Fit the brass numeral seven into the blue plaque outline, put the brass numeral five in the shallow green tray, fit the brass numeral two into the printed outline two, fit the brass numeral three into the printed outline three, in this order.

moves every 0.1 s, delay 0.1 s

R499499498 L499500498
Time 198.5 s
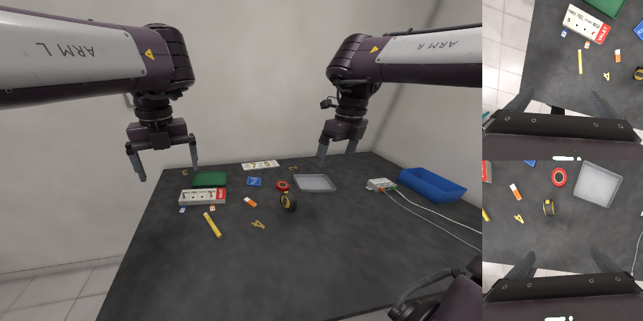C531 R568563352500600500593500538110e579497277 L453558331500600500592500538110e443499252 E477530

E491502
E468506
E435512
E403517
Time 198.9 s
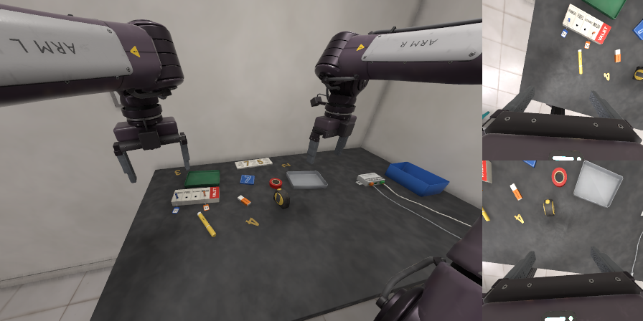C532 R558563357500600500589500545110e575497283 L445558327500600500589500545110e441499248 E473531

E379521
E367523
E371523
E388520
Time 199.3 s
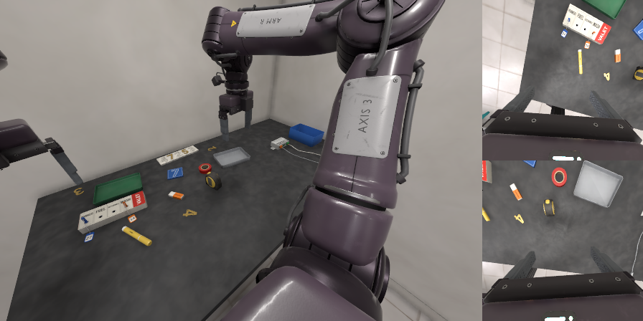C537 R484561371500600500555500583110e535495315 L401556289500600500555500583110e437496219 E443536

E418515
R501499499
hold
hold
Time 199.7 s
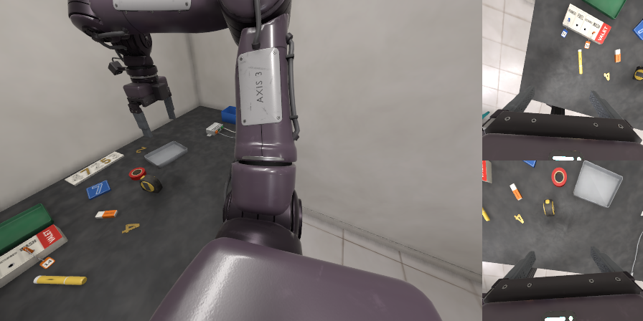C541 R435559360500600500524500597110e503493324 L385554254500600500524500597110e442495200 E423540

hold
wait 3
R501498498 L502499499
R501494498e497495500 L502494499e499497503
R501487499e497488501 L501487498e499489502
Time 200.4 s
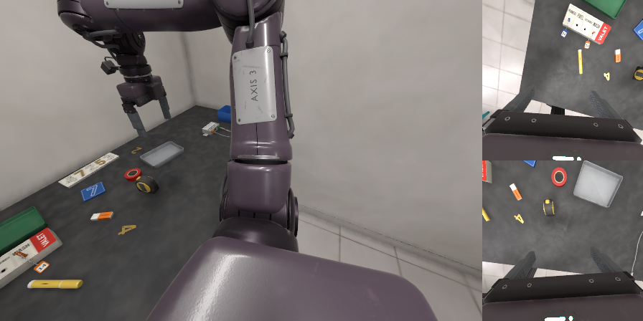C541 R433559359500600500522500597110e501493324 L385554252500600500522500597110e443495199 E422540

R501480499e496482501 L501481498e499483503
R501475498e495479499 L502476498e502481506
R501474498e495478497 L501474498e503481507
R501476499e495479498 L501476498e501482506
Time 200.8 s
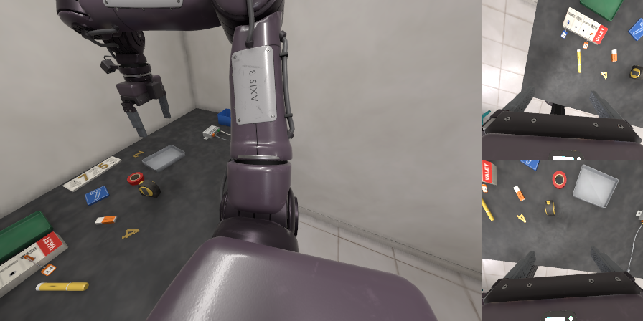C541 R433558359500600500522500597110e501493324 L385553252500600500522500597110e444495199 E422540

R501479499e496480500 L501480499e499482503
R501479499e497481501 L501480499e499482502
R501479498e497481501 L501480498e499482503
R501479498e497481500 L501480498e499482503
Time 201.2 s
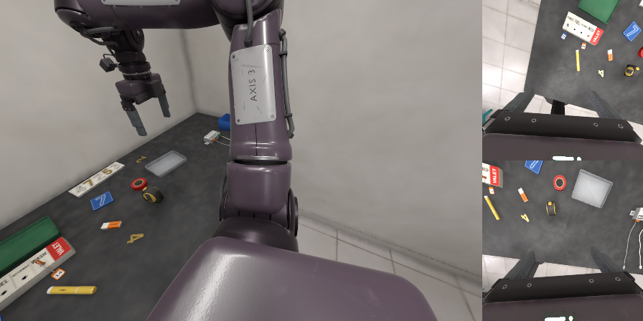C541 R434557359500600500522500597110e501492323 L385552252500600500522500597110e444495200 E422540

R501479498e496481500 L501480498e499482503
R501482498e497482502 L502482498e496483501
R501489499e499486505 L502489498e493486498
R501496499 Le495495500
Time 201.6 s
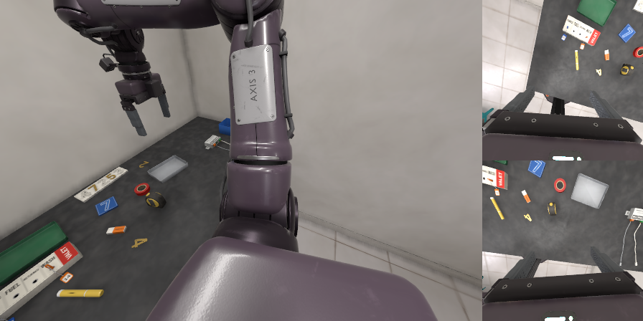C541 R433558359500600500522500597110e501493324 L384553252500600500522500597110e444495200 E422540

hold
hold
hold
hold
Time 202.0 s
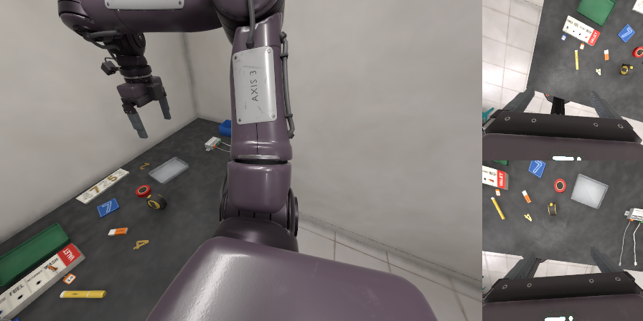C541 R433559359500600500522500597110e502493324 L385554252500600500522500597110e443495199 E422540

B501498498
B504490492
B509479483
B513467474
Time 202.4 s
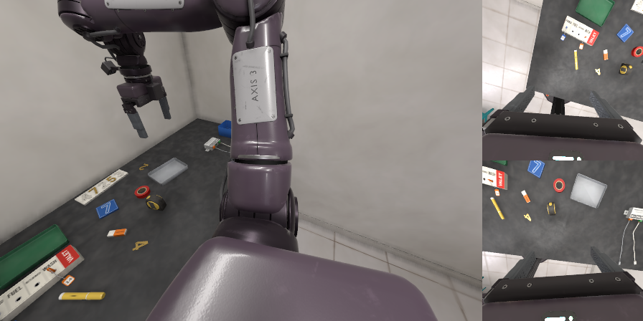C541 R433559359500600500522500597110e501493326 L385554253500600500522500597110e443495201 E422540

B516459468
B518454464
B518454463
B517457466
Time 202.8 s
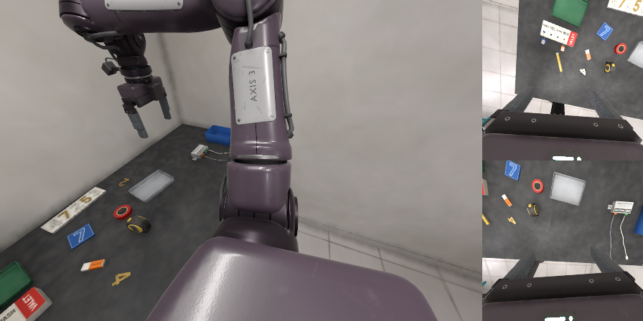C541 R433560359500600500522500597110e502493325 L385555253500600500522500597110e443495199 E422540

B514465472
B510476480
B505488490
B503494494
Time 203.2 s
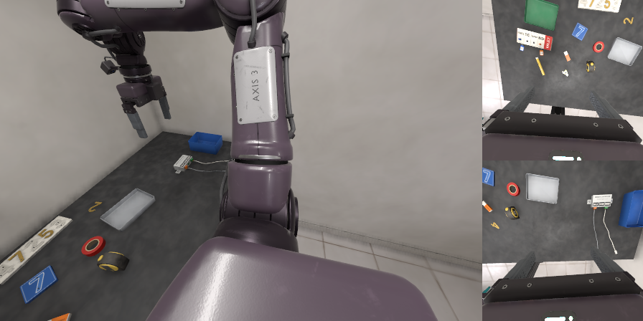C541 R434560358500600499522501597110e502493322 L385554251500600499523501597110e443494196 E422540

B508488489
B517476478
B524464469
B527457463
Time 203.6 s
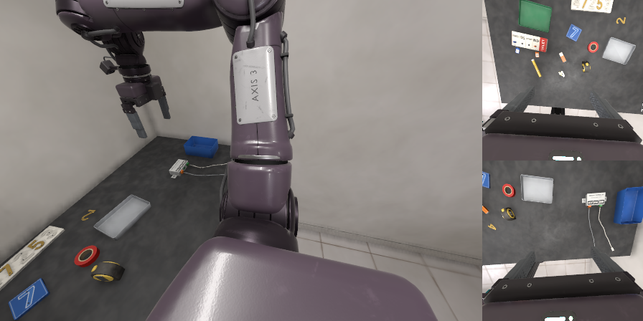C540 R433557360500600501522499598110e500493329 L384554253500600501522499598110e441495203 E422540

B529454461
B527457463
B523465469
B516476477
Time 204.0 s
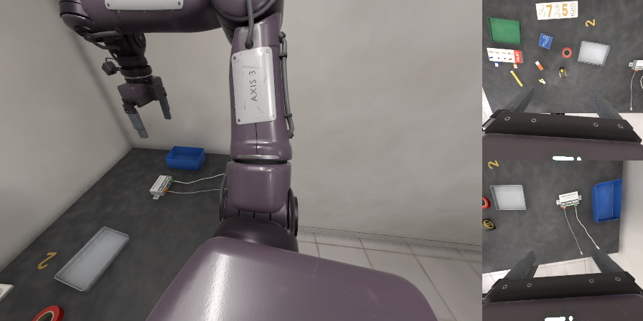C541 R434560359500600499522501597110e503493322 L385555252500600499522501597110e444495197 E422540

B508488488
B505494494
B511489489
B522478477
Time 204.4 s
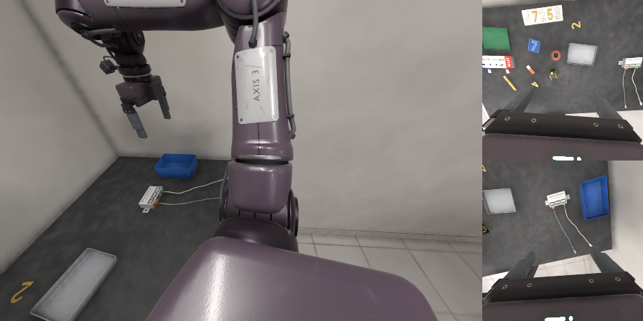C541 R434559357500600500522500597110e502493323 L385554251500600500522500597110e442494197 E422540

B531468467
B537462462
B539460461
B536463463
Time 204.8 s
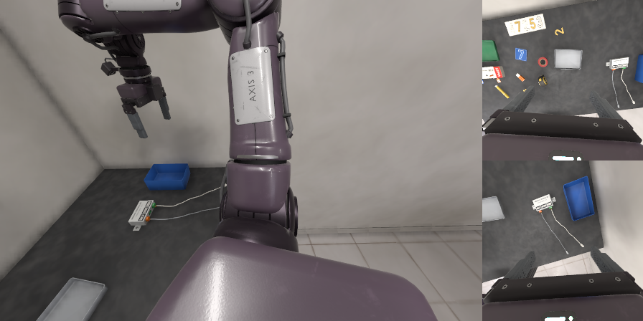C541 R433560360500600500522500597110e500493326 L384555253500600500522500597110e442496201 E422540

B529470469
B519480479
B508491491
hold
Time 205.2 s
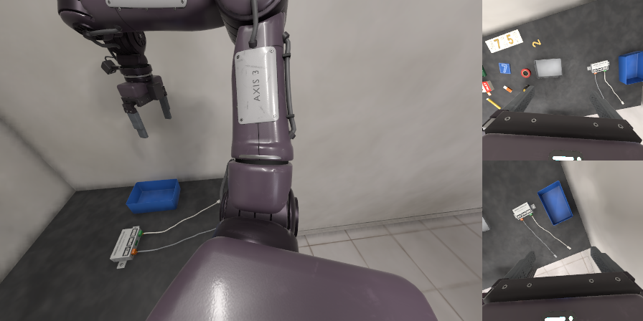C541 R434560358500600499522501597110e504493322 L385554251500600499523501597110e444494195 E422540

hold
hold
hold
hold
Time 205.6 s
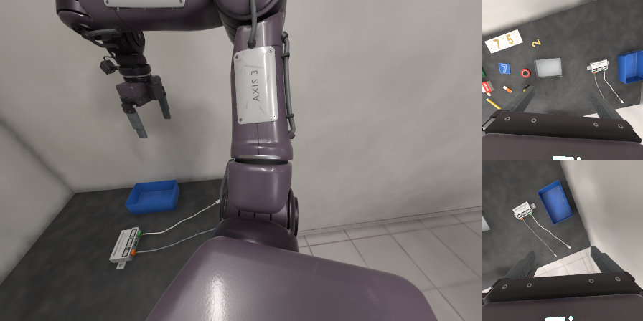C541 R433558358500600500522500597110e501493325 L385554252500600500522500597110e442495199 E422540

hold
hold
hold
hold
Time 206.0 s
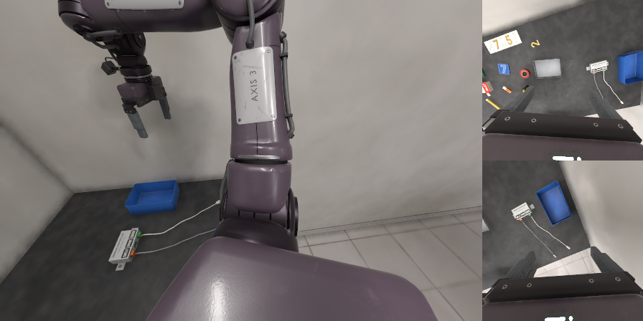C541 R434559359500600499522500597110e502493324 L385554252500600500522500597110e443495198 E422540

hold
E509500
E529501
E556501
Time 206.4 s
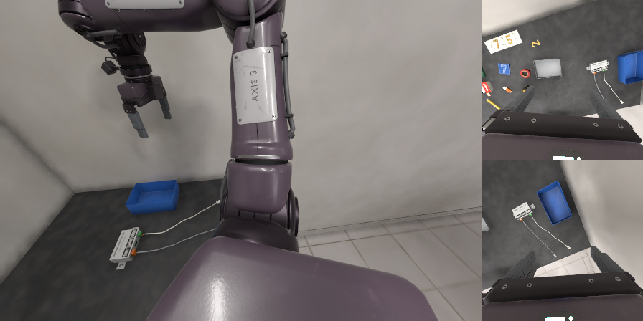C541 R435559359500600500523500597110e502493325 L385554253500600500523500597110e442495200 E423540

E585502
E612502
E634503
E651503
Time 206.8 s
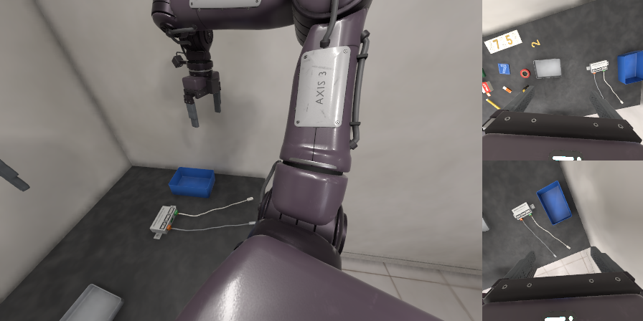C541 R480559372500600500553500585110e533493317 L399554287500600500553500585110e437495218 E441540

E661503
E664503
E659503
E648503
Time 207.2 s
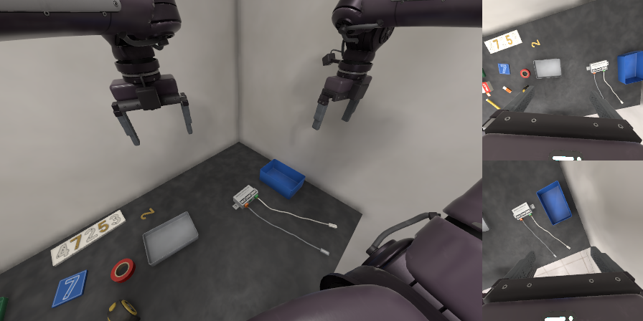C542 R577559349500600500595500532110e583493272 L460554335500600500595500532110e445494257 E481541

E630502
E607502
E579502
E548501
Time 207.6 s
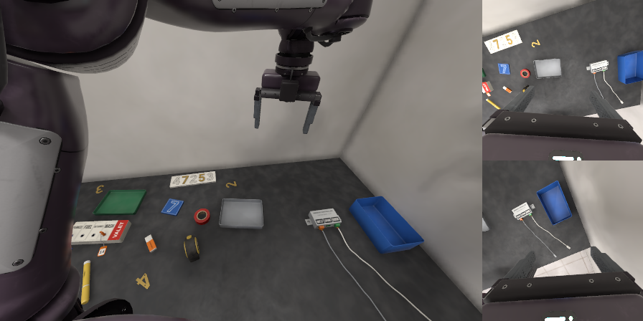C543 R632558281500600500596500472110e594492215 L528553336500600500596500472110e472494281 E515542

hold
hold
hold
hold
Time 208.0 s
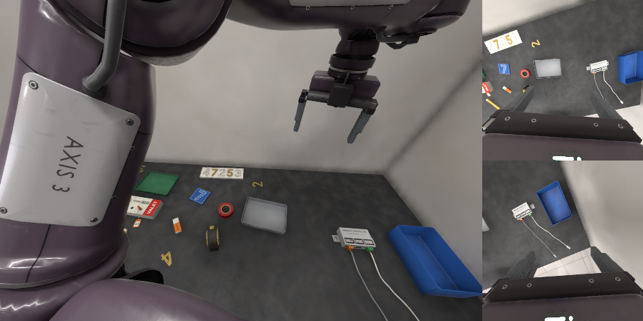C543 R639558258500600500590500457110e591492199 L546553329500600500590500457110e481494284 E525542

hold
hold
L492505503500499500460
L486512509500498500460e486499513
L478519515500498500460e479500520
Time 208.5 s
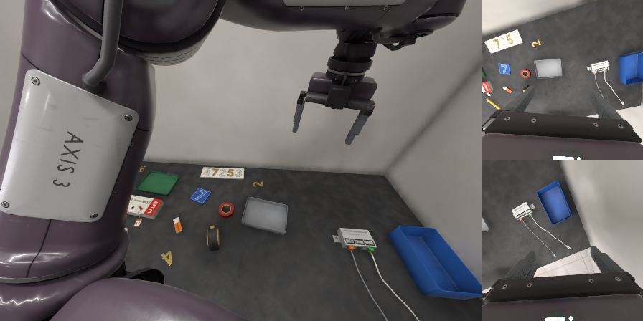C543 R639558258500600500590500457110e590492199 L544555330500600500590500457110e480494286 E525542

L472524520500497500460e475505526
L466531525500496499460e471509530
L461536529500495500466e468513532
L459538531500495500500e470517531
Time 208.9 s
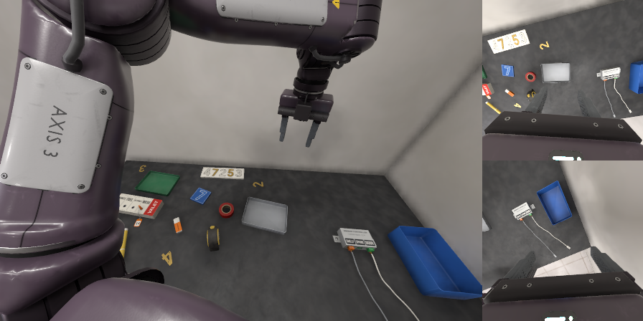C543 R639558258500600500590500457110e591492199 L532567340500600500593500462053e468495297 E525542

L459538530500495500500
L459539530501495500500
L459538530501495500500
L458538530500494500500e477526524
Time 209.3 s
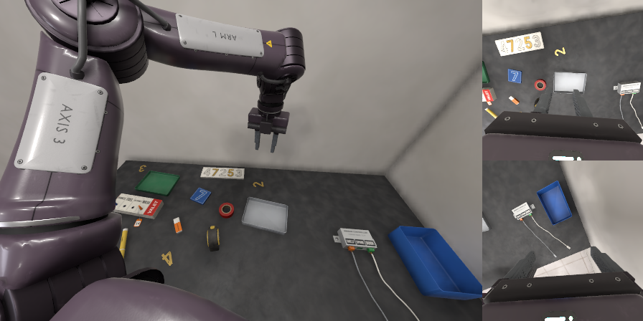C543 R639558257500600500590500457110e591492199 L515585355500600500595500470040e454502309 E525542

L459539531500494500500e479529522
L459539532500495500500e481531520
L459538531501495500500e483530517
L459538531501495500500e485531515
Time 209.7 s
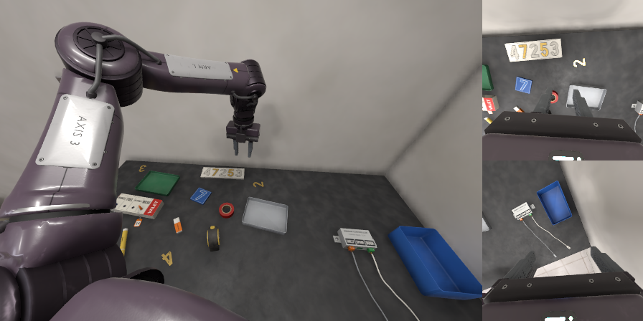C543 R639558257500600500590500457110e591492198 L497603369500600499598500478040e443515318 E525542

L459538530500495500500e490531513
L460539530500495500500e493532512
L461540530501495500500e496534512
L464543527501495500500e500537511
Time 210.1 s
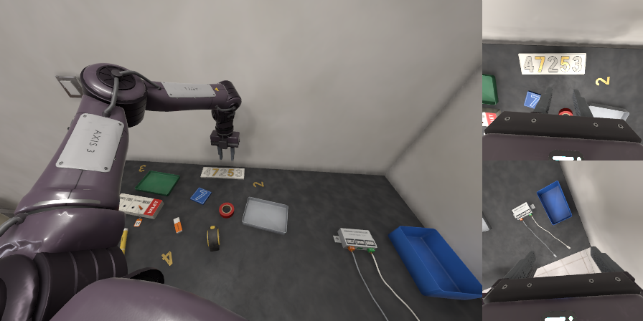C543 R639558257500600500590500456110e591492198 L480621383500600499599500486040e437528324 E525542

L468544524501496500500e506539510
L474540519501496500500e510537508
L481534514501497500500e512531505
L488526508501498500500e511525503
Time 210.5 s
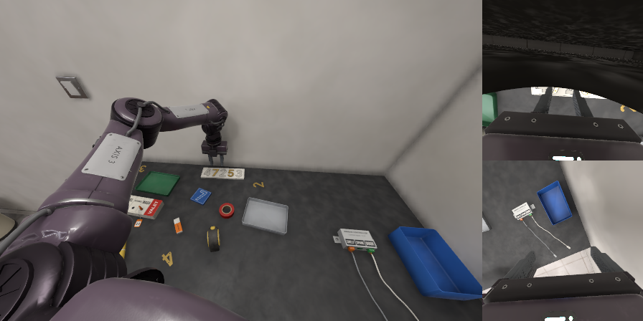C543 R639559257500600500590500457110e591493198 L467640394500600499600500492040e438545328 E525542

L493519504e509520503
L497509501
L499503499
hold
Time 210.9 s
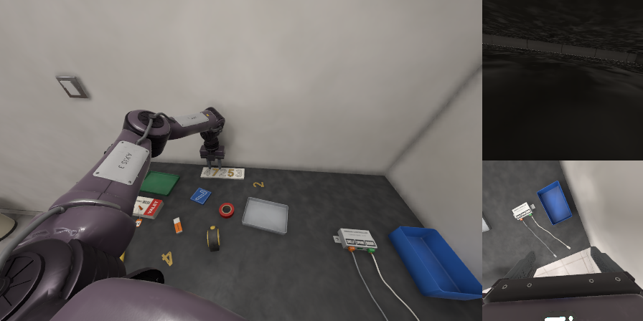C543 R639558257500600500590500457110e591492198 L464647396500600500600500493040e440552329 E525542

hold
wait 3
L499498497
hold
hold
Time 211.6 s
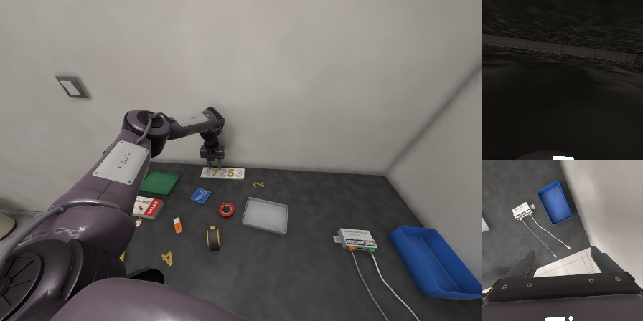C543 R639558257500600500590500457110e591492198 L464647396500600500600500493040e439552329 E525542

hold
L499503497499499499500
L499507496
L499508497
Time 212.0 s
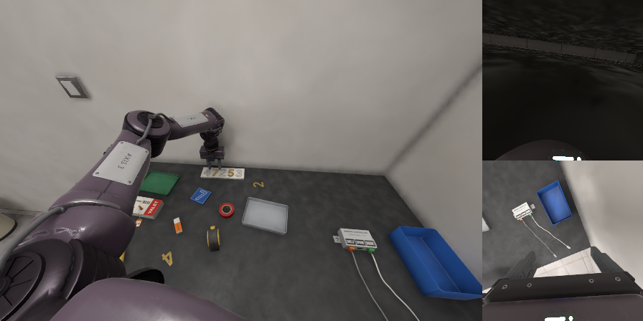C543 R639558257500600500590500457110e591492198 L464648395500600499600499494040e439552329 E525542

L499506499
L500503499
L500502498
hold
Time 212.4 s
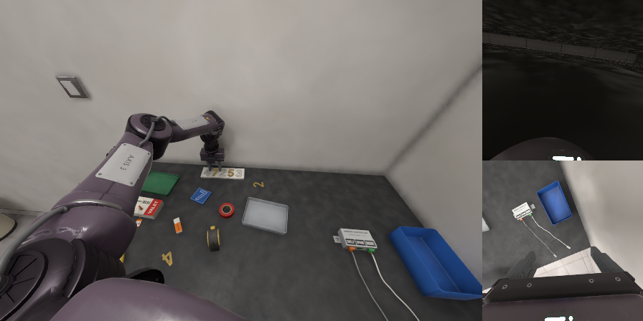C543 R639558257500600500590500457110e591492198 L464650395501600499600499494040e440554329 E525542

L499500498
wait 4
L499500498
hold
hold
L499502498
L498503498501500501500
hold
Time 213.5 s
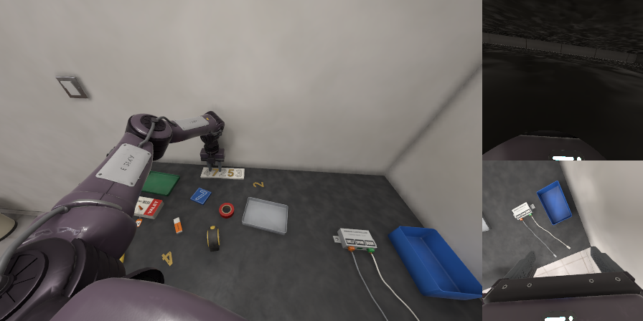C543 R639558257500600500590500457110e591492198 L464651396500600500600500494040e440554329 E525542

hold
L498502498
hold
L498501498500500500497
hold
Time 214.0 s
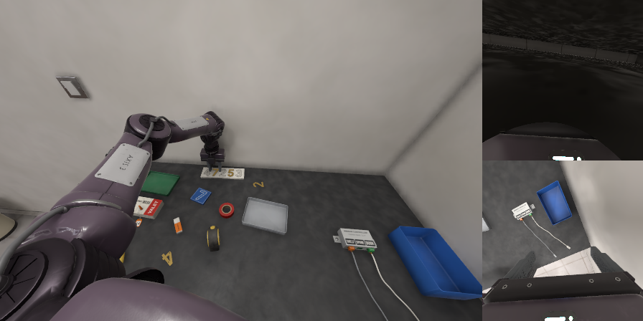C543 R639558257500600500590500457110e591492199 L464651396500600500600500494040e439554329 E525542

L498501498500500500496
hold
L499501499500500500497
hold
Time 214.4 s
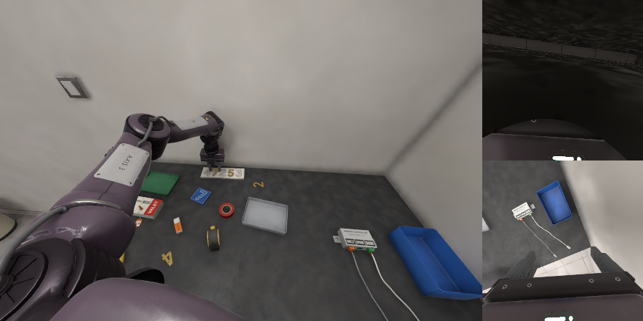C543 R639558257500600500590500457110e591492198 L464651395500600500600500494036e439554329 E525542

L499501499500501500497
hold
L499501498500500500497
hold
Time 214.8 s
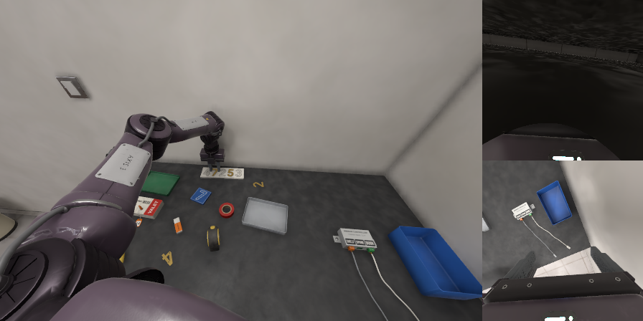C543 R639558257500600500590500457110e591492199 L464651396500600500600500493030e439554329 E525542

hold
hold
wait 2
L499497498
L499493498
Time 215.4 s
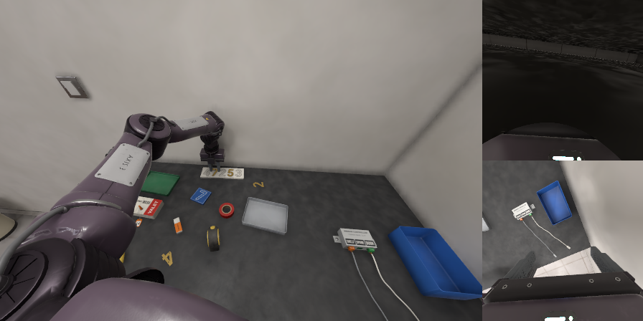C543 R639558257500600500590500457110e591492198 L464651395500600500600500493030e439554329 E525542

L499487497500501500500
L498483493500503500500
L496480486500504500500
L495479478500506500500
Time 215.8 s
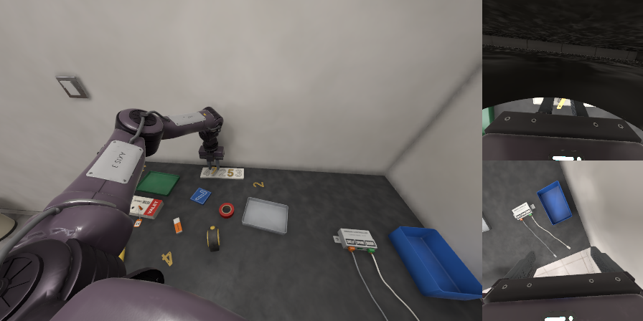C543 R639558257500600500590500457110e591492198 L463645393500600500600500491030e436551328 E525542

L492480469500509500500e468481490
L490483463500511500500
L490495459500513500500
L491507460499513500500
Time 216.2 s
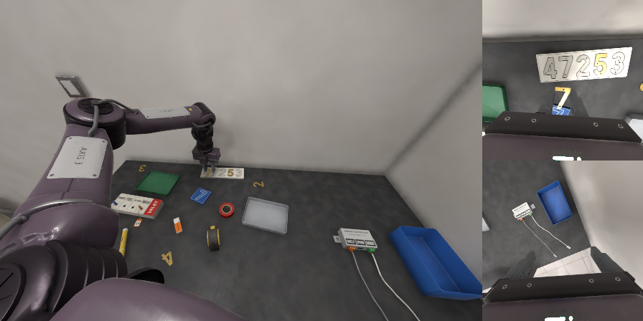C543 R639558257500600500590500457110e591492198 L460637380500600501597500476030e420542324 E525542

L492515466499511500500
L494517474500510500500
L495516482500508500500
L497514489499505500500
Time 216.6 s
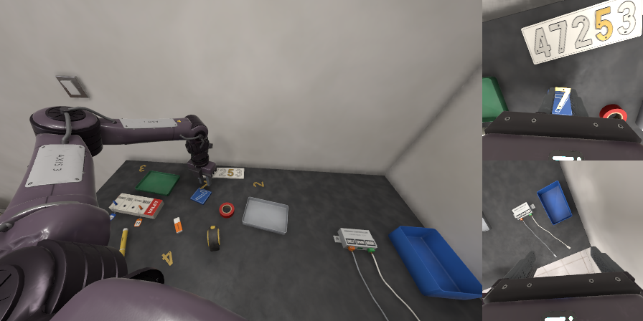C543 R639558257500600500590500457110e591492199 L457644366500600500592501460030e409544318 E525542

L499508495
hold
hold
hold
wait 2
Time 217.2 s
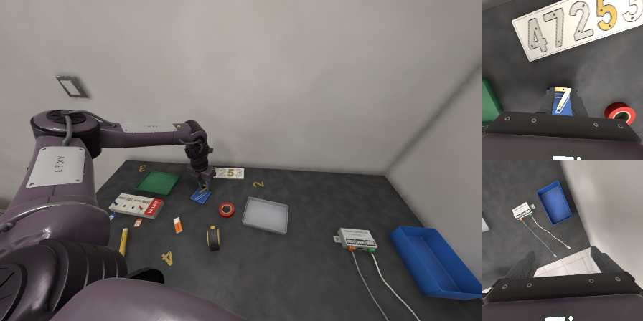C543 R639558257500600500590500457110e591492199 L456647365500600500590500457030e408546318 E525542

L500499499
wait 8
L497501494501501499500
L495503489
L494503488
L495502489500501500500
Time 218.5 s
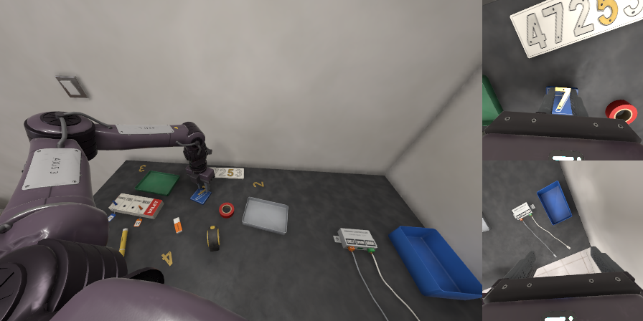C543 R639558257500600500590500457110e591492199 L455648362500600500590500457030e405546316 E525542

L496502492
hold
L499500498
hold
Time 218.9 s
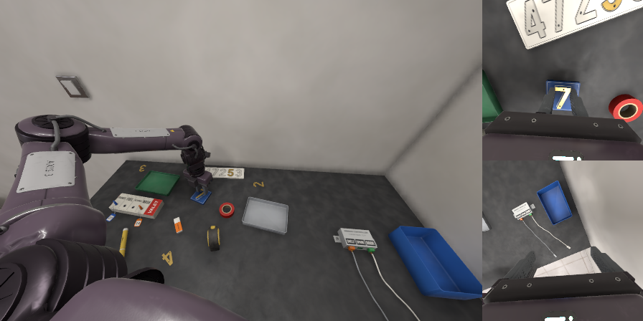C543 R640558257500600500590500457110e591492199 L454649360500600500590500456030e403547315 E525542

hold
L499500498
L499501498
L499502499
L500503499
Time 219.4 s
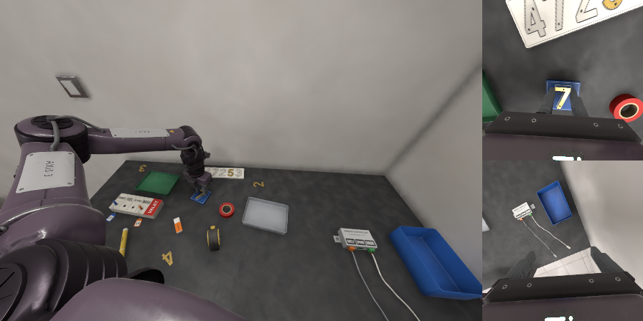C543 R639558257500600500590500457110e591492199 L453649359500600500590500456030e403547315 E525542

L500503499
L500502499
hold
hold
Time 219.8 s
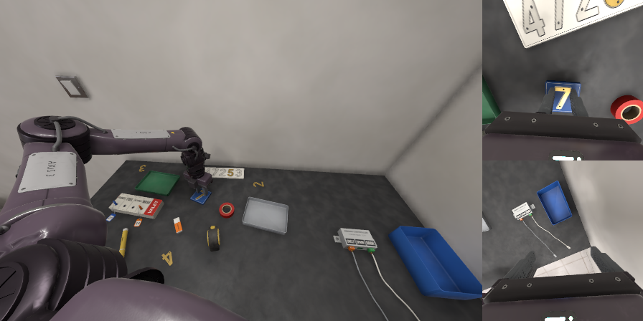C543 R639558257500600500590500457110e591492199 L453650359500600500590500456030e403548315 E525542

hold
L499499499500499500505
L499499499500499500511
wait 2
L500499499
hold
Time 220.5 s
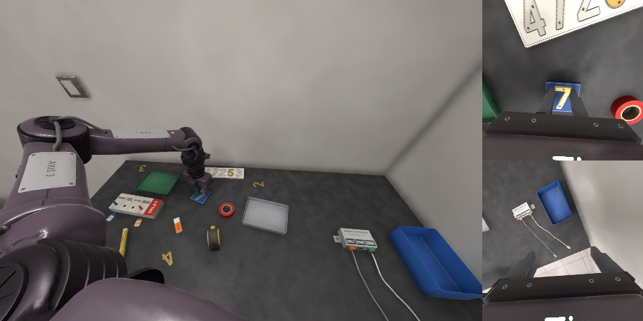C543 R639558257500600500590500457110e591492199 L453650359500600500590500457030e403548315 E525542

hold
hold
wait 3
L500495499
L500491499
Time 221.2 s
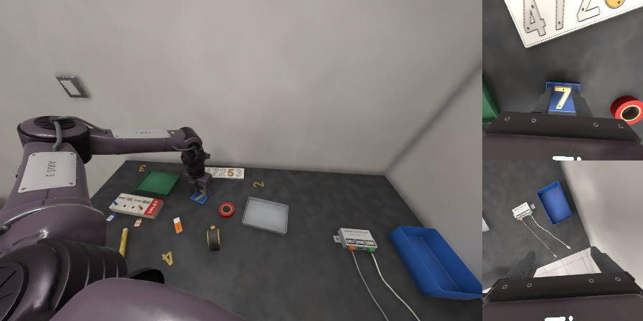C543 R639558257500600500590500457110e591492199 L453650359500600500590500457041e403548315 E525542

L503487502500499500500
L506484506500497500500
L513481513500495500500
L520479520500492500500
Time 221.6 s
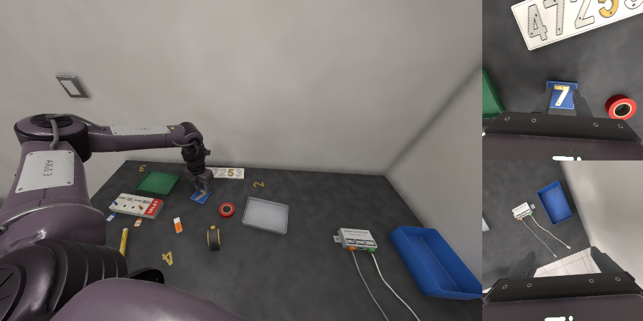C543 R639558257500600500590500457110e591492199 L455645361500600500591500458041e404546315 E525542

L529479528500489500500
L535483534500487501500
L538496537500487500500
L537509536500487500500
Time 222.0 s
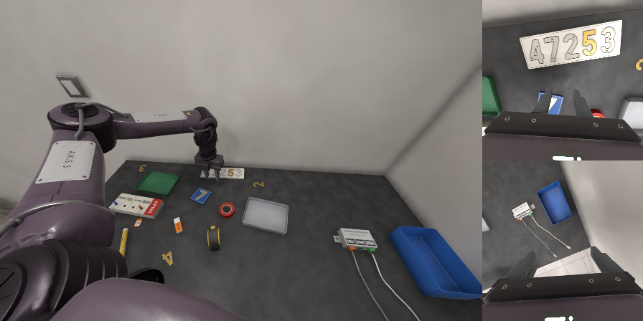C543 R640558257500600500590500457110e591492199 L467637373500600500596500474041e418544323 E525542

L531515530501489500500
L524516524501492500500
L515516516501494500500
L508514509501496500500
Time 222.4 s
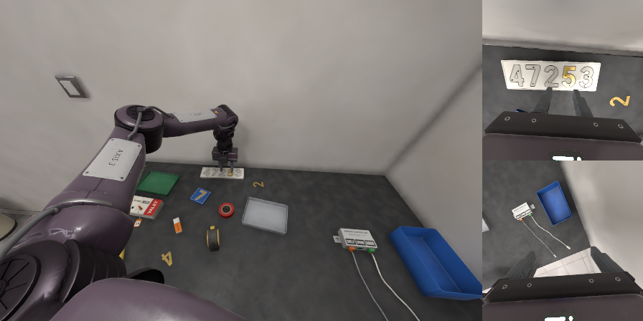C543 R639558257500600500590500457110e591492198 L481642387500600500600500490041e440549329 E525542

L503508504
L500503501
hold
hold
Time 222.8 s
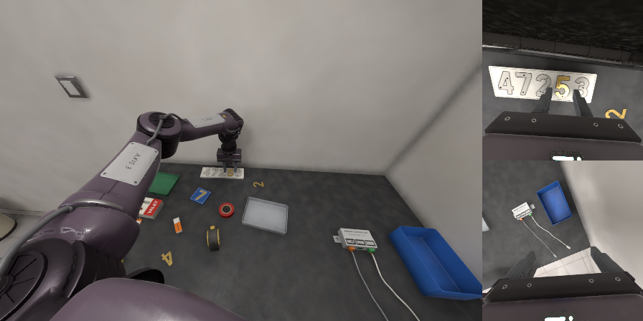C543 R639558257500600500590500457110e591492198 L484646390500600500600500494041e447553329 E525542

hold
L499504498
L498509497500499499500
L498509498
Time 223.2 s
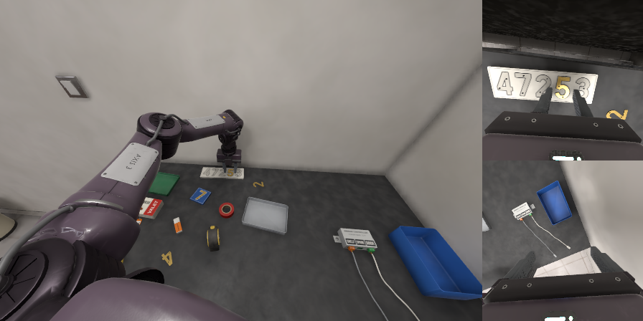C543 R639558257500600500590500457110e591492198 L484648389500600500600500494041e447553329 E525542

L498506499
L499503499
hold
L499501498
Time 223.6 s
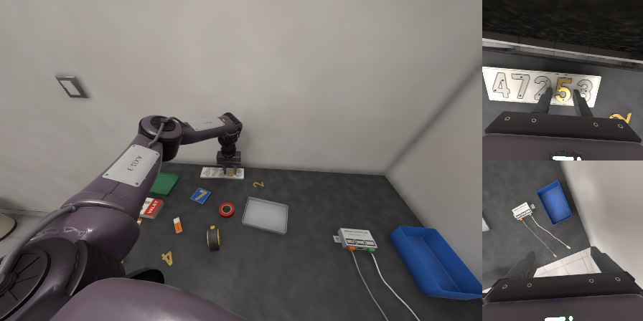C543 R639558257500600500590500457110e591492198 L484650390500600500600500494041e447555329 E525542

L499501498500500500497
L499501498500500500496
hold
hold
L499501498500500500497
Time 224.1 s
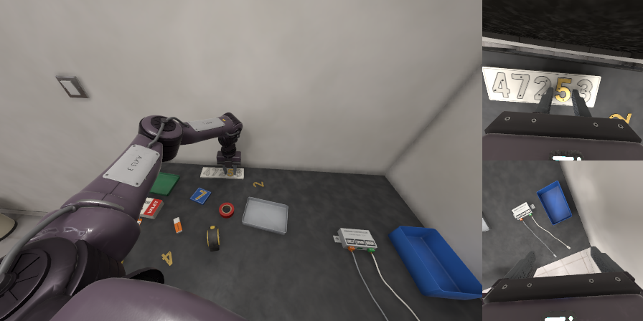C543 R639558257500600500590500457110e591492199 L484650390500600500600500494037e447555329 E525542

hold
L499501498500500500497
hold
L499501498499500500497
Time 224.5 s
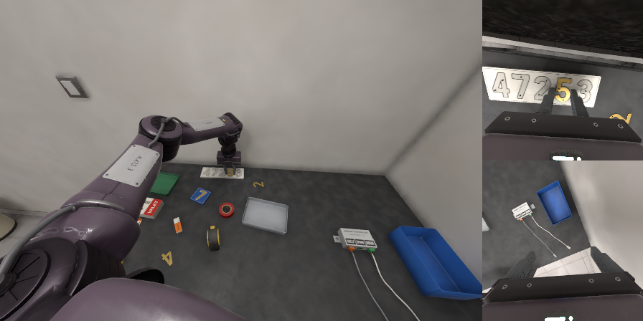C543 R639558257500600500590500457110e591492199 L484650390500600501600500494031e447555329 E525542

hold
hold
hold
L499497498
L498492498
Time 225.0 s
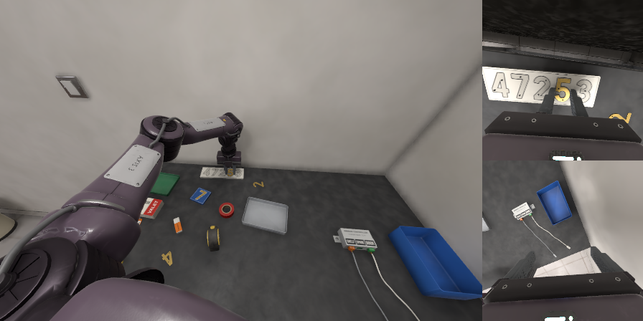C543 R639558257500600500590500457110e591492199 L484650390500600500600500494029e447555329 E525542

L495486498501501500500e495490500
L489482497501503500500e489487500
L480479495500505499500e482485498
L470479493499507500500e474486497
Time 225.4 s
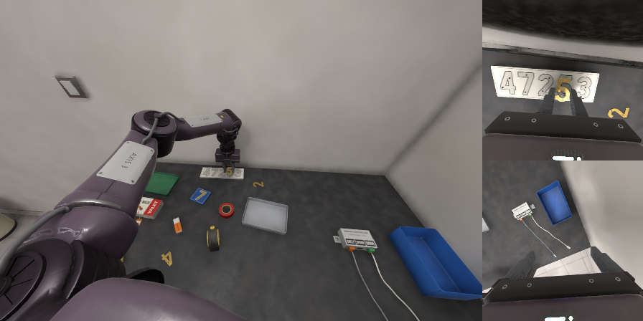C543 R639558257500600500590500457110e591492198 L482645389500600501600500492029e443551329 E525542

L459479491500509500500e464486493
L450481490500510500500e458487489
L441487488500512500500e457491486
L437494487499513500500e458496483
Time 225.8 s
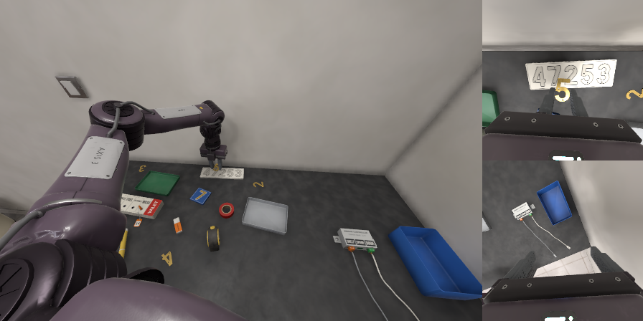C543 R639558257500600500590500457110e591492198 L465636386500600501598500479029e426544326 E525542

L436498487499512500500e461499481
L436499487500512500500e465499480
L435500487500513501500
L436502487500513501500
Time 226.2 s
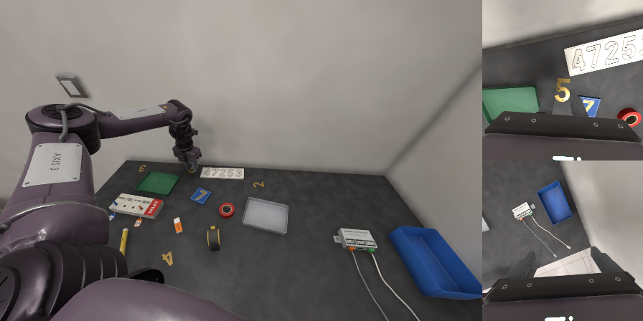C543 R639558257500600500590500457110e591492198 L436635381501600500592499461029e406543316 E525542

L440507487500513500500
L445513488500513500500
L455516491500511501500
L465516493500509501500e492512494
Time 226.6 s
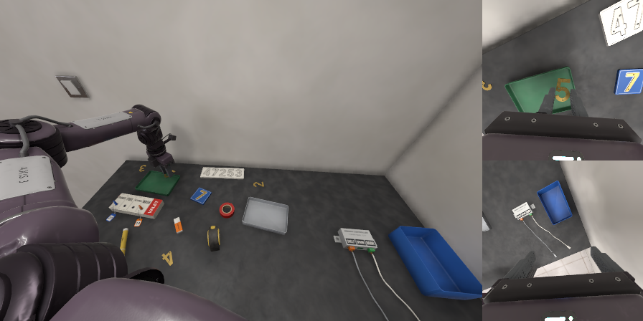C543 R640558257500600500590500457110e592492199 L410639376501600500582499443029e395546307 E525542

L476514494500506500500e496512497
L484512495500504500500
L494506498501503501497
L499501498501501501496
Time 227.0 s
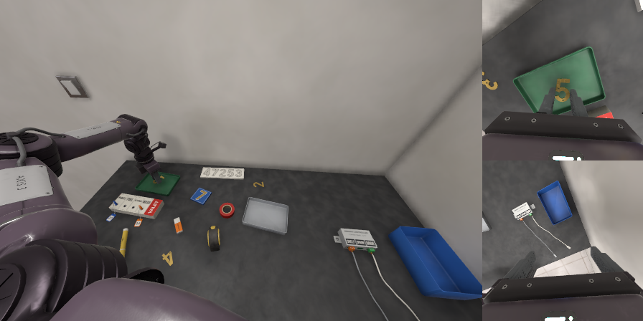C543 R640558258500600500590500457110e592492199 L398646374501600500575499434029e392551305 E525542

L501499498500500500508
hold
hold
hold
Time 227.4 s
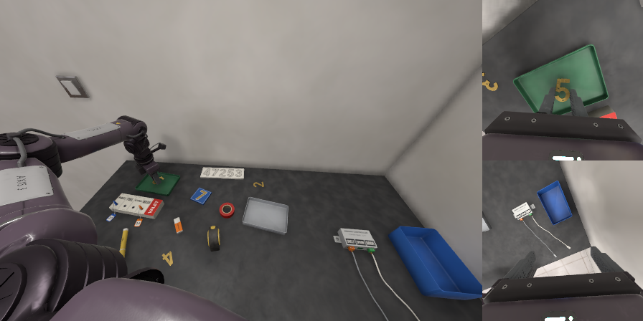C543 R640558257500600500590500457110e592492199 L397646374500600500575500434028e392551305 E525542

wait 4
L501498499
hold
L501499499
hold
hold
L501504498
L501509498500499500500
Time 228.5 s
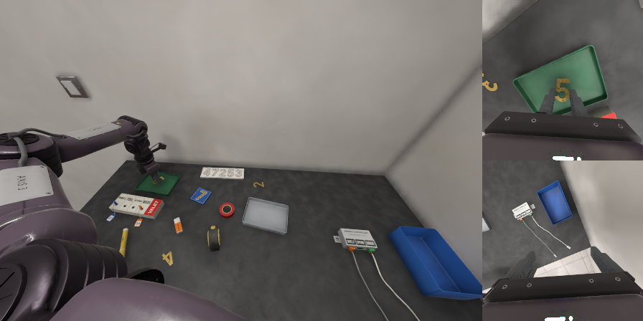C543 R640558257500600500590500457110e592492199 L398646374500600500575500434029e392551305 E525542

L500510499
L500507499
L500504499
L500502499500500500510
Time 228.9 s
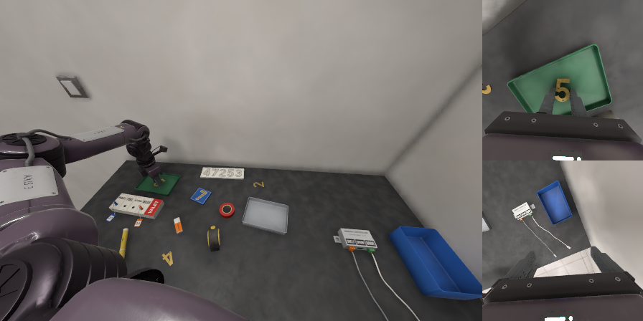C543 R640558257500600500590500457110e592492199 L398651374500600500575500434029e393552306 E525542

L500501498500500500507
hold
hold
hold
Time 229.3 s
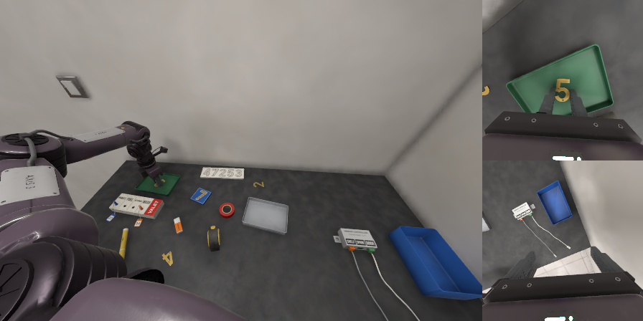C543 R640558257500600500590500457110e592492199 L398652374500600500575500434029e393552306 E525542

hold
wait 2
L500496499500500500505
L501492499500501500500
L503487499500504500500
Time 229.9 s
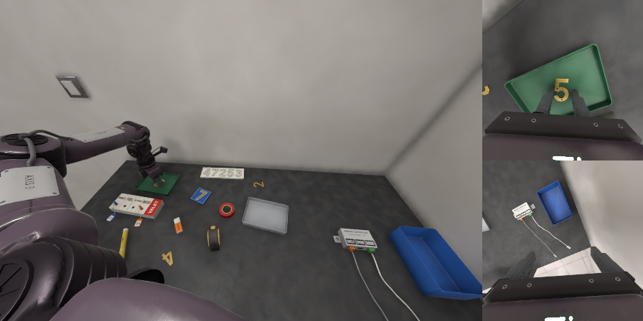C543 R640558258500600500590500457110e592492199 L397651374500600500575500434036e393552306 E525542

L507483499500509500500
L514480498500515500500
L522478498500522500500
L531477498500530500500
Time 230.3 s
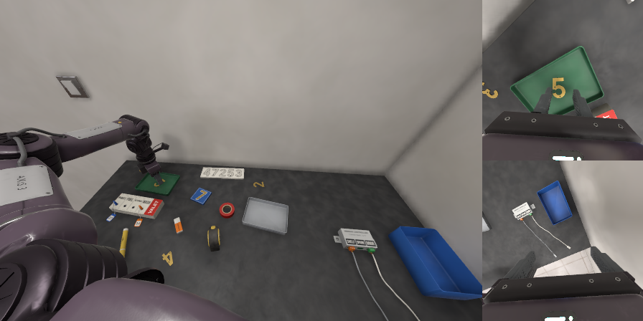C543 R640558257500600500590500457110e592492199 L401645374500600500565500424041e392550305 E525542

L539478498500536500500
L546484498500540501500
L551491498500542500500
L553496498500543500500
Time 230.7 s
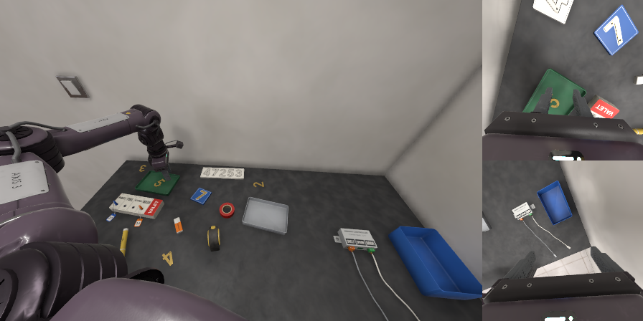C543 R640558258500600500590500457110e592492199 L417636374499600500518500402041e394548307 E525542

L552499498500543500500
L553499498500543500500
L553499497500543500500e530491521
L553500497499543499500e532490520
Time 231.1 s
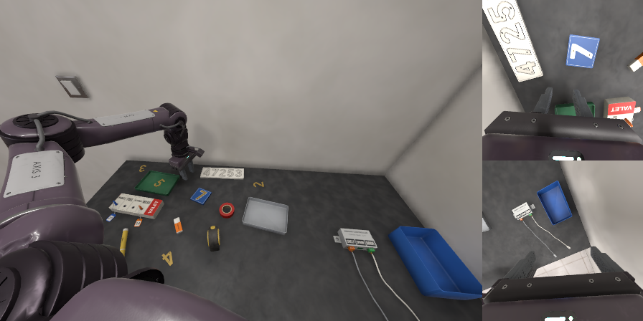C543 R640558257500600500590500457110e591492199 L441635373499600500452500412041e402545314 E525542

L552499498500543499500e534492519
L552499498500543500500e537493518
L552499498500543500500e541493517
L552500498500543499500e543493515
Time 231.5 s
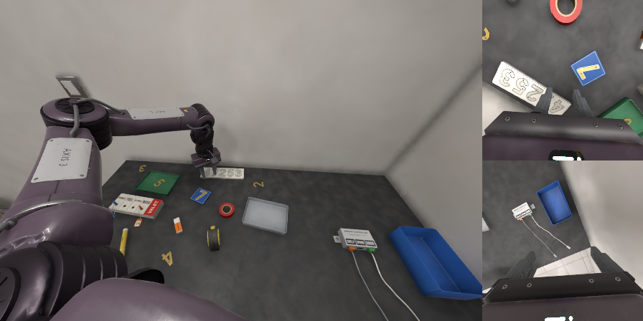C543 R639558257500600500590500457110e591492199 L464635372499600500408499461041e417541322 E525542

L552500498500543499500
L553499498500543499500
L552500498500543500500
L552502498500544500500
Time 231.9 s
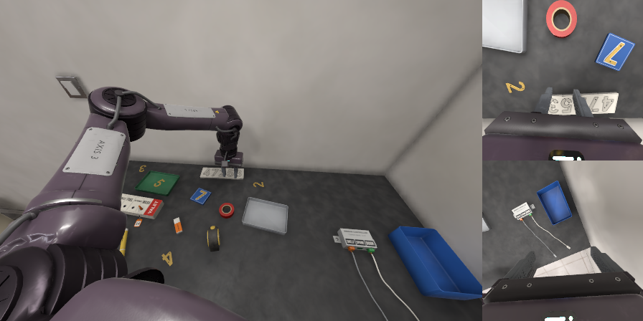C543 R639558257500600500590500457110e591492198 L488636371500600500404500527041e435538327 E525542

L550505499500544499500e550507502
L546511501500543499500e546516500
L539517502500542500500e544522498
L531520502500537500500e540523496
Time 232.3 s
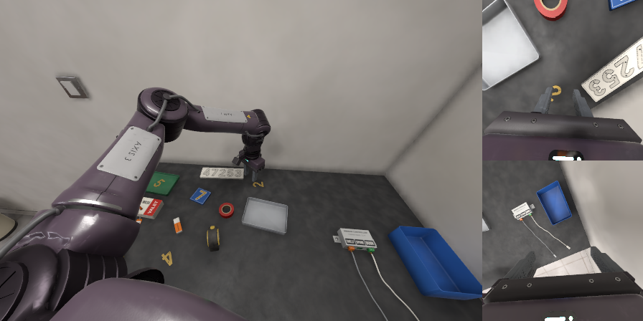C543 R639558257500600500590500457110e591492198 L510638371499600500442500581041e456540327 E525542

L523520502500531499500e532520495
L513517502500523499500e523519495
L506513502501516499500e516517496
Re501500505 L501508501501508500500e510511497
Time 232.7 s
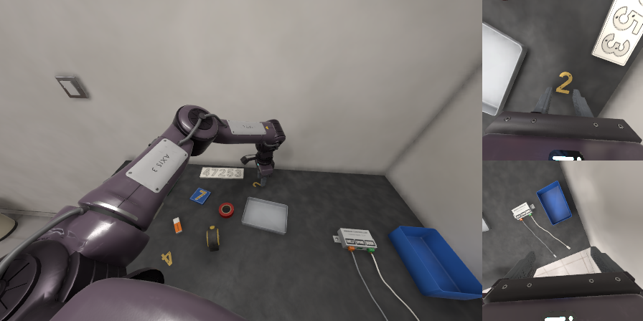C543 R639558257500600500590500457110e590492198 L522647372499600499486501599041e469549325 E525542

hold
L499500499
L499497500500500499500
L498500498
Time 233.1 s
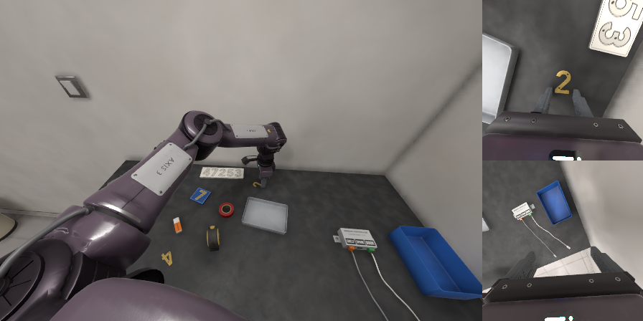C543 R639558257500600500590500457110e590492198 L523649373499600500493500600041e471551325 E525542

hold
hold
hold
L497500499
L496500499
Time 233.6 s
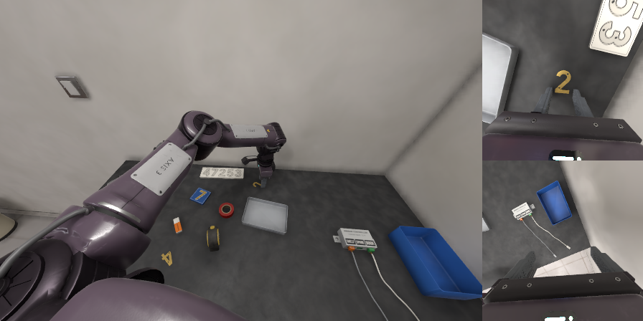C543 R639558257500600500590500457110e591492198 L523649373500600500494500600041e471551325 E525542

hold
hold
L497502498
L496506497
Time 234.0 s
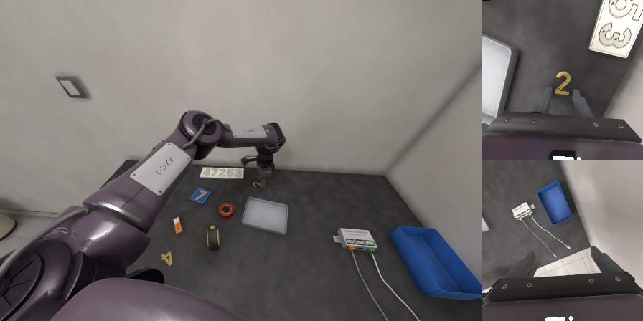C543 R639558257500600500590500457110e591492198 L522650373500600500494500600041e470551325 E525542

L497507498500501500500
L498506499
hold
hold
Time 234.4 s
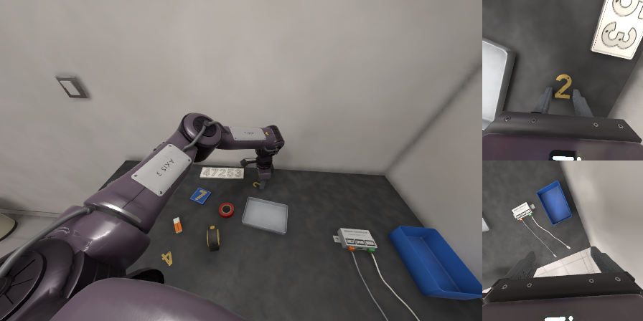C543 R639558257500600500590500457110e591492198 L521652373500600500495500600040e470552325 E525542

L498501499500500500476
hold
hold
hold
hold
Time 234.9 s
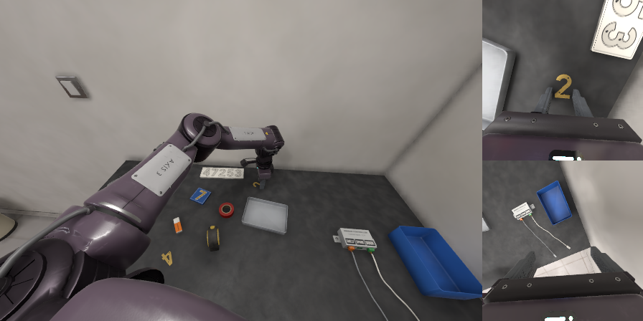C543 R639558257500600500590500457110e591492199 L521652373500600500494500600032e470552325 E525542

hold
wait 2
L498497499
L498492498500499500500
L498488497500495499500
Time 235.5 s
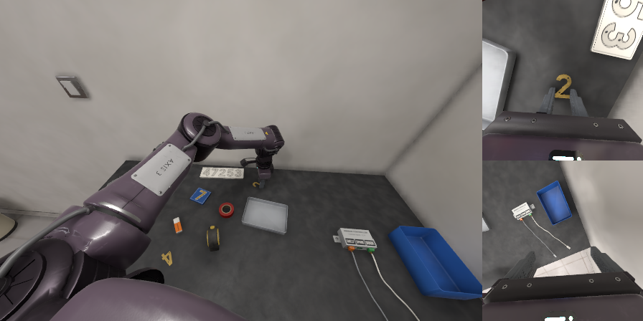C543 R639558257500600500590500457110e591492198 L521652372499600500494500600029e470552325 E525542

L497487494500491499500
L495485493500484500500
L493482492500477500500
L489481491500469500500
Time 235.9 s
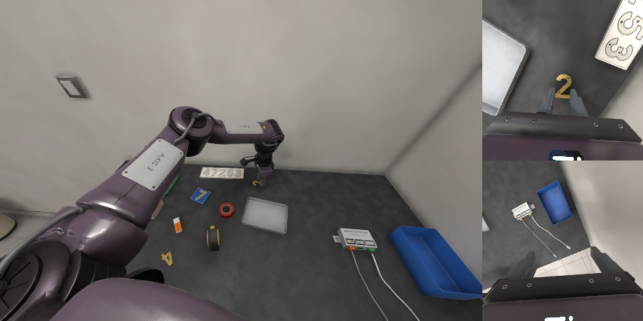C543 R639558257500600500590500457110e591492198 L520645370500600500475500597029e466549326 E525542

L486481491499463500500
L483483493499459500500e482495502
L481487495500456500500e483495502
L479490497500455500500e484493501
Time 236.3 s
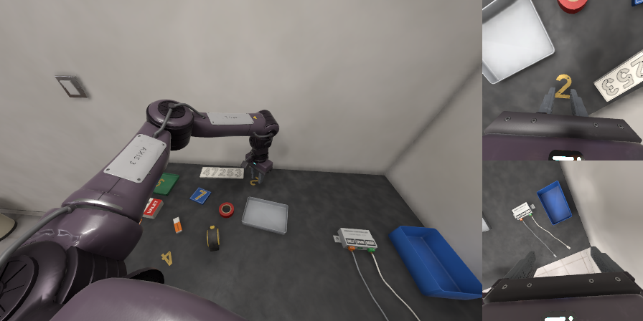C543 R639558257500600500590500457110e591492198 L514638367500600500425500567029e456545328 E525542

L478493498499455500500e483494500
L477495499499455500500e484497500
L476496500500455500500e484499500
L475498501500456500500e482499499
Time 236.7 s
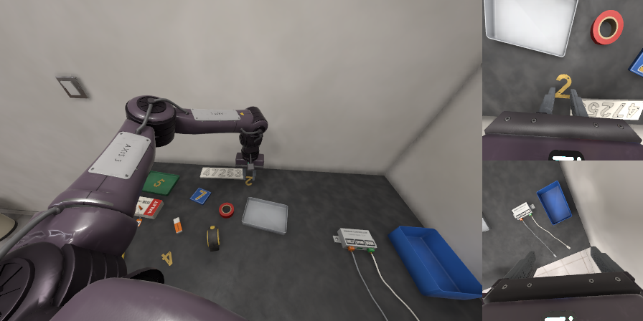C543 R639558257500600500590500457110e591493198 L505635367501600500400501503029e446543329 E525542

L476499501500456500500e485500499
L476499501500455500500e485503499
L476500501500455500500e483503498
L476500501499455500500e487500498
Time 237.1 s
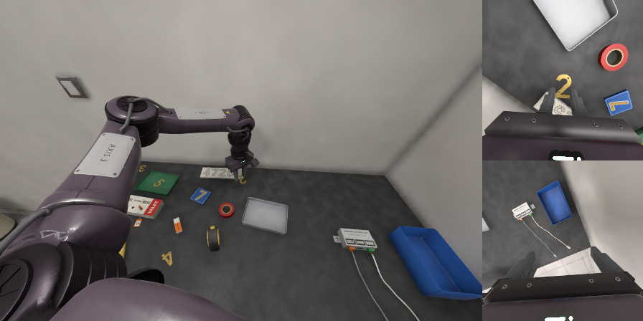C543 R639558257500600500590500457110e591492198 L495635368501600500421501439029e437543328 E525542

L477500502499455500500e488502498
L478501504500455500500e487506498
L478502505500456500500e491501498
L479503507500456500500e493500498
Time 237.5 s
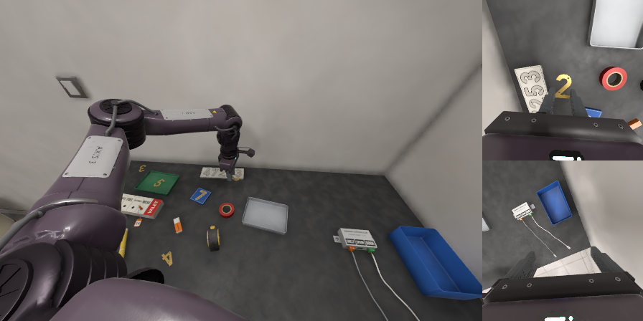C543 R639558257500600500590500457110e591492198 L485636370501600500479500402029e429544327 E525542

L481503510500455500500e494506499
L483505512500455500500e499510501
L485506514500455500500e503510502
L487508515500455500500e509505503
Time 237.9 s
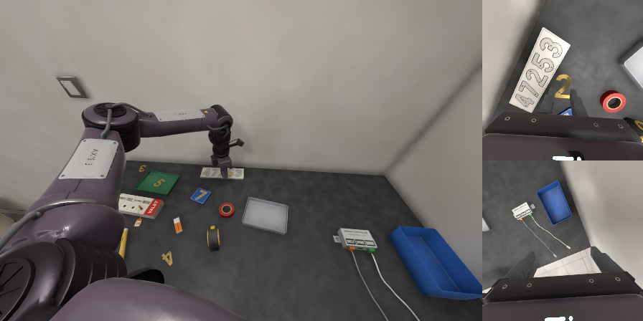C543 R639558257500600500590500456110e591492198 L477638375501600500546500411029e426546326 E525542

L490509516500456500500e513506504
L494509520501459500500e516510505
L496511522500462500500
L498510521500468500500
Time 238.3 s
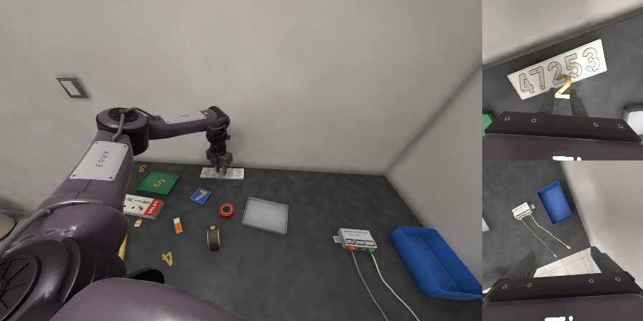C543 R639558257500600500590500457110e591492198 L474642384500600500591500458029e430549327 E525542

L499509518501475500500
L500508515501483500500
L500506511500489500500
L500502505
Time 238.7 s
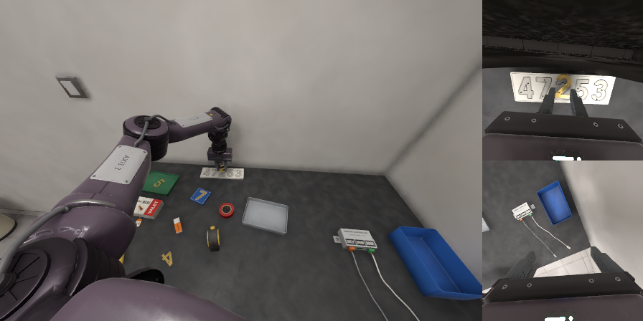C543 R639558257500600500590500457110e591492198 L474647392500600500600500492029e439555329 E525542

L500500500501499500500
L499499499
hold
hold
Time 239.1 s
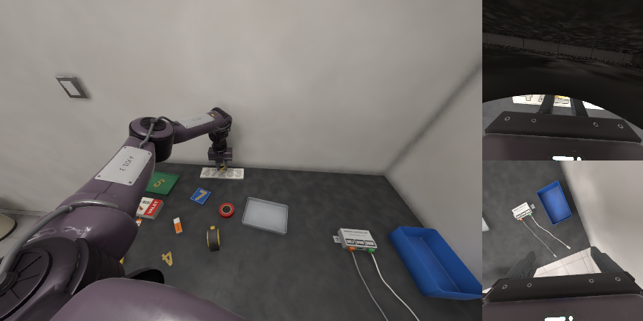C543 R639558257500600500590500457110e591492198 L474647393500600501600500495029e442556329 E525542

hold
L500499498
hold
hold
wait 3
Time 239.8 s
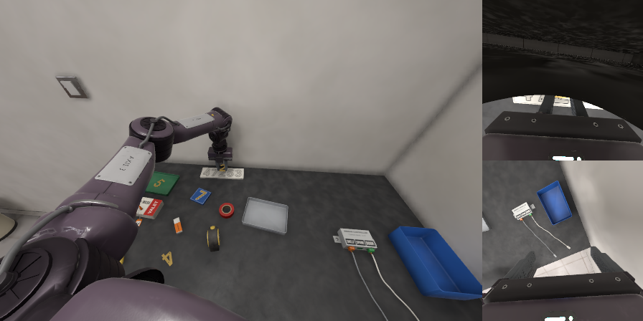C543 R639558257500600500590500457110e591492198 L474647393500600501600500494029e442556329 E525542

L500499498
hold
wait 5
L498501493
L498502488
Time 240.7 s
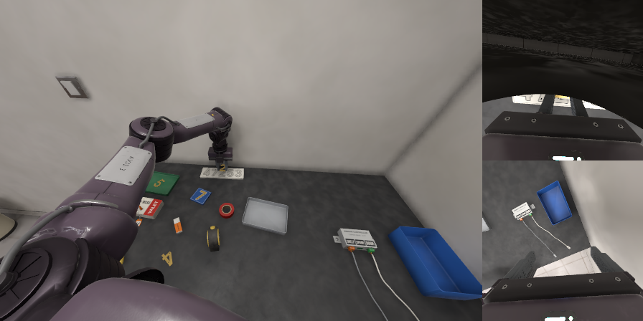C543 R639558257500600500590500457110e591492198 L474647393500600501600500494029e442556329 E525542

L498502487
L498502489499500500500
L499501492
L499501495
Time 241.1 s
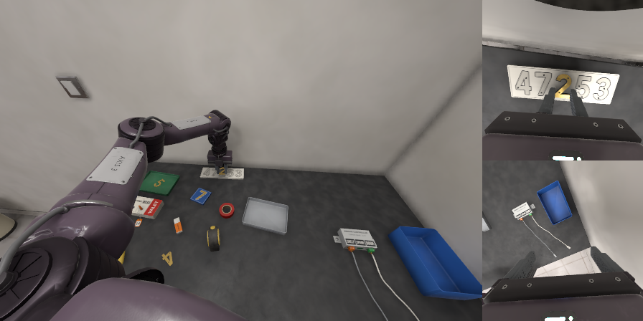C543 R639558257500600500590500457110e591492198 L474648388500600500600500494029e436556328 E525542

L499500497
hold
hold
L499500499501500500500
L500501499
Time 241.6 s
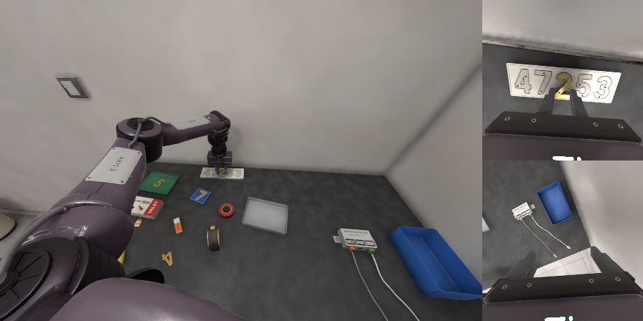C543 R639558257500600500590500457110e591492198 L473649388500600500600500494029e435556328 E525542

L500502499
L499502499
L499503498
L499503498
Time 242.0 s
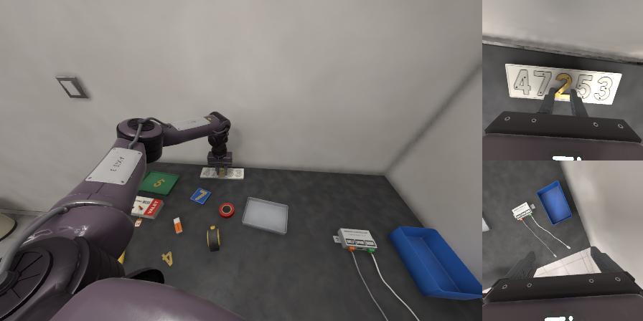C543 R639558257500600500590500457110e591492198 L473650388500600501600500494029e435556328 E525542

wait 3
L499499499500500500510
L499498499500500500511
hold
hold
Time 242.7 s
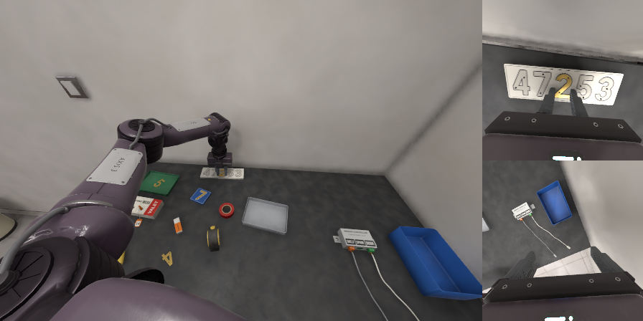C543 R639558257500600500590500457110e591492198 L473650388500600500600500494029e435557328 E525542

hold
L500499498
L500496498
L499491499500501500500
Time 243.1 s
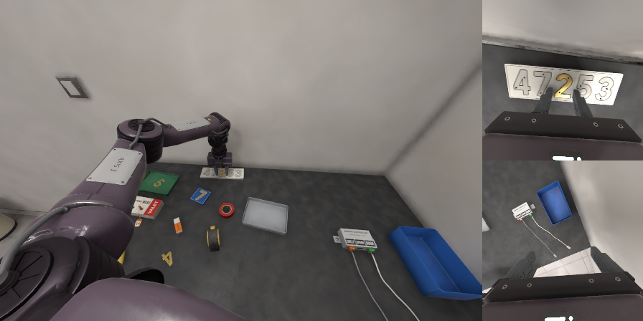C543 R639558257500600500590500457110e591492198 L473650388500600500600500494040e435556328 E525542

L497487498500503500500
L494485497500506500500
L487483496500511500500
L479481494500516500500
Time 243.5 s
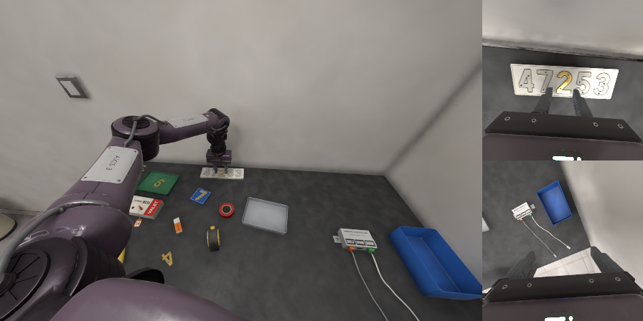C543 R639558257500600500590500457110e591492198 L472645387500600500599500489040e433554328 E525542

L471480491500522500500e476485493
L465481490500527500500e472484490
L465486490500526500500e475490490
L468492491499523500500e480495491
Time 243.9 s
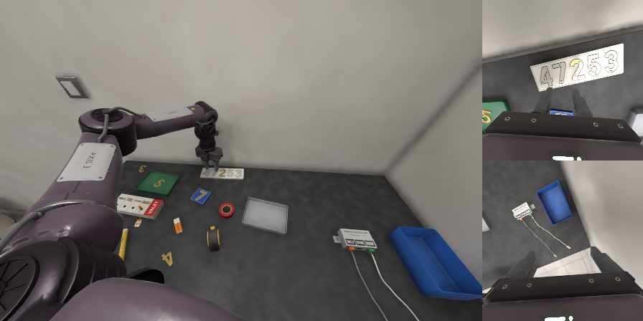C543 R639558257500600500590500457110e591492198 L460637385500600501591500458040e421547324 E525542

L475496493499518500500e486496493
L482499494500512500500
L491499496500506500500
hold
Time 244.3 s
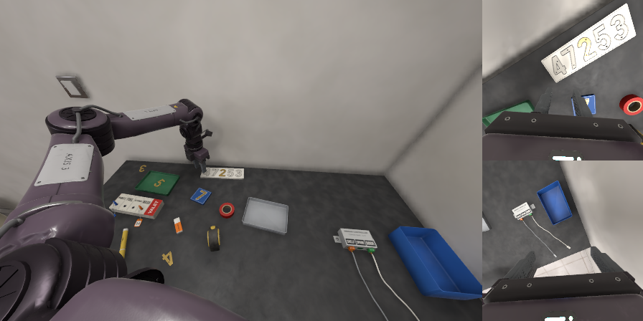C543 R639558257500600500590500457110e591492198 L449635382501600500575500434040e412546320 E525542

hold
hold
hold
hold
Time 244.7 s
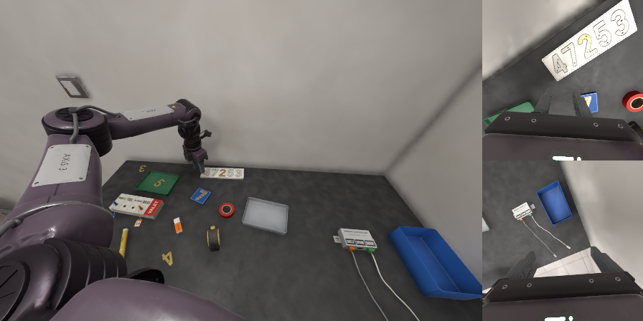C543 R639558257500600500590500457110e591492198 L448635382500600500574500433040e412546320 E525542

B498506500
B494517500
L497500499500501500500 B490529499
L494501500 B486539499
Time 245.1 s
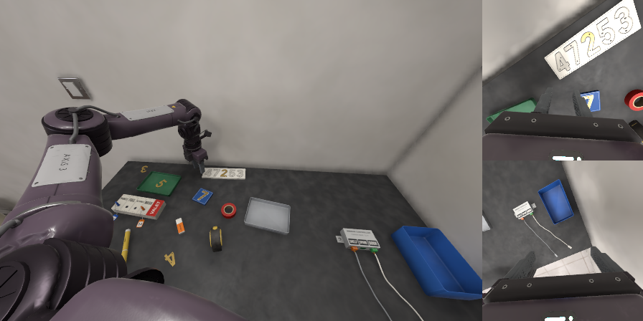C543 R639559257499600500590501457110e591492198 L448635382500600500574500433040e411545320 E525542

B483548500
B481554500
B480557499
B480556499
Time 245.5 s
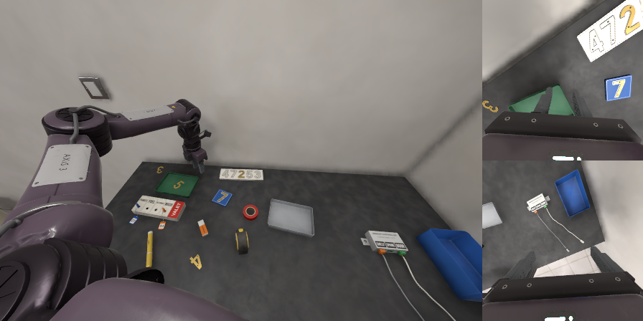C543 R639558257500600500590500457110e595492198 L448635382500600500574500433040e415546320 E525542

B480554499
B482549500
B485542500
B488533500
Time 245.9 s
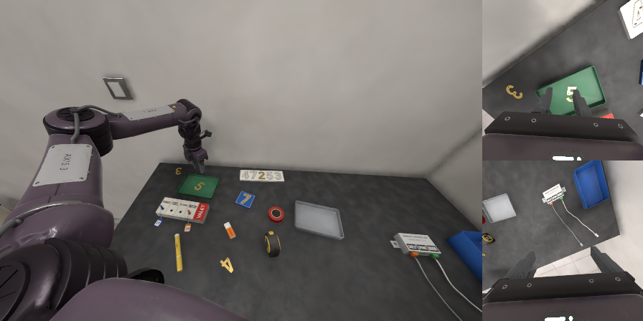C543 R640558257500600500590500457110e595492198 L449635382500600500574500432040e416546320 E525542

B492523499
B496511500
hold
hold
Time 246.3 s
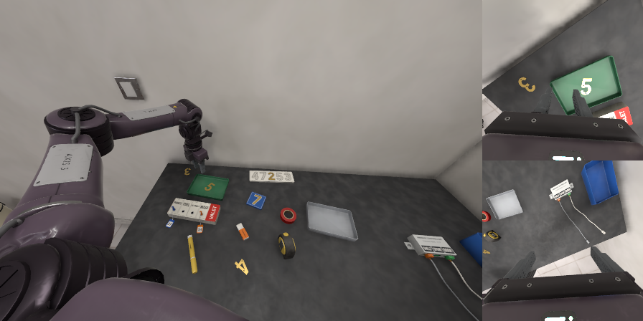C543 R640558257500600500590500457110e593493198 L450635382500600500574499432040e414546320 E525542

hold
hold
hold
hold
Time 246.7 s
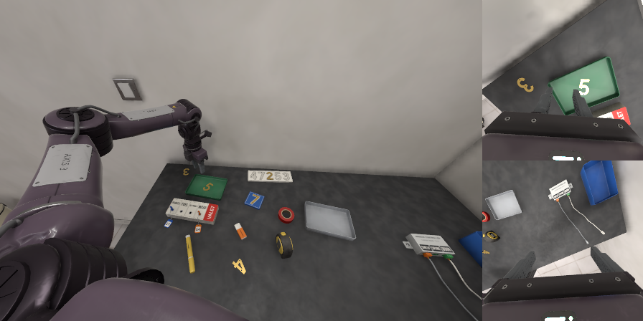C543 R639558257500600500590500457110e591492198 L448635382500600500574500432040e412546320 E525542

hold
hold
hold
L494499502500505500520
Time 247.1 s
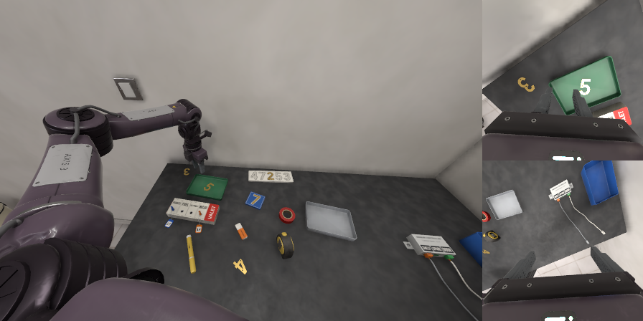C543 R639558257500600500590500457110e591492198 L449635382500600500574500432040e412546320 E525542

L485500507500511500500
L478502511500517500500
L473505515500522500500
L470511517500525500500
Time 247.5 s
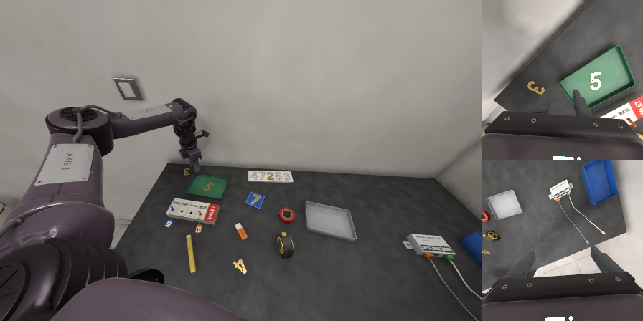C543 R639558257500600500590500457110e591492198 L441636386500600499559500419042e413546321 E525542

L468517517501527500500
L473519515501524500500
L479519511501518500500
L488516506501512500500
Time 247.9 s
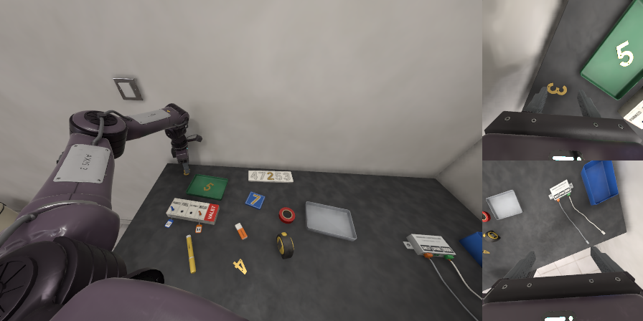C543 R639558257500600500590500457110e592492198 L429644394500600500525500403060e418549323 E525542

L493513502500507500500
L497507500500503500500
L499502499
hold
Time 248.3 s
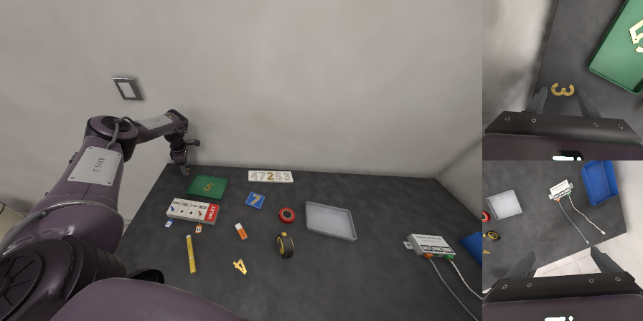C543 R639558257500600500590500457110e591492198 L426649395501600500516499401060e421553325 E525542

hold
hold
hold
L501499498
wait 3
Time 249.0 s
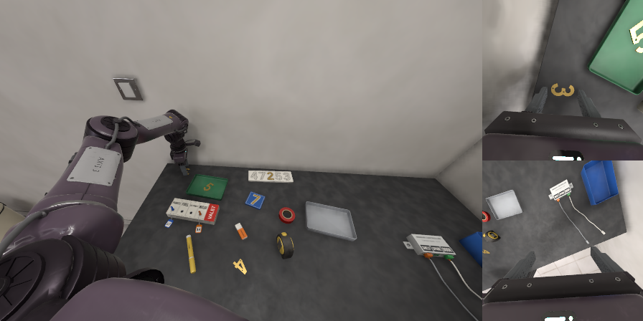C543 R639558257500600500590500457110e591492198 L426649395500600500516500401060e421553325 E525542

L501504498501501501500
L501509498
L500509498
L500505499
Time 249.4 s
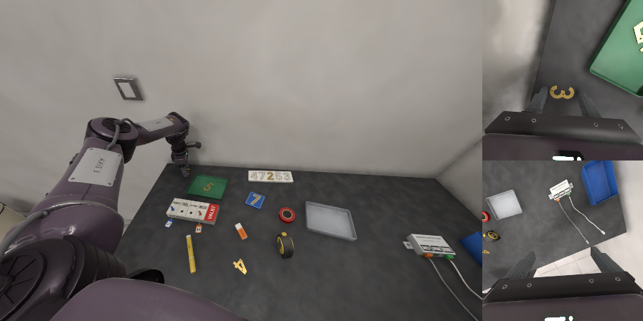C543 R639558257500600500590500457110e591492198 L426652395500600500515500401060e421554325 E525542

L500502499
L500501498
hold
L500501498500500500476
hold
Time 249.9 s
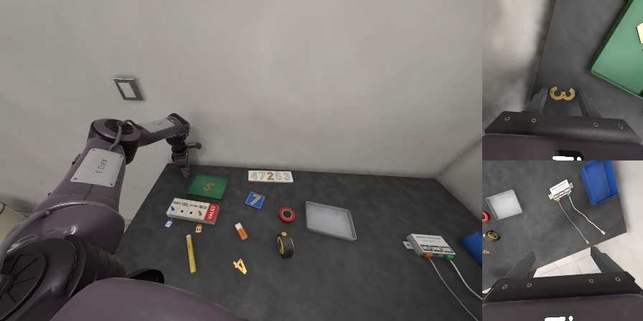C543 R639558257500600500590500457110e591492199 L426653396500600500515500401060e422555325 E525542

hold
hold
L499501499
hold
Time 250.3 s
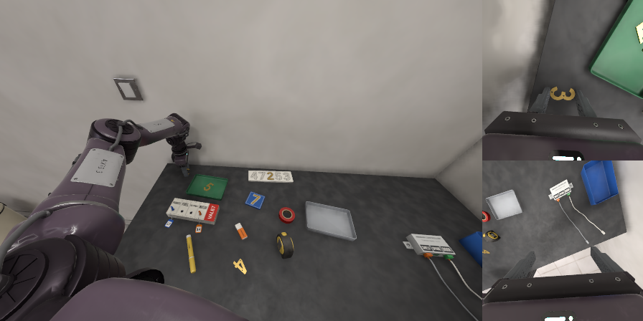C543 R639558257500600500590500457110e591492199 L427653395500600500515500401049e422555325 E525542

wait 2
L499497499
L499492499500501500500
L500487498500504500500
L502484495500509500500
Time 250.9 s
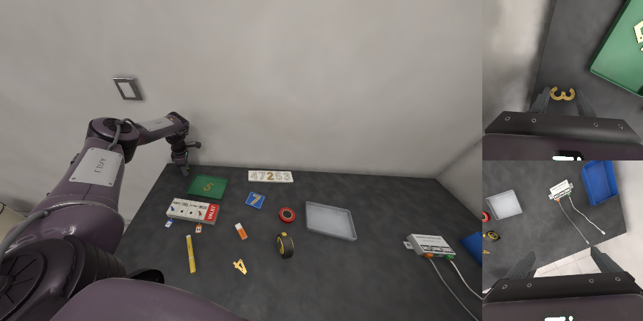C543 R639558257500600500590500457110e591492198 L426651395500600500513500401049e421554324 E525542

L505480492500516500500
L508478488500522500500
L513477484500530500500
L515477480500536500500
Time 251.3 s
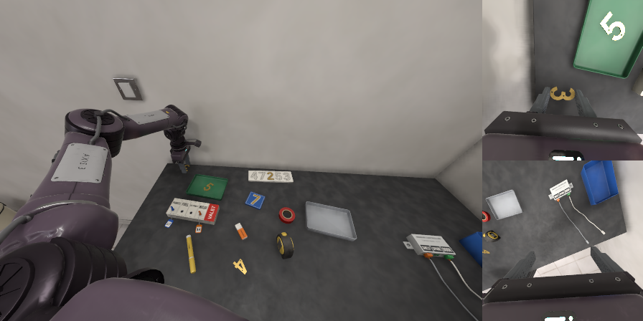C543 R639558257500600500590500457110e591492198 L429642392500600500485500401049e417548323 E525542

L518482477500540500500
L521489473499543500500
L523494471499544500500
L523496472500543500500e490501494
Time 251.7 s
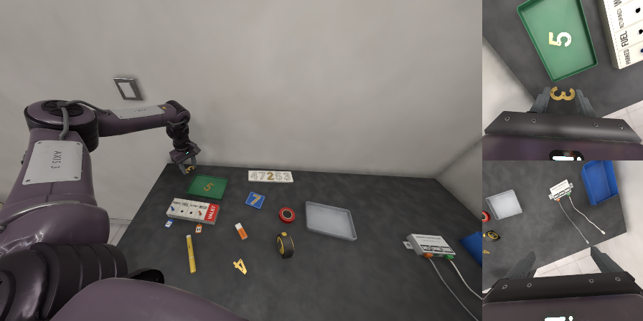C543 R639558257500600500590500457110e591492198 L438636381500600500429500430049e409541318 E525542

L519498475500537500500e491505495
L516499479499530500500e497500498
L513499484500523500500
L509499489500516500500
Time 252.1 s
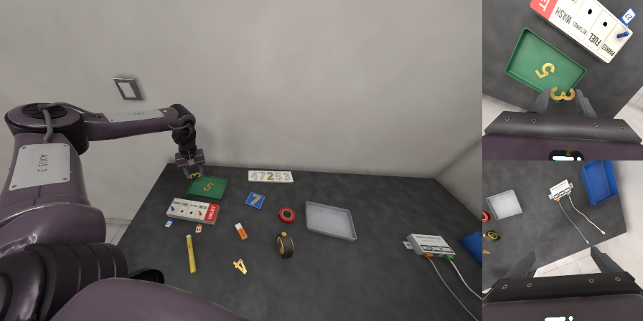C543 R639558257500600500590500457110e592493199 L446635371499600500403500476049e405541315 E525542

L504500494499508500500
hold
L499499498500500500500
L499499498
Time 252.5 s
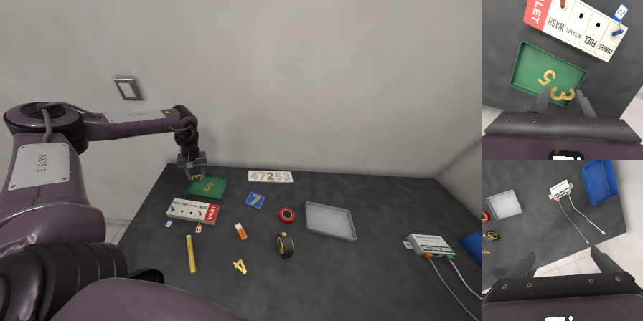C543 R639559257500600500590500457110e591492198 L448635369499600500401499487049e405541315 E525542

hold
hold
hold
L500500500
hold
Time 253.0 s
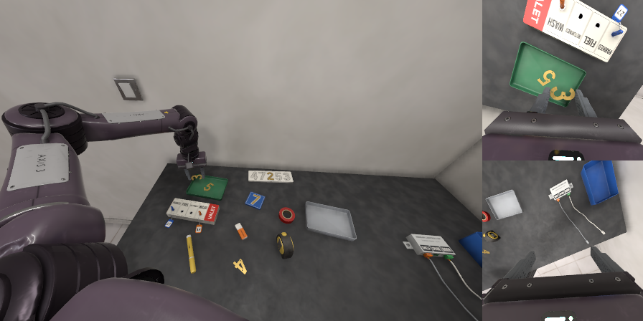C543 R639559257500600500590500457110e592492198 L448635369499600500401499487049e404541315 E525542

hold
L499499499
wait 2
B501497499
B504487494
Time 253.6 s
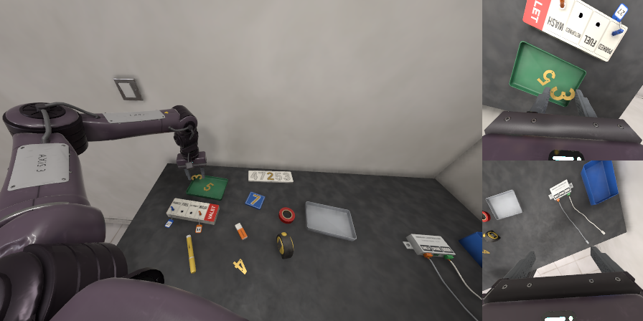C543 R639559257500600500590500457110e592493198 L448636369499600500401499487049e404541315 E525542

B509474487
B513462481
B516452476
B518446473
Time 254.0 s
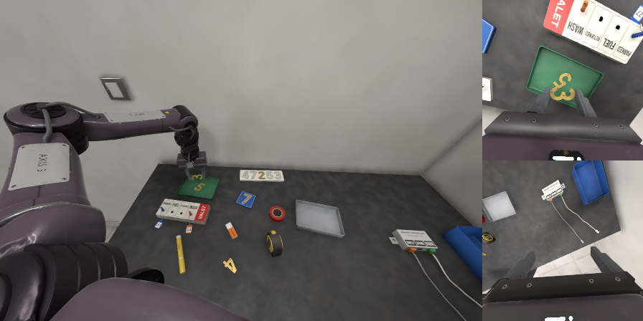C543 R641558257501600500590499457110e595493198 L449636369500600500401500487049e408541315 E525542

B519444472
B518446473
B515452475
B513461479
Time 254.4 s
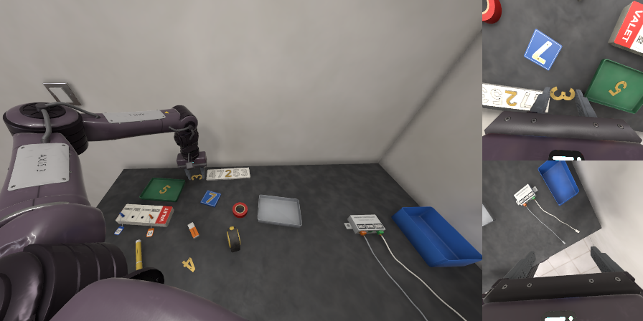C543 R639559257499600500590500457110e590492198 L447635369499600500401499487049e403541315 E525542

B510471485
L496501500500500499500 B505484492
hold
hold
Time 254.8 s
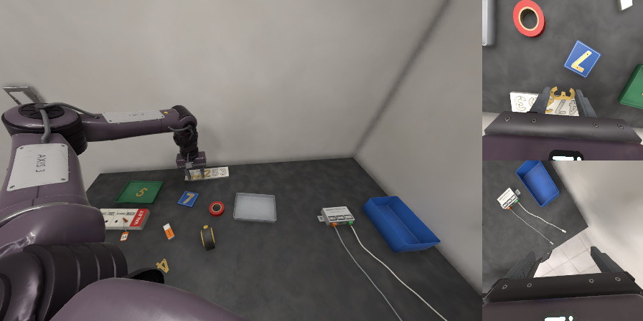C543 R639559257499600500590501457110e589492198 L446635370499600500401499487049e402541315 E525542

hold
hold
hold
hold
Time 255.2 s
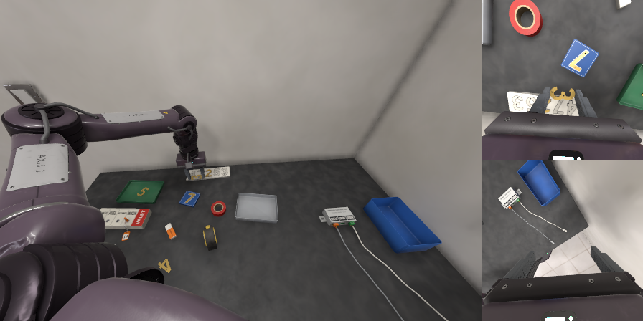C543 R640558257500600500590500457110e593492198 L448636369500600500401500487049e405541315 E525542

hold
hold
L498499499
hold
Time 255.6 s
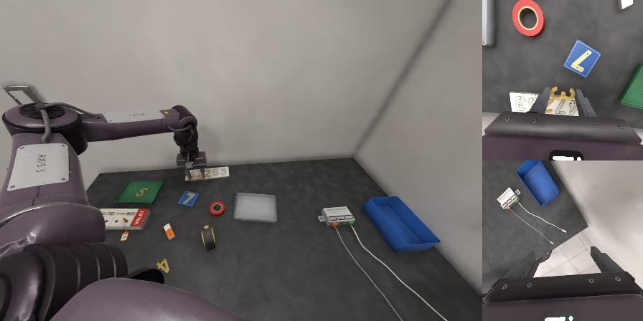C543 R639559257500600500590500457110e591492198 L447636369500600500401500487049e404541315 E525542

L502499500500503500500
L505499503500509500500
L509499507500516500500
L513500510500524500500
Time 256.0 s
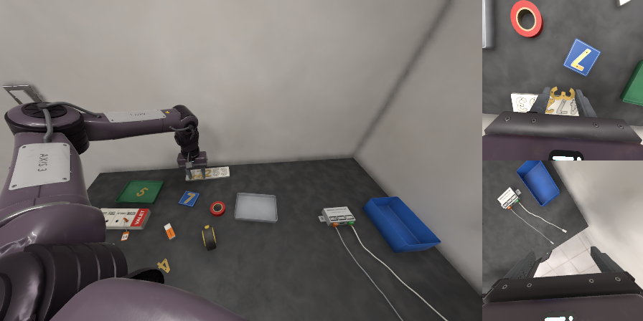C543 R640559257500600500590500457110e592493198 L449635370500600500400500493049e405541316 E525542

L516500514501531500500
L519499517501538500500e526499514
L522500519500543500500e530502515
L523502520500545500500e533505515
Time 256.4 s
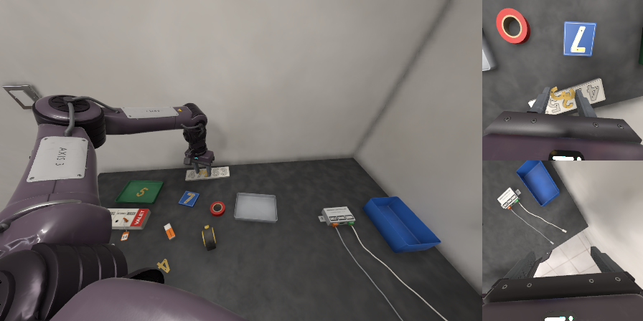C543 R639558257500600500590500457110e591492198 L456636377500600500408500539049e414540320 E525542

L522506520500544499500e534507514
L519511520500541499500e535512513
L516515519501536500500e534515511
L512516516501529500500e530517508
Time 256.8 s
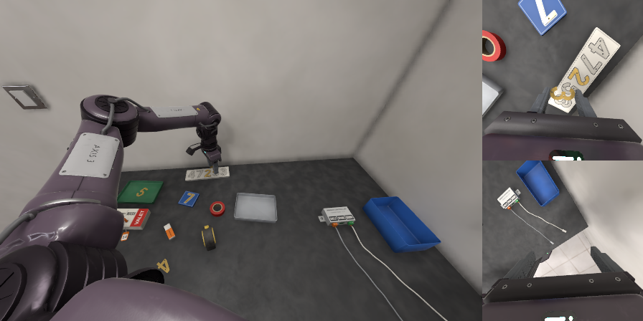C543 R639559257500600500590500457110e591492198 L465639386500600500452501588049e428543326 E525542

Re501500504 L508514512500522500500e527516506
L505512508500515500500e523515504
L503509505501508500500
L500505501501503500500
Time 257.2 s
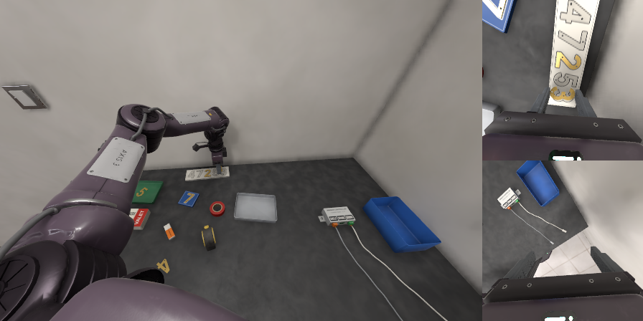C543 R639559257500600500590500457110e591492198 L470646392500600500486500599049e439549328 E525542

hold
hold
hold
hold
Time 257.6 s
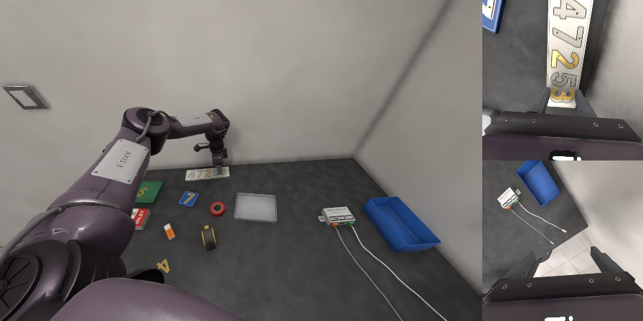C543 R639559257500600500590500457110e591493198 L470647393500600500488500599049e440550329 E525542

hold
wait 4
L504501499
L508504499499500499500
L508504499
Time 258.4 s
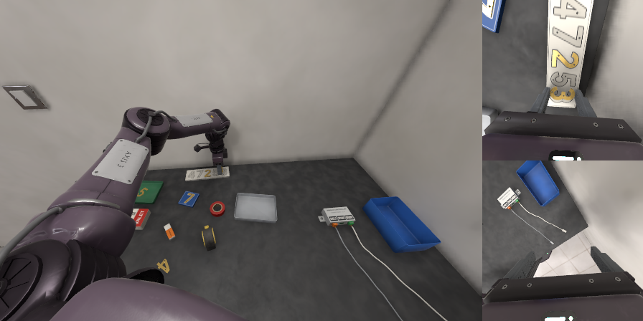C543 R639559257500600500590500457110e591493198 L471647393500600500488500599049e441550329 E525542

L507503499500501500500
L504502499
L502501499
hold
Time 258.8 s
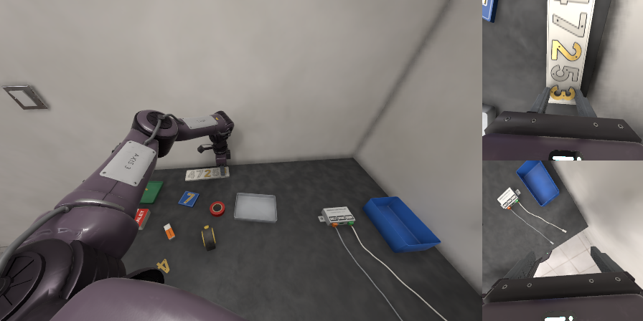C543 R639559257500600500590500457110e591493198 L474649393500600499489501599049e444552329 E525542

hold
hold
L499500498
L499501498500499500500
L499502499
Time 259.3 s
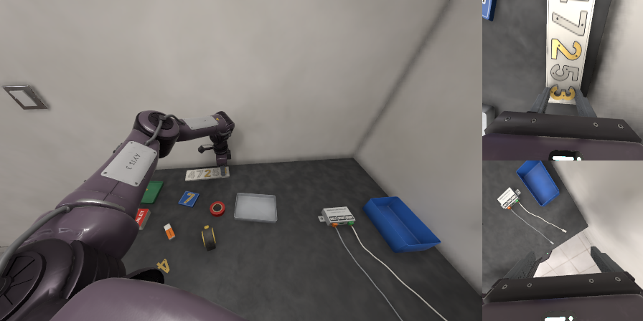C543 R639559257500600500590500457110e591493198 L474650393500600499489501599049e445552329 E525542

L499502499
L499502498
L499502498
hold
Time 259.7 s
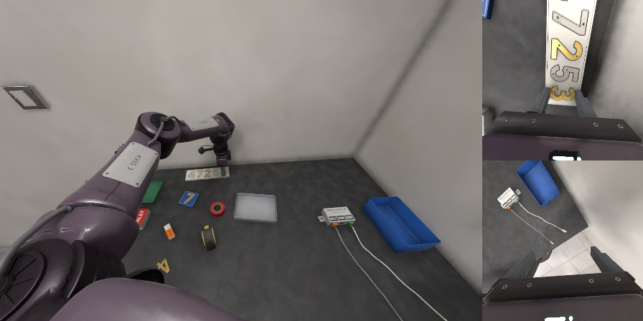C543 R639559257500600500590500457110e591493198 L474651393500600499488501599049e445553329 E525542

hold
hold
L499499498500500500510
L499499498500500500511
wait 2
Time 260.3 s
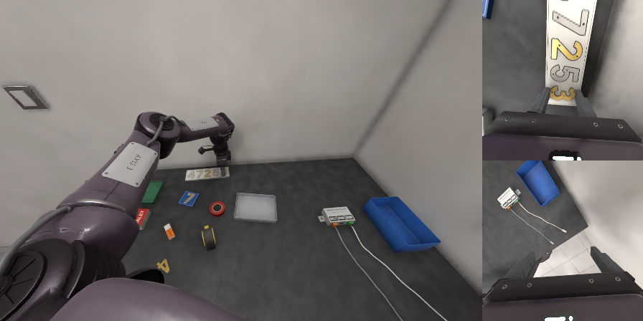C543 R639559257500600500590500457110e591493198 L474651393500600500488500599049e445553329 E525542

hold
L499498499
L499495499
L499491498
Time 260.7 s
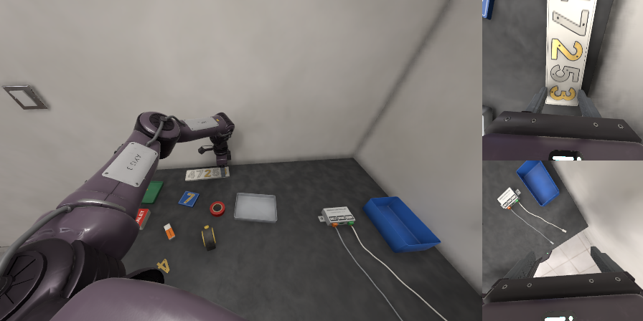C543 R639559257500600500590500457110e591493198 L474650393500600500488500599060e445553329 E525542

L499485495
L498480491
L496474484
L494469477
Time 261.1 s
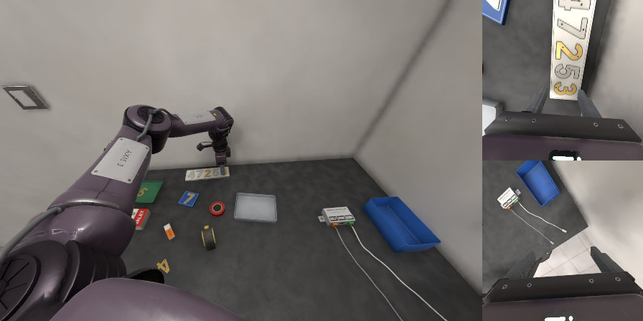C543 R639559257500600500590500457110e591493198 L474643391500600500488500599060e441549329 E525542

L493463468
L492461461
L492466460
L492474464
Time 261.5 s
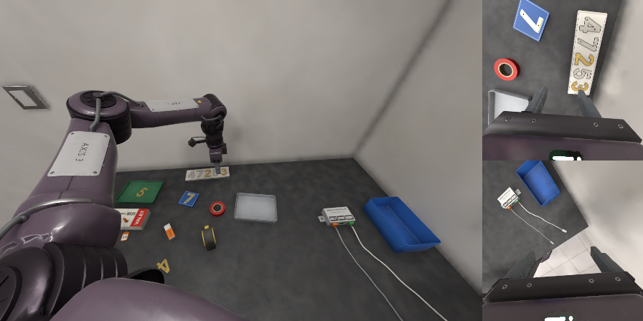C543 R639559257500600500590500457110e591493198 L471627377500600501488500599060e424539324 E525542

L494482471e483490490
L496489479e490489492
L498495488e498493497
hold
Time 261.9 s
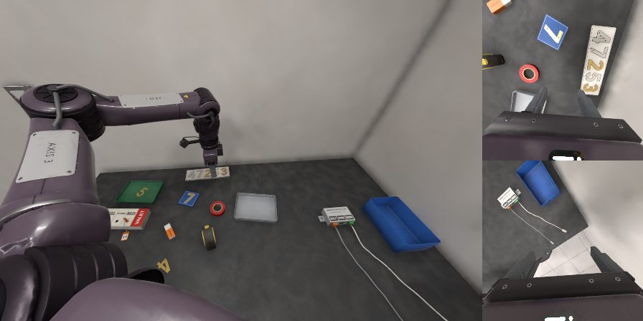C543 R639559257500600500590500457110e592493199 L469620366500600500488500599060e414534319 E525542

hold
hold
hold
hold
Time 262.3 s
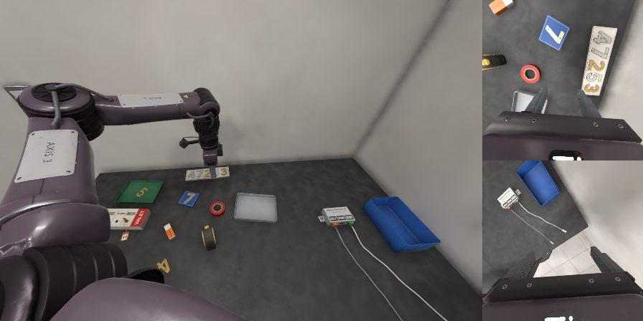C543 R639559257500600500590500457110e591493198 L469621365500600500488500599060e414534319 E525542

L499499499
hold
hold
hold
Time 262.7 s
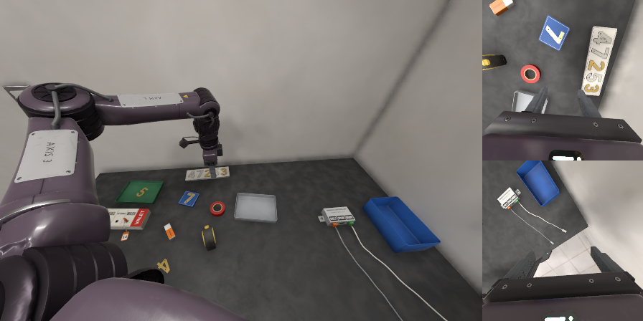C543 R639559257500600500590500457110e591493198 L469620365500600500488500599060e414534319 E525542

hold
hold
hold
hold
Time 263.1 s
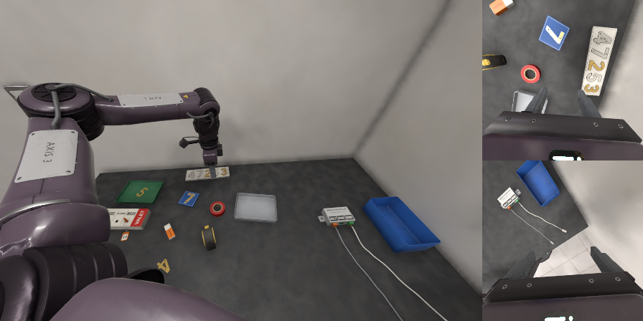C543 R639559257500600500590500457110e591493198 L469620365500600500488500599060e414534319 E525542

done
